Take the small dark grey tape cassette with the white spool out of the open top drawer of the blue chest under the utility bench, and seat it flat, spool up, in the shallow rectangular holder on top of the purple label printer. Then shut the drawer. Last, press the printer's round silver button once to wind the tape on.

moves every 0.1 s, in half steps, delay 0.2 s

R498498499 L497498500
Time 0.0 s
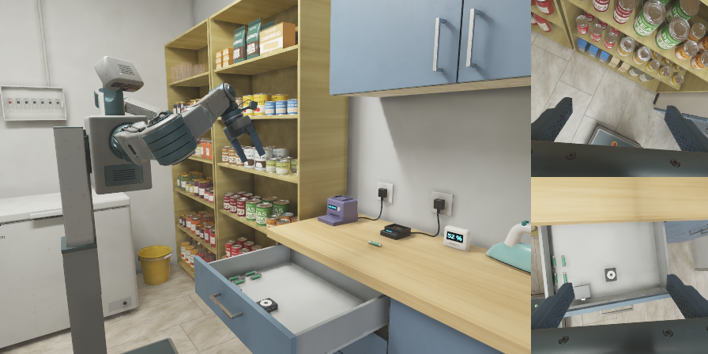C510 R489536521543590497550473418110e444515440 L392550707538590521579481442110e286474710

hold
R499500504503500500500
R503506513508500499500
R508512525514502501500e509524505
R514520537522502502500e515528507
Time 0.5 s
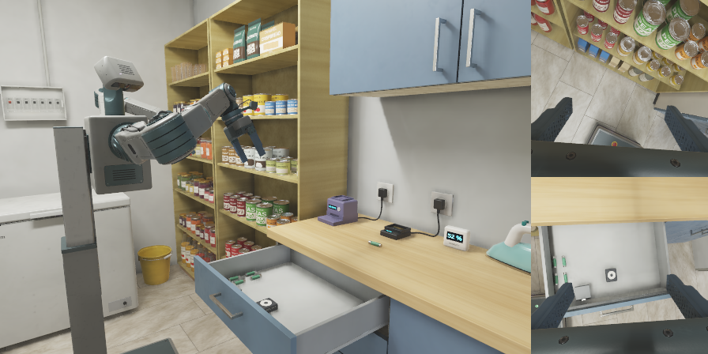C510 R489536521543590498550474417110e444514440 L392550707538590521579481442110e286474710

R519524549529504503500e512532507
R523530563537504505500e515540510
R527534574545508506500e515550510
R528536585552510506500e518558512
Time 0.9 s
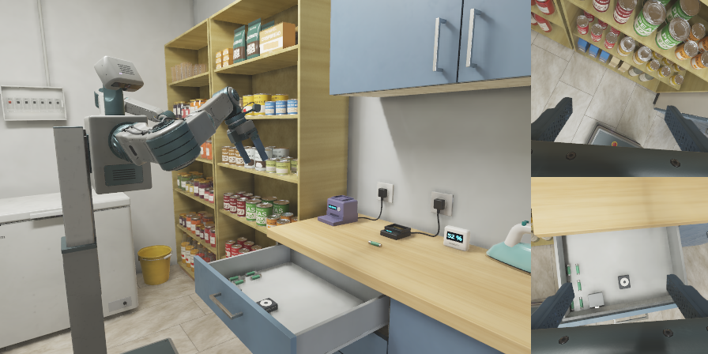C510 R491539527542590508549485414110e446518440 L392550707538590521579481442110e286474711

R532538593558512508500
R531540601565514512500
R533540605570516516500
R535538606576520521500
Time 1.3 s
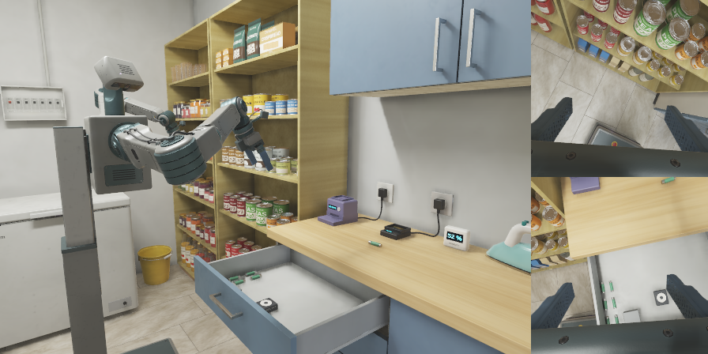C510 R496545541539587530545511411110e449527443 L392550707538590521579481442110e286474711

R535536606582522523500
R536534602587526527500
R538532593590528529500
R539530581591532534500
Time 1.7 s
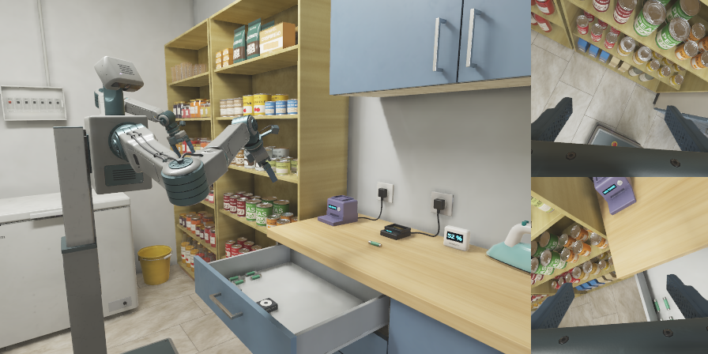C510 R502552558535572559532551420110e450540446 L392550707538590521579481442110e286474711

R541530567595534536500
R543534548596536540500
R542538527599538543500
R540540505599540543500
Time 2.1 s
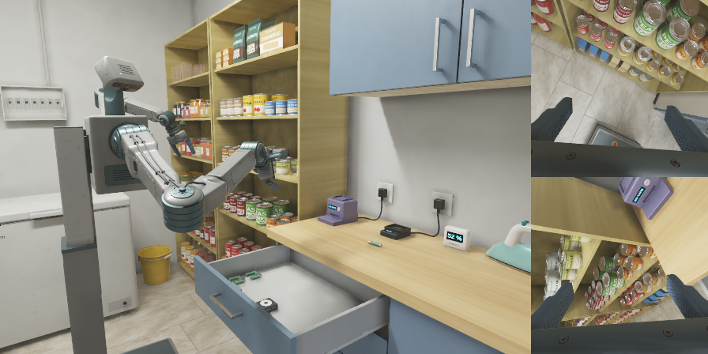C510 R508557571537543582507587451110e447557449 L392550707538590521579481442110e286474711

R537542484601540541500
R529542464602540537500
R522538445604540534500
R514526426605540529500
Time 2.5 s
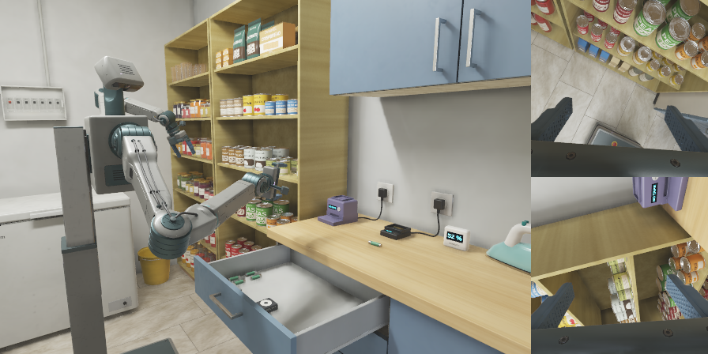C510 R515564572550506586480598505110e437575453 L392550707538590521579481442110e286474711

R510514410606542525500
R509504391606546519500
R509500375607554518500
R509504363604560518500
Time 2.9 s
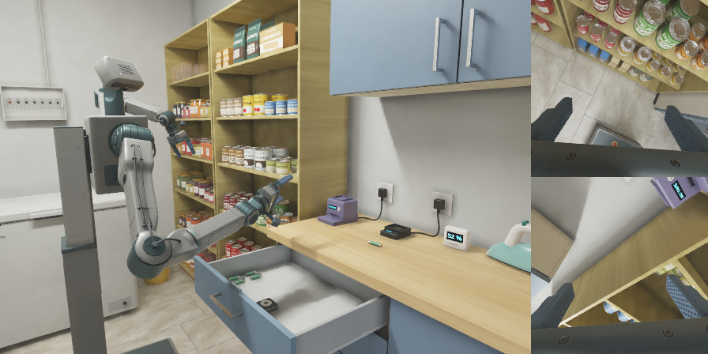C510 R518568561569471566472574561110e421591458 L392550707538590521579481442110e286474711

R507520353600568523500
R502544352594572530500
R496574360588574538500
R483604375580572547500
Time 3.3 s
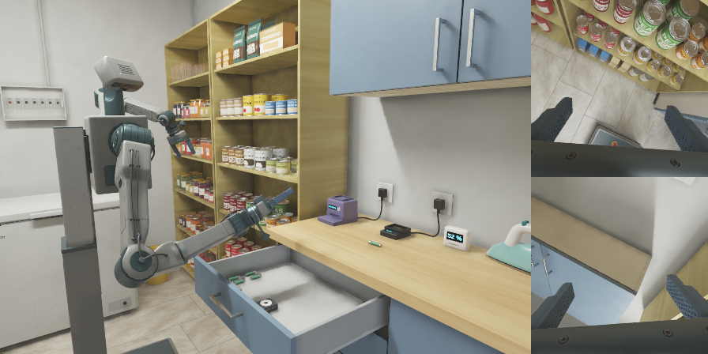C510 R520569540587455519493526596110e408602466 L392550707538590521579481442110e286474711

R470628398571566556500
R457642423565560563500
R444648449556552567500
R433646474549544569500
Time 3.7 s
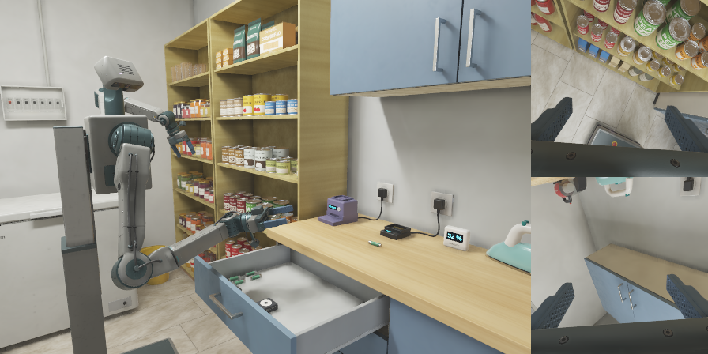C510 R517586521593481468529487595110e400611478 L392550707538590521579481442110e286474711

R424640495544536570500
R419630511539528566500
R418614521535522562500
R422598529531516557500
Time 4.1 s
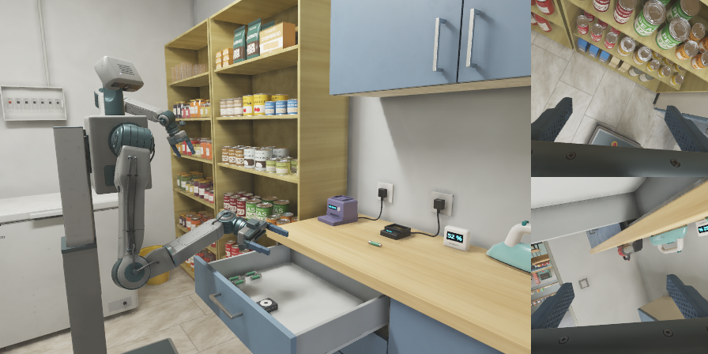C510 R507609517581525447557480579110e395616488 L392550707538590521579481442110e286474711

R428580531526512550500
R436564530521508543500
R447548527516506534500
R459534521513504526500
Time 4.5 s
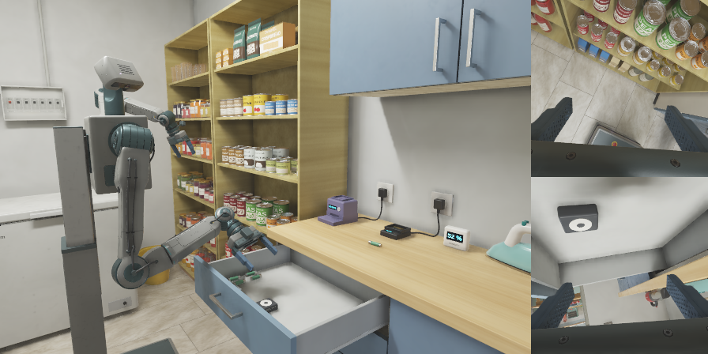C510 R495624521564556447569487571110e392619496 L392550708538590521579481442110e286474711

R473522514509502518500
hold
hold
hold
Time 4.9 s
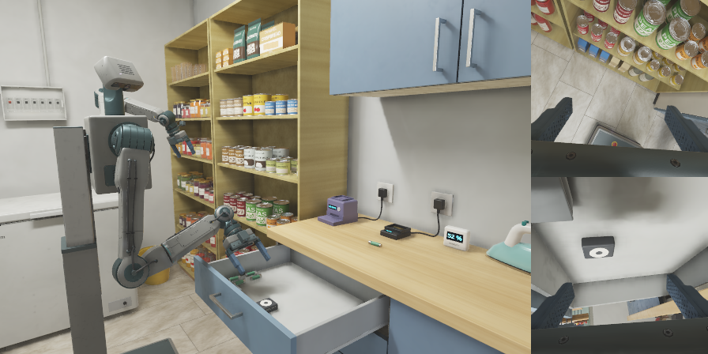C510 R489630525555567450572492568110e390620500 L392551708538590521579481442110e286474711

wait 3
R498498496
R498496496
hold
hold
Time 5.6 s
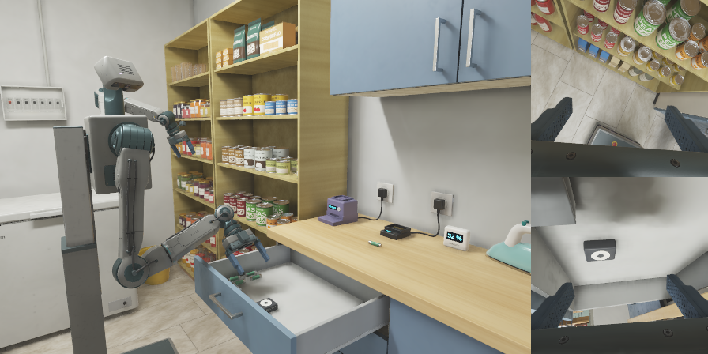C510 R488630525554568451573492568110e390620500 L392551708538590521579481442110e286474711

hold
R506512479502504504480
R516526461504508508500
R526542436505514512500
R533552421507518516500
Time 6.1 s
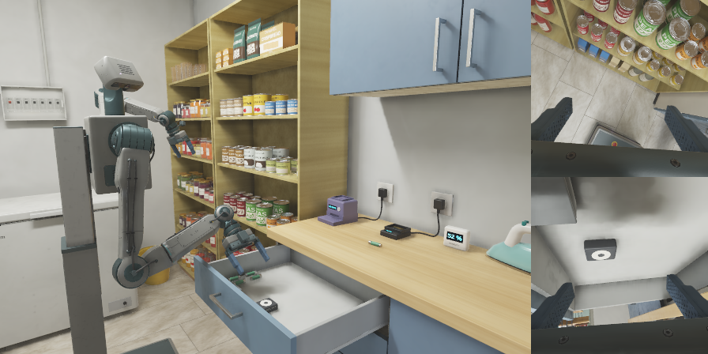C510 R488630524553569450573493568110e391620499 L392551708538590521579480442110e286474711

R535554413509520518500
R534554414509520518500
R528552428509516515500
R522550445507512511500
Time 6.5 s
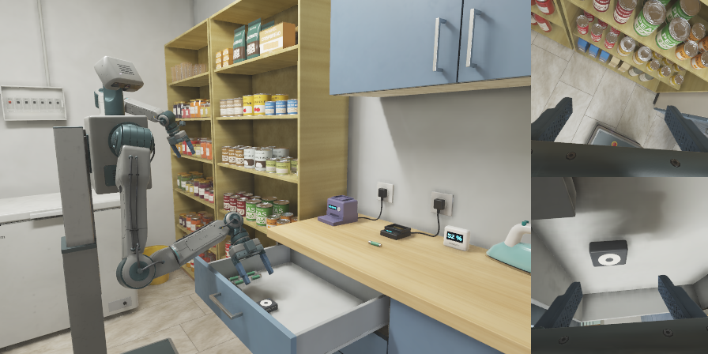C510 R493638514544574449579496562090e401614485 L392550707538590521579480442110e286474711

R514552465
R506552479
R502546491
R498536496
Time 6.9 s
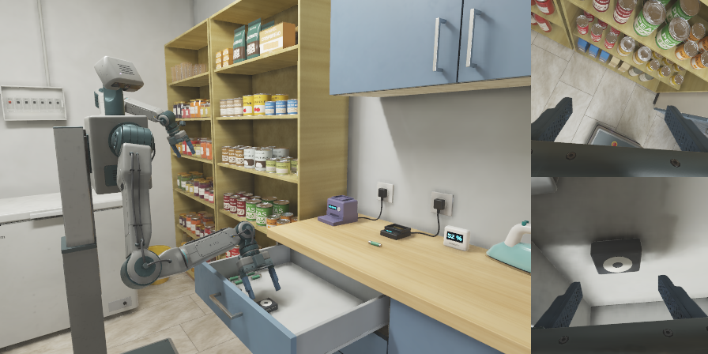C510 R497646504535578448583500555090e408609476 L392550707538590521579481442110e286474711

R498522499
hold
R498504499
R498500499500500500468
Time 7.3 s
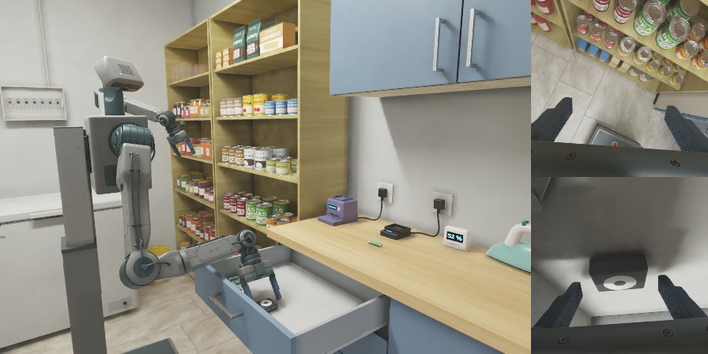C510 R497653503534579449584500555090e406610478 L392550707538590521579481442110e286474711

hold
hold
hold
hold
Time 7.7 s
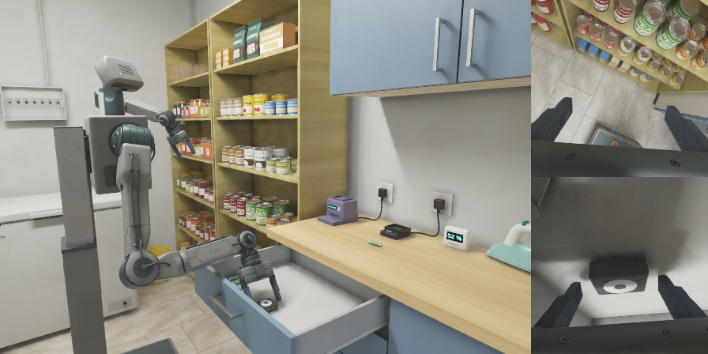C510 R497654503534579449583500555086e406610478 L392550707538590521579481442110e286474711

hold
hold
R498498499500500500496
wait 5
R500466500500492500500
R505434504498486499500
R517400517497476497500
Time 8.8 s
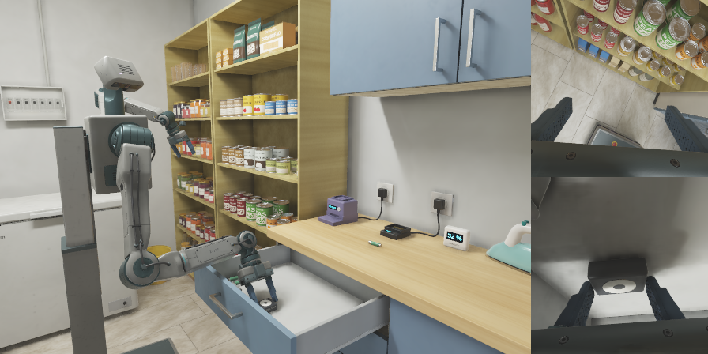C510 R497654503534579449583500555061e406610478 L392550707538590521579481442110e286474711

R531382531498472496500
R548374549498468496500
R559376564498466496500 L498498499
R567380573497466495500
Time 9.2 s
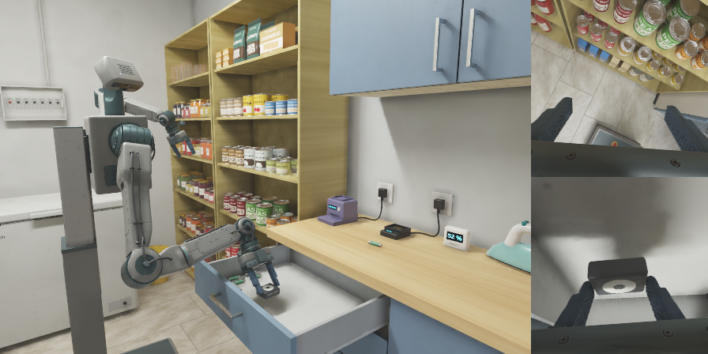C510 R500639506541578453576499565061e409607473 L392550707538590521579481442110e286474711

R570382575497466495500
R572386580497466495500
R572388582497466495500
R574394589497466495500
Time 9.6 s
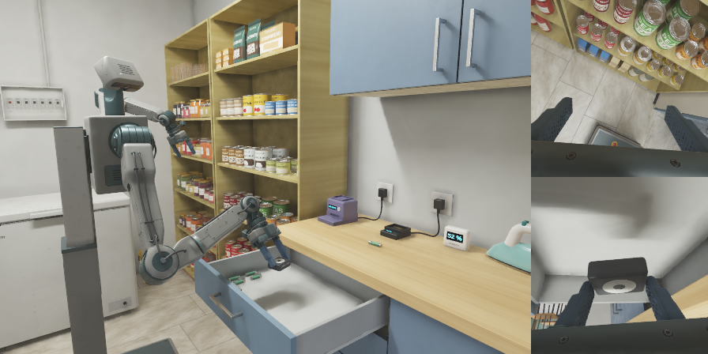C510 R511620517551576460563499578061e420607479 L392551707538590521579481442110e286474710

R576402593497464495500
R578410600498462496500
R580420607500460500500
R581430613502458501500
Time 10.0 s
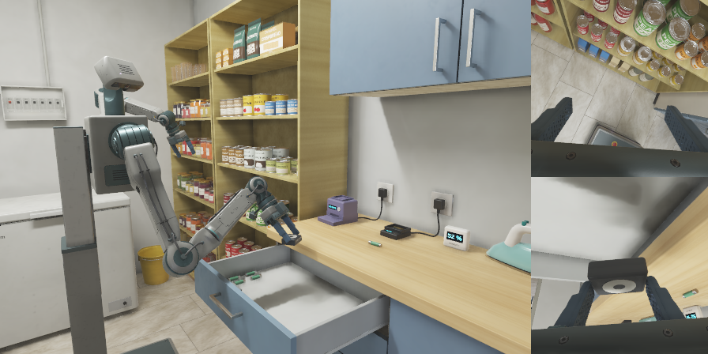C510 R523604531559574469547499588061e432609493 L392550707538590521579481442110e286474710

R581438618502456501500
R583446622502456501500
R582452624502456501500
R582458627502456501500
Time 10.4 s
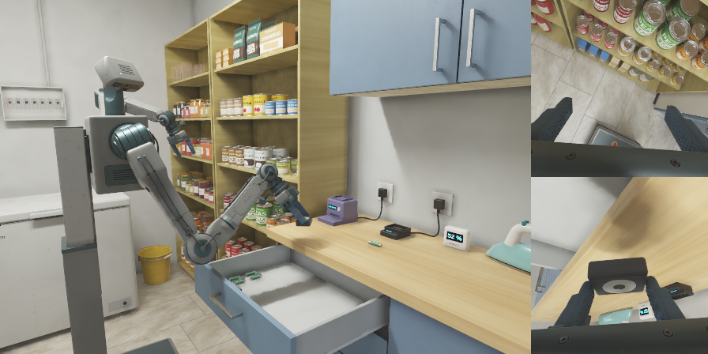C510 R536594549564575483526499597061e443608511 L392550707538590521579481442110e286474710

R581462628500454503500
R580466630500454503500
R580468630500456503500
R578472631503456503500
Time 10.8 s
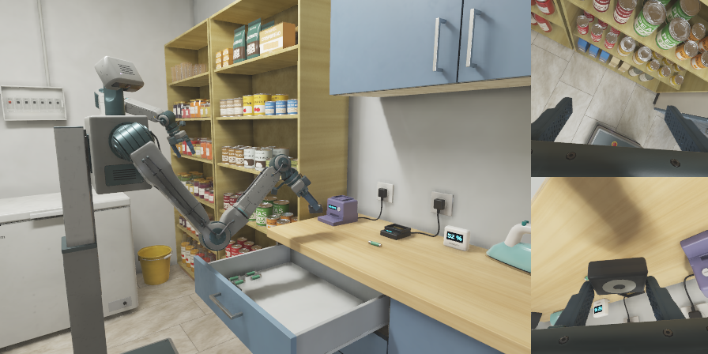C510 R549588570565576499502500600061e453603530 L392550707538590521579481442110e286474711

R577476630502458501500
R576478632500458503500
R574482631499458502500
R573484629497460503500
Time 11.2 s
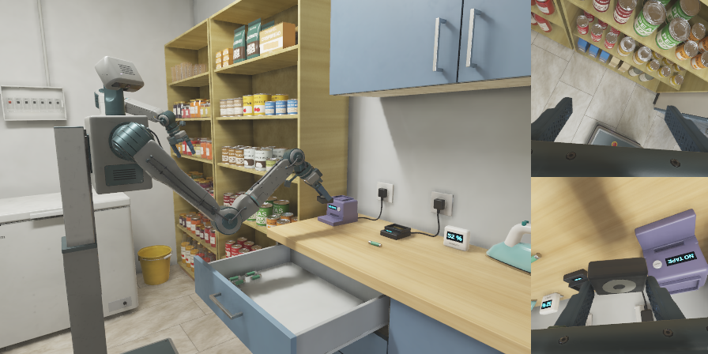C510 R562584590562577514478499598061e461593545 L392550707538590521579481442110e286474711

R569488624499462502500
R557490607499468502500
R544494582499474502500
R526496550
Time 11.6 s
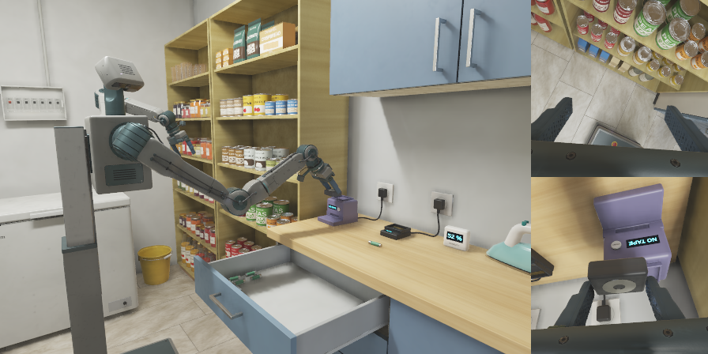C510 R574582611556578526458500591061e469579558 L392551708538590521579481442110e286474711

R512496523500492500500
R503498505
hold
hold
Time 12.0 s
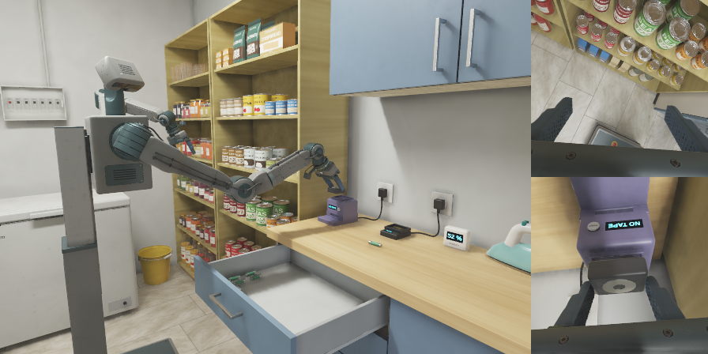C510 R578581620553579531450500586061e473569564 L392551708538590521579481442110e286474711

hold
R521502506
R539504516
R544510518
R539514516
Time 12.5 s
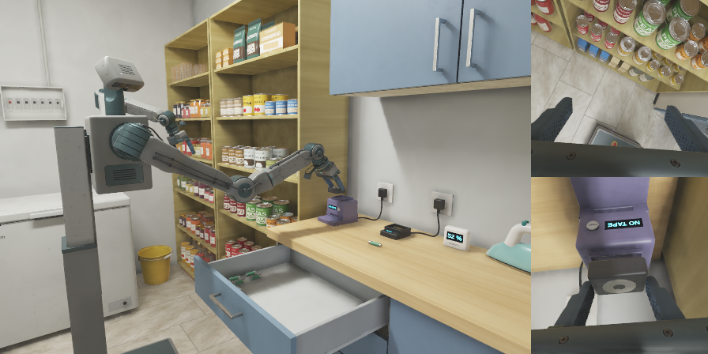C510 R579582620553579531450500586061e473568565 L392550707538590521579481442110e286474711

R524520509
R513520503
R504522498
R501522498
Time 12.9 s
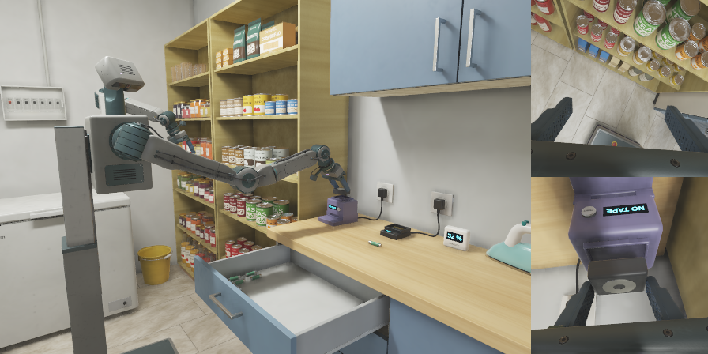C510 R586584623553579531450500586061e477559567 L392551708538590521579481442110e286474711

R500522497
R498522499
R497516497
hold
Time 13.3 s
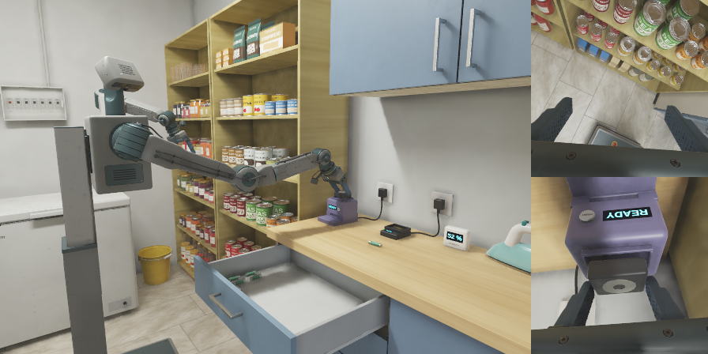C510 R587588624553579531450500586061e477559567 L392550707538590521579481442110e286474711

R498502496
hold
hold
hold
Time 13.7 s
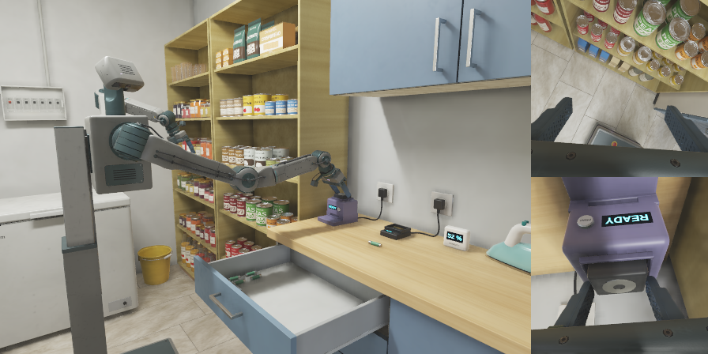C510 R586590624553579531450500586061e477559567 L392550707538590521579480442110e286474711

R498502496500500500519
hold
hold
hold
R500496497
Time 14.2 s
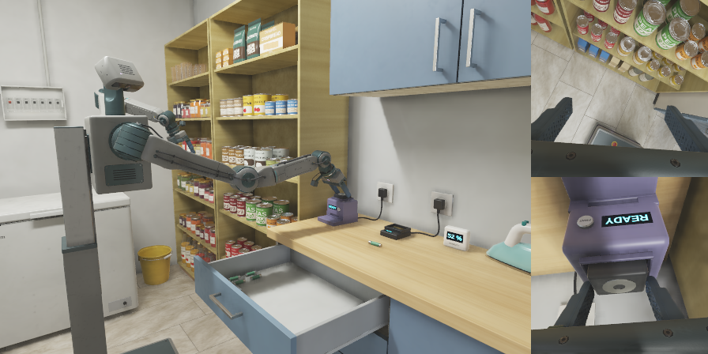C510 R586590624553579531450500586065e477559567 L392551707538590521579480442110e286474711

hold
hold
hold
hold
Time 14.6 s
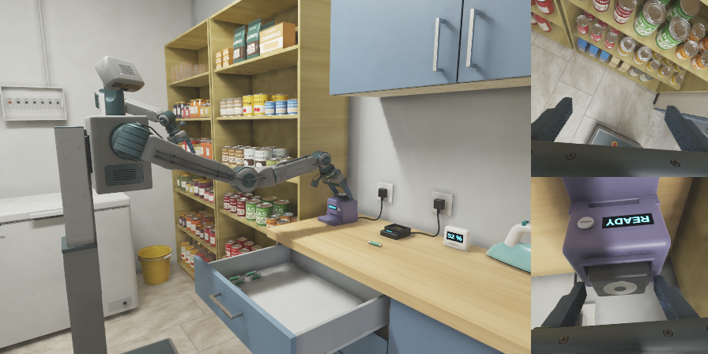C510 R587590624553579531450500586080e477560567 L392550707538590521579481442110e286474711

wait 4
R483472489493492499500
R469452477484484497500
R451444452475474495500
R439456426471468494500
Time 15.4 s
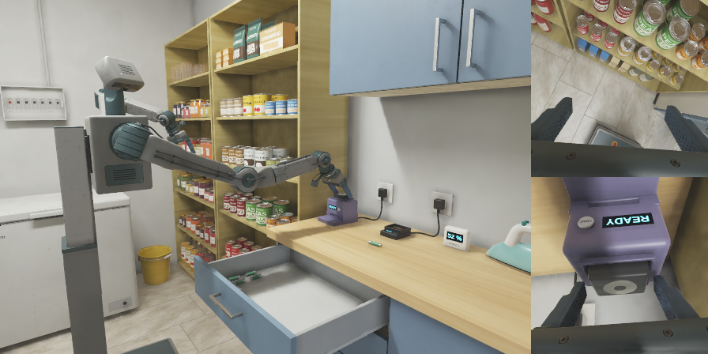C510 R586590624553579531449501586080e476560567 L392551707538590521579481442110e286474711

R432478403467464493500
R432500387465462495500
R432516377463462495500
R432524377463462495460
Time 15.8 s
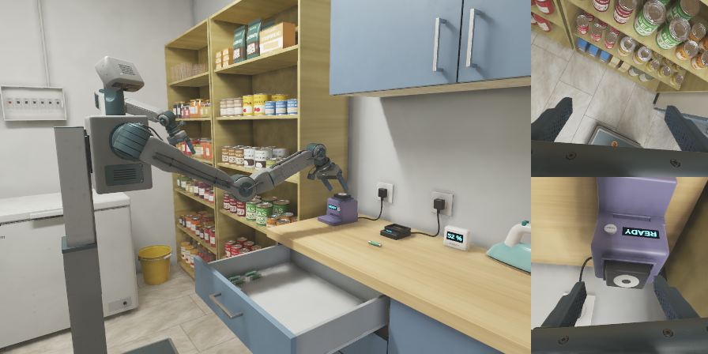C510 R578583615551581527437514576080e474569562 L392551708538590521579480442110e286474711

R431526376464462494460
R428526379464462494460
R424526381464462494500
R422528384463462495460
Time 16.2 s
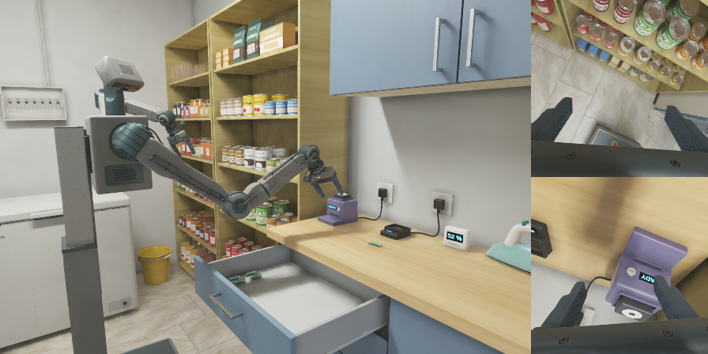C510 R568586596549585521424530557080e469582550 L392550707538590521579481442110e286474711

R416530385460464495460
R410530385458468494460
R402532386455472494500
R395532385453478495500
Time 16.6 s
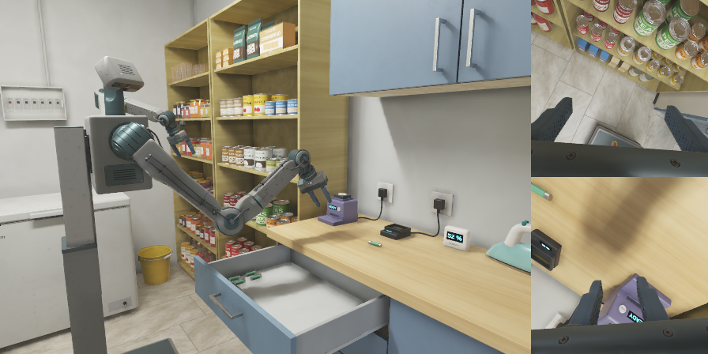C510 R556590578548586514416542534040e463593535 L392550707538590521579480442110e286474711

R388534387450480495500
R384534392450482495500
R380534397450482495500
R379532398450482495500
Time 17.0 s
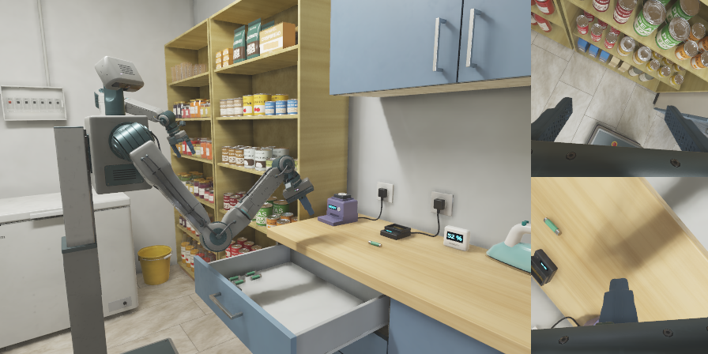C510 R540595561551586500414550510000e453602520 L392550707538590521579481442110e286474711

R378532400450482495500
R378532400450482495500
R379532401451482493500
R379530401449482492500
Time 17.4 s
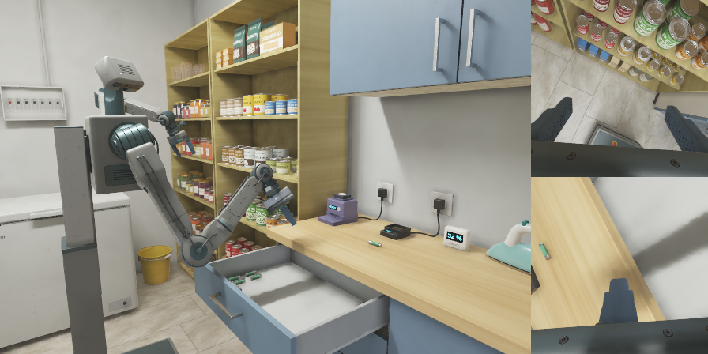C510 R522600545554582482416553488000e438610507 L392550707538590521579481442110e286474711

R378530403449484492500
R378530403448484494500
R380528404450484495500
R380528404450482495500
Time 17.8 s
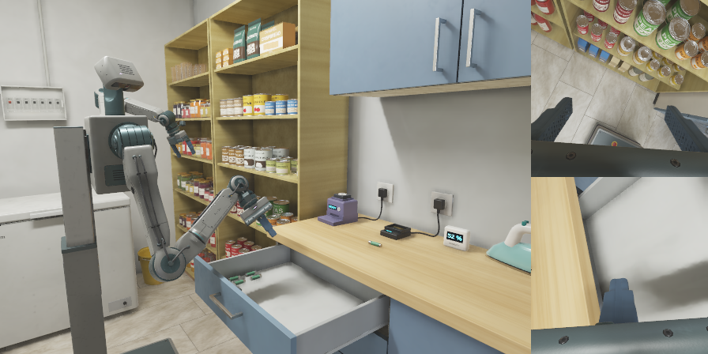C510 R503606530560573467421550466000e418614492 L392550707538590521579481442110e286474711

R380526407451482493500
R380526407451482493500
R380526407451482493500
R379528408451482493500
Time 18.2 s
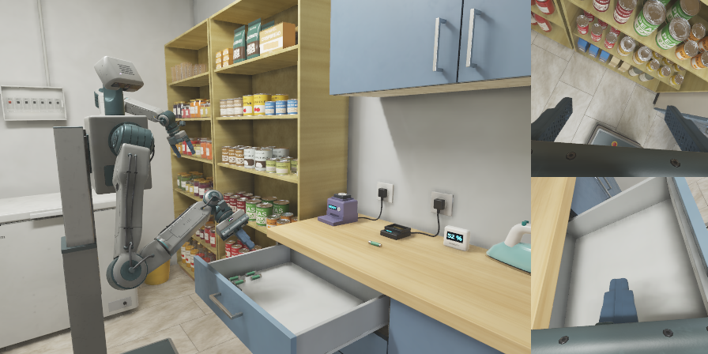C510 R484611516566560455426540446000e393611477 L392550707538590521579481442110e286474710

R378534418451482493500
R381540431453480495500
R396548456462474500500
R414552481474464507500
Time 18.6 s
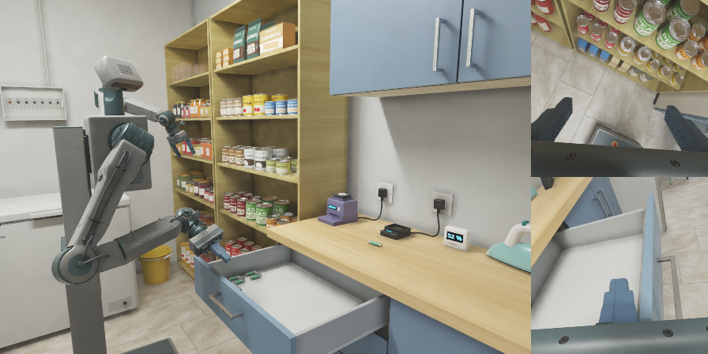C510 R465615501573544448434527430000e364598465 L392550707538590521579481442110e287473710

R434556505484458513500
R447558521490454518500
R455560530494452521500
R458562538495452522500
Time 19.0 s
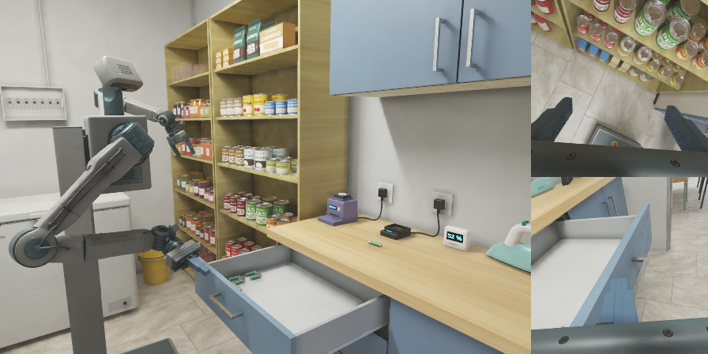C510 R451623497581537454447512416000e341585463 L392550707538590521579480442110e287473710

R460562542495452522500
R463560545495452522500
R475556547495456519500
R491548549497464516500
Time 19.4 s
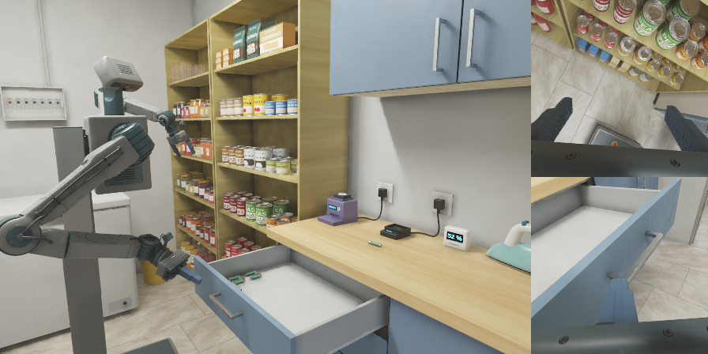C510 R444633502586544474469504405000e333576462 L392550707538590521579481442110e287473710

R513536547498476512500
R531520544
R531510531500494503500
hold
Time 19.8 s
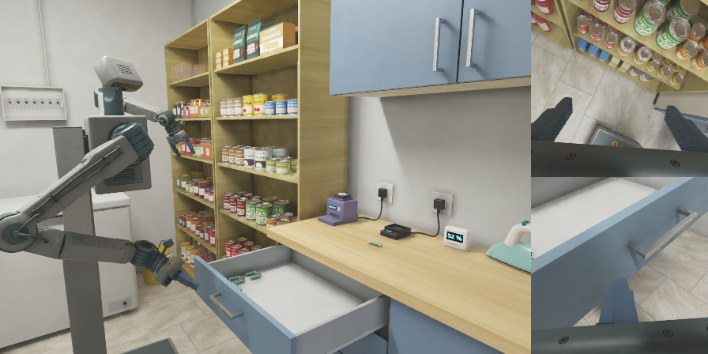C510 R441641510585552490489500401000e332575462 L392550707538590521579480442110e287473710

hold
hold
hold
hold
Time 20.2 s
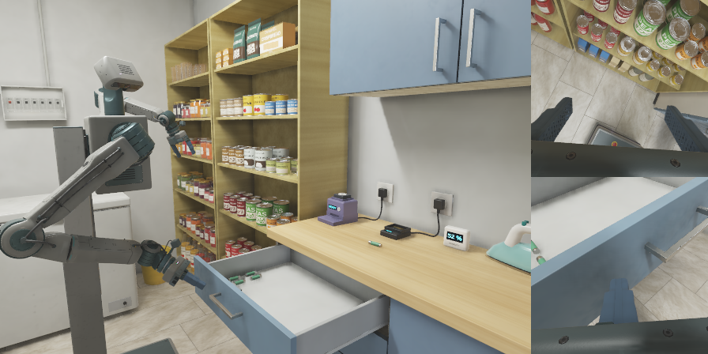C510 R445642514584553493492500400000e334580465 L392550707538590521579481442110e287473710

hold
hold
R500500500
R502500501
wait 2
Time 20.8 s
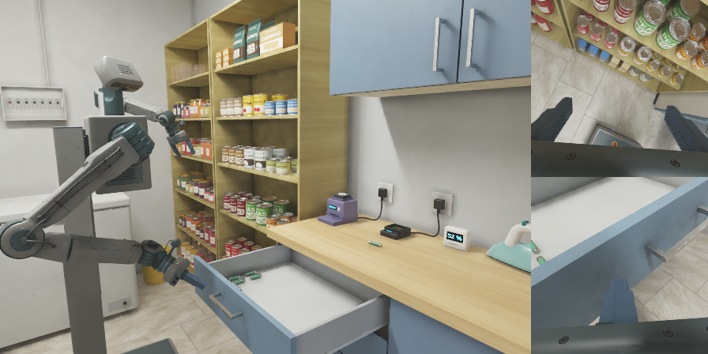C510 R445642514585553493492500400000e334580465 L392550707538590521579481442110e287473710

hold
R515500507
R530500517
R544500526500498500500
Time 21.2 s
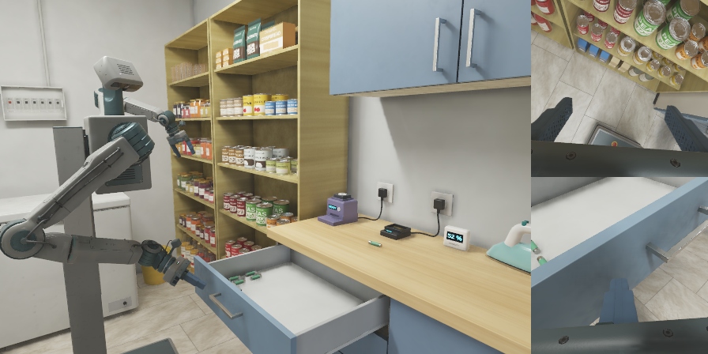C510 R445642514585553493492500400000e334581465 L392550707538590521579481442110e287473710

R551498532500496500500
R568498543500492500500
R588498554500486500500
R606498566500482500500
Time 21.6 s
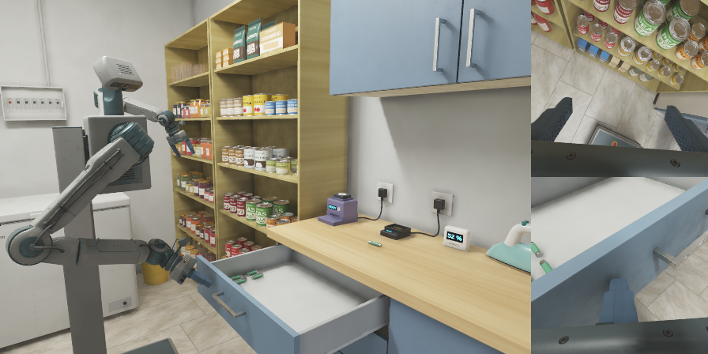C510 R451643518584553493492500400000e337586467 L392550707538590521579480442110e287473710

R617498572500478500500
R621498576501476498500
R621498576501476498500
R621498576501476498500
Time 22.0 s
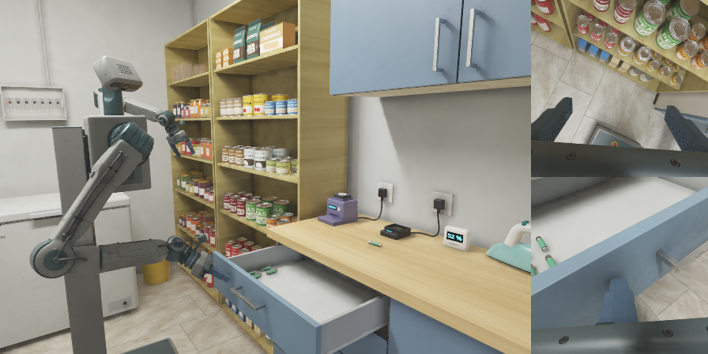C510 R467643528584553501502499400000e350597471 L392550707538590521579480442110e286473710

R621498576500478500500
R621498576500478500500
R620498578501478498500
R618498576501476498500
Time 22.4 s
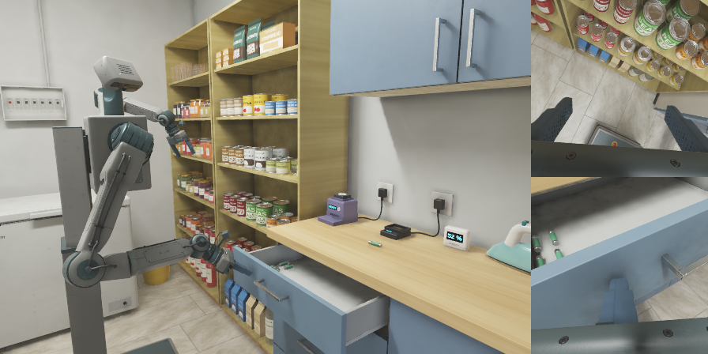C510 R486643540584553512514500401000e368607476 L392550707538590521579481442110e287473710

R615498574501478498500
R603496567500482500500
R591496559500486500500
R577496551
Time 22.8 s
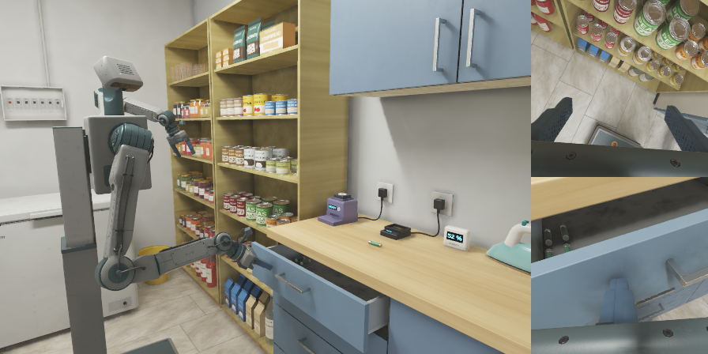C510 R504643552582553522526500404000e385615485 L392550707538590521579481442110e286473710

R568496543
R555496534
R542496527
R532496521
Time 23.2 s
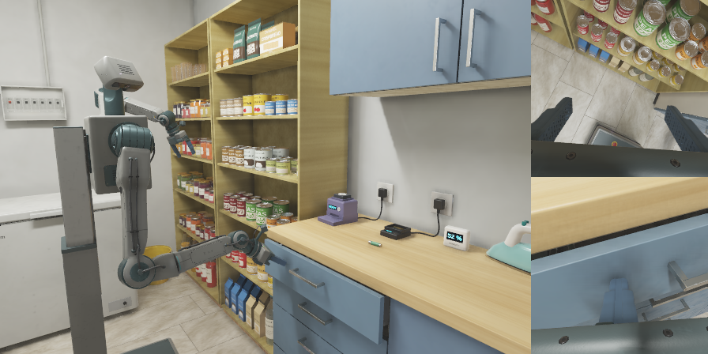C510 R517643560580554526531500405000e397618494 L392550707538590521579481442110e286473710

R526496516
R524496515
R521498512
R515498510
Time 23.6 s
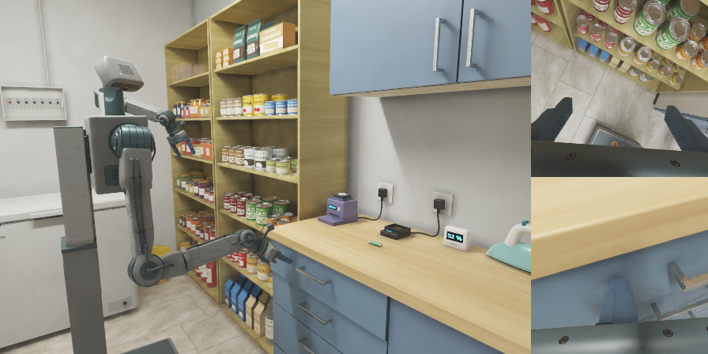C510 R522643564581553526531500405000e402619500 L392550707538590521579481442110e286474710

hold
hold
hold
R506500502
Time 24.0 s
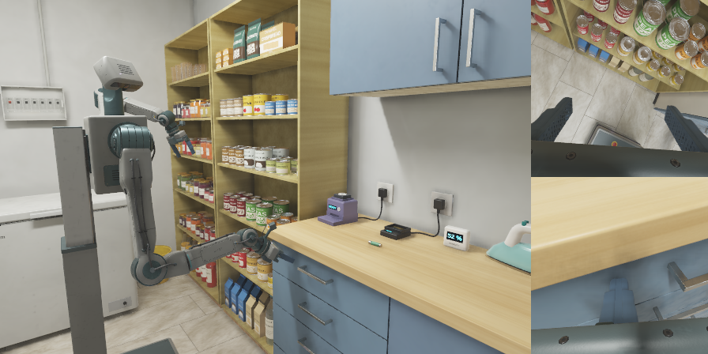C510 R524642565580553526531500405000e404620502 L392550707538590521579480442110e286474710

hold
R501500498
R480500484 L501498498
R455496466
R437468451506506505500
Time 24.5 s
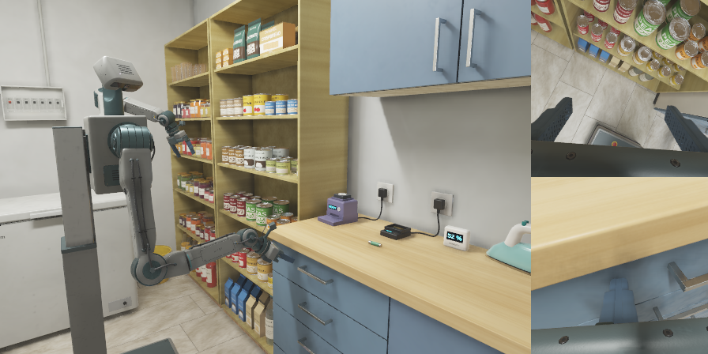C510 R524642565581553526531500405000e404620502 L392550707538590521579481442110e287473710

R435432447512514510500
R451394455517520517500
R473372470521526522500
R491364482520530526500
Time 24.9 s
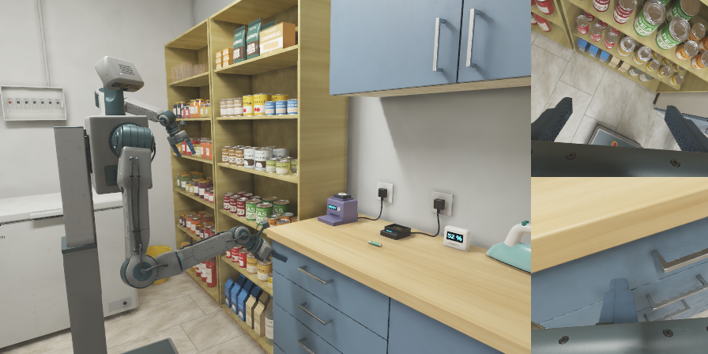C510 R516637558580555525527504404000e399618493 L392550707538590521579481442110e286473710

R502368491521534528540
R521382499521538528540
R543400507522540526540
R572420523524540525540
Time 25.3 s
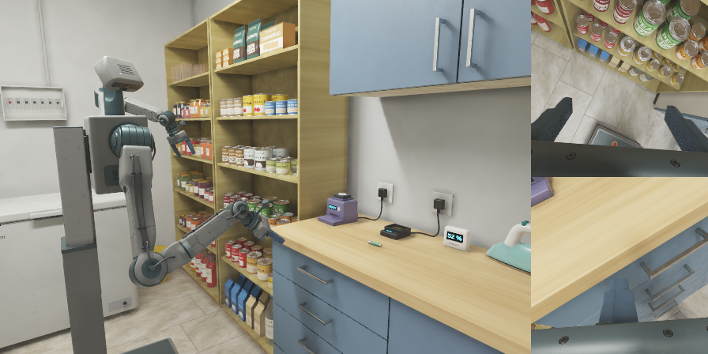C510 R514617556575563519510518402000e409614487 L392551707537590521579481442110e287473710

R595434539525538523540
R605438558527536524540
R608438570528534523540
R605434581528530523528
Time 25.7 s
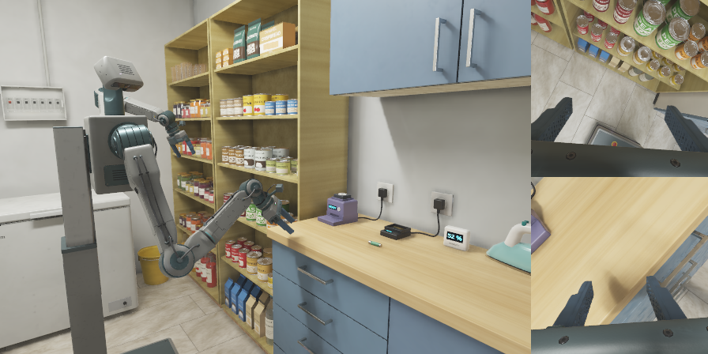C510 R525605559570571512486530406073e427613499 L392550707538590521579481442110e287473710

R601430585528528523500
R596428591529526521500
R593430595531526523500
R594434600532524521500
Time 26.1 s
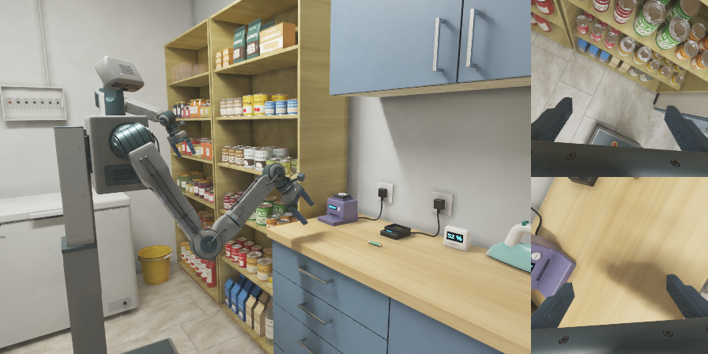C510 R542595572562578512466540415110e446607521 L392550707538590521579481442110e286473710

R594440603533526519500
R594446606534526518500
R593454607534530518500
R591466603536530516500
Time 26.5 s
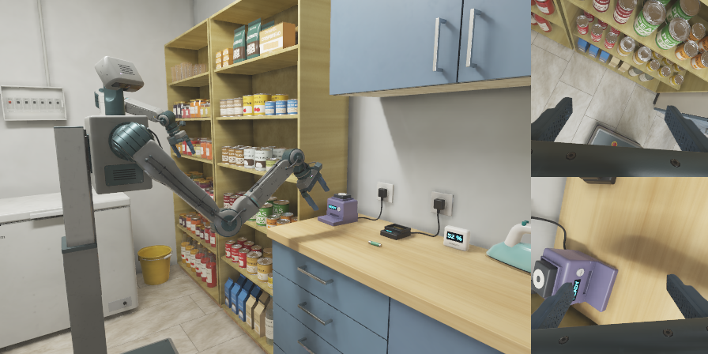C510 R558585588554582518449549429110e461594541 L392550707538590521579481442110e286474710

R584478597534530515500
R569488580531528513500
R551496560524522509500
R531498535516514506500
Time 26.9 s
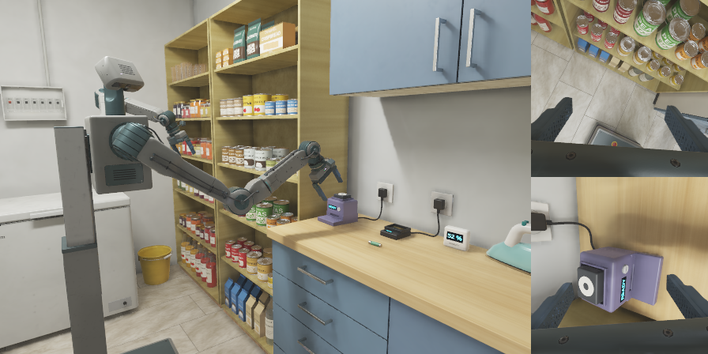C510 R572581604550583525434554448110e471578554 L392551707538590521579481442110e286474710

R514500517509508502500
hold
R501498498
hold
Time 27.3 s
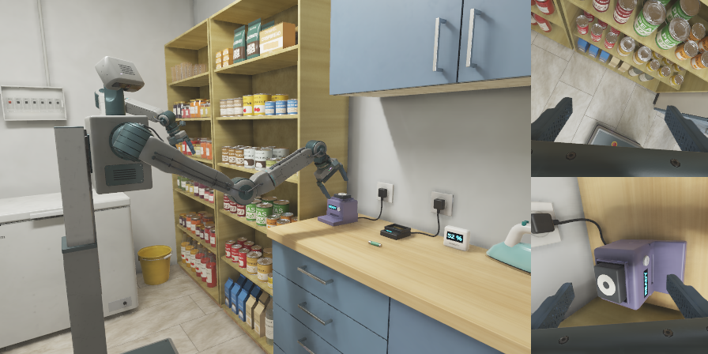C510 R577580611549583528428556458110e475569560 L392551707538590521579481442110e286474710

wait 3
R499496494
R498496493
hold
hold
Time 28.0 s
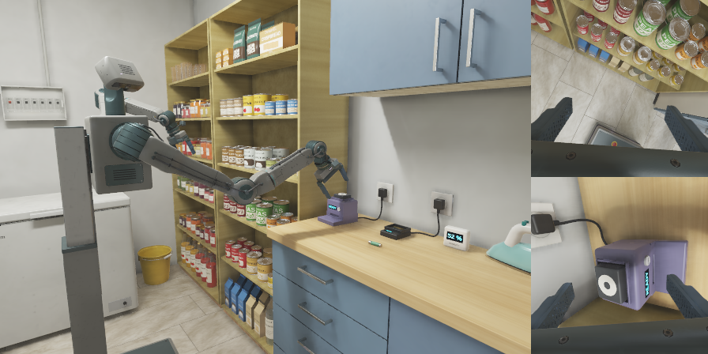C510 R577581611549583528428556459110e475569560 L392550707538590521579481442110e286474710

hold
R507518504
R517538511502498501500
R526554516
R530558517
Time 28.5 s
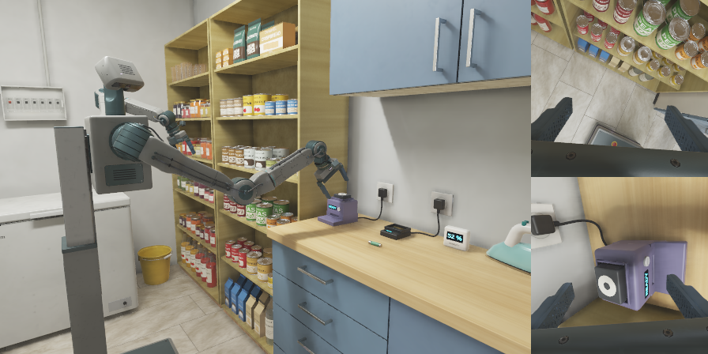C510 R577581611549583528428556459110e475569559 L392550707538590521579481442110e286474710

R533558517
R533556517
R529546516
R520536511
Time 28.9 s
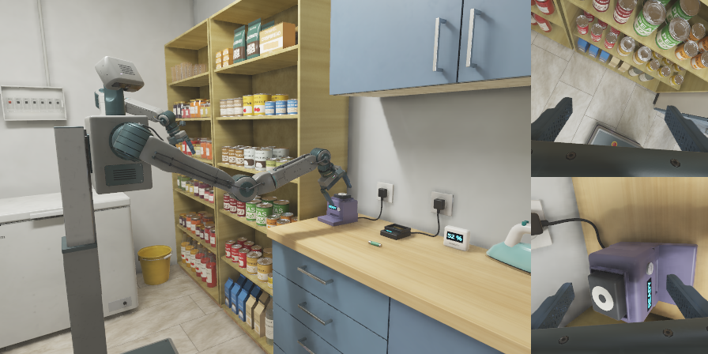C510 R582590614548583528428556458110e476566561 L392551707538590521579481442110e286474710

R511522506
hold
hold
R500498497500500500474
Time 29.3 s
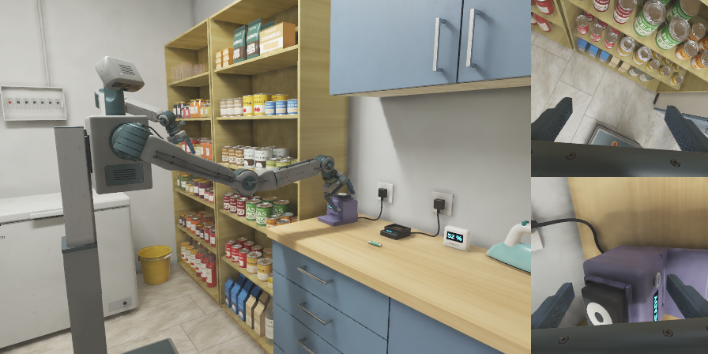C510 R586597616548583529428556458110e477561563 L392551707538590521579481442110e286474710

hold
hold
hold
hold
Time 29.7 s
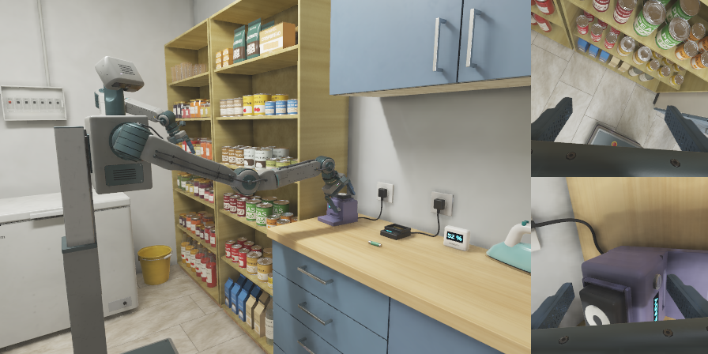C510 R587598616548583528428556458110e478561563 L392550707538590521579481442110e286474710

R497502497
hold
hold
R498506499500500497507
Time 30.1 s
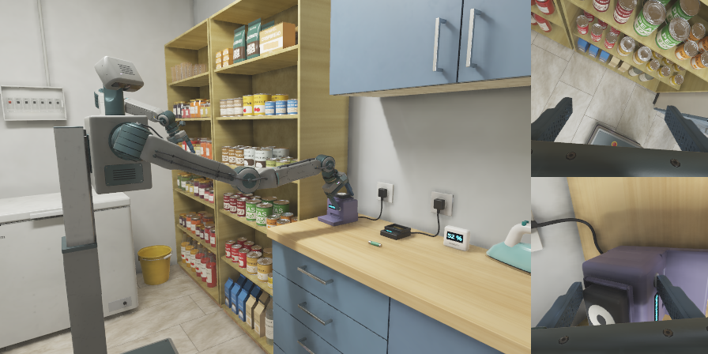C510 R586596616548583528428555458087e478559563 L392550707538590521579480442110e286474710

hold
hold
hold
hold
hold
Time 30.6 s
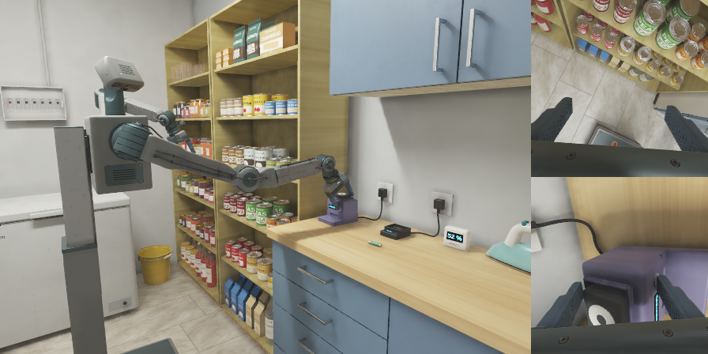C510 R587597616547584527427555458087e478559564 L392550707538590521579481442110e286474710

R497504497503498497523
R497502497
hold
R497492495
R485474490
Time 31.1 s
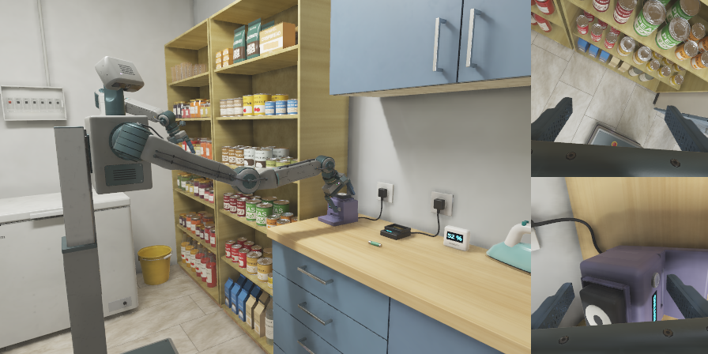C510 R586598616548583528428555458110e478560563 L392551707538590521579481442110e286474710

R473454483
R461436475
R453428469
R445424463
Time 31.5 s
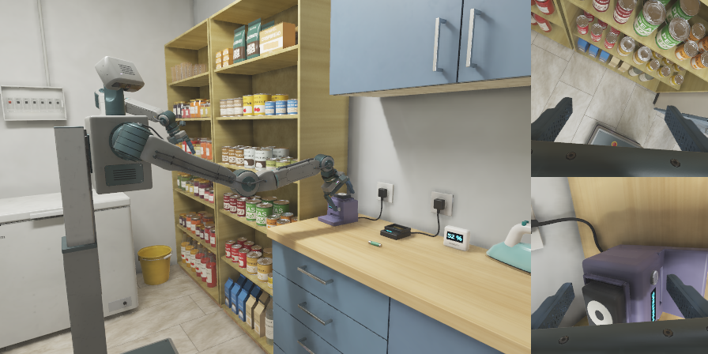C510 R585595615548583528429556458110e477563562 L392550707538590521579481442110e286474710

R437426456
R428428449
R422430444
R416432442
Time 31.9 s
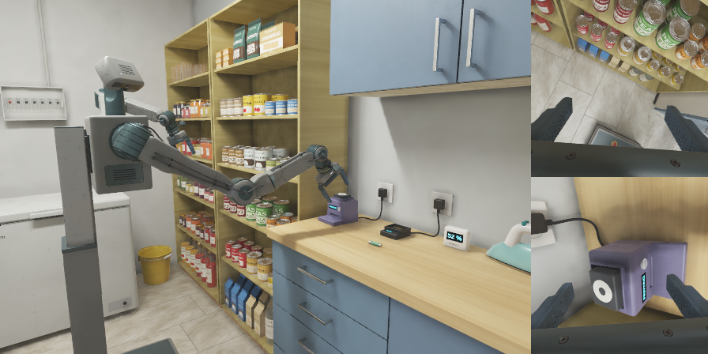C510 R577584611548583529429556458110e474571559 L392550707538590521579481442110e286474710

R414434440
R414434440
R419436441
R431446451
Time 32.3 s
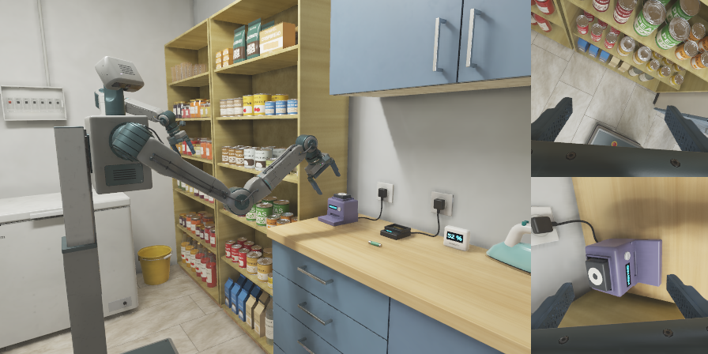C510 R565573602549583529429556458110e471578553 L392550707538590521579481442110e286474710

R448458460
R466474475
R483484486
hold
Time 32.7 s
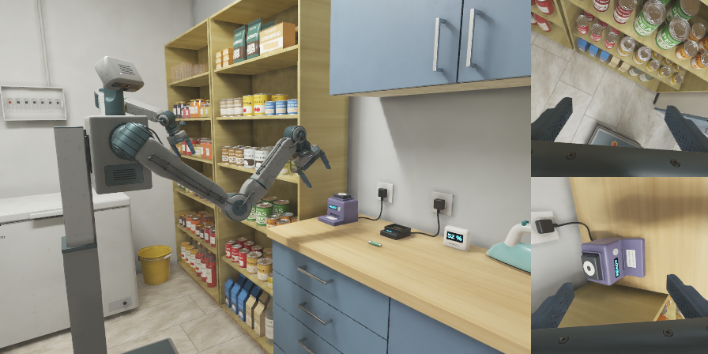C510 R553564594549583529429556458110e470582547 L392550707538590521579481442110e286474710

hold
hold
hold
hold
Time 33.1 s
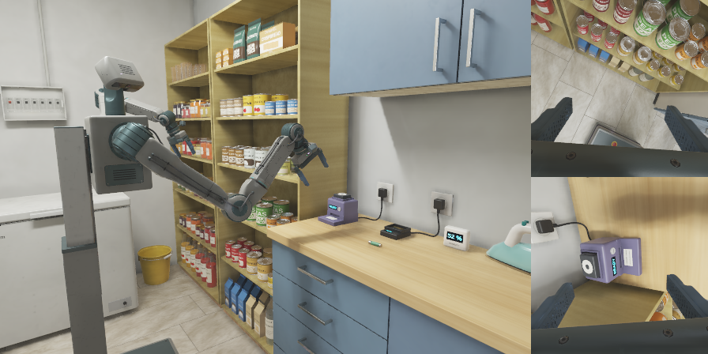C510 R551562593548583529429556458110e470582546 L392551707538590521579481442110e286474710

hold
hold
hold
R497496497
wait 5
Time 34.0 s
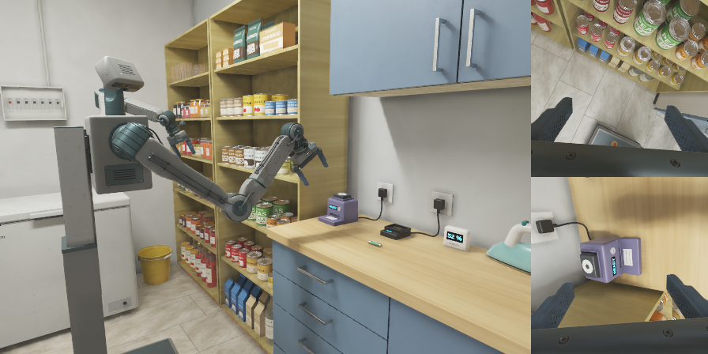C510 R551562593548583528429556458110e471582546 L392550707538590521579481442110e286474710

hold
hold
hold
hold
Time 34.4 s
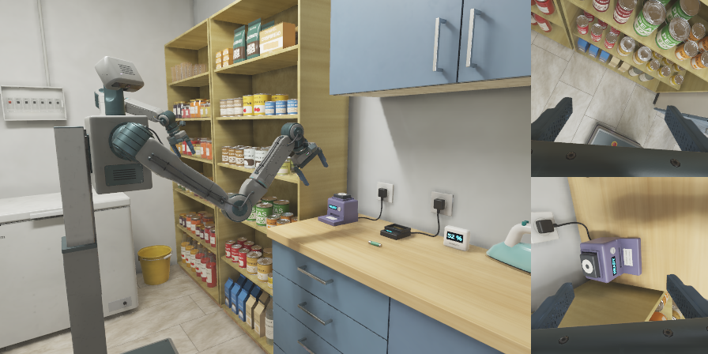C510 R551562593548583529429556458110e471582546 L392550707538590521579481442110e286474710

hold
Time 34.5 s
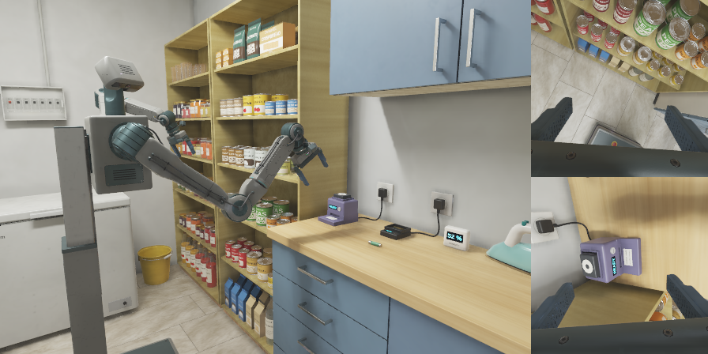C510 R551562593548583529429556458110e471582546 L392550707538590521579481442110e286474710

hold
hold
R500498497
done
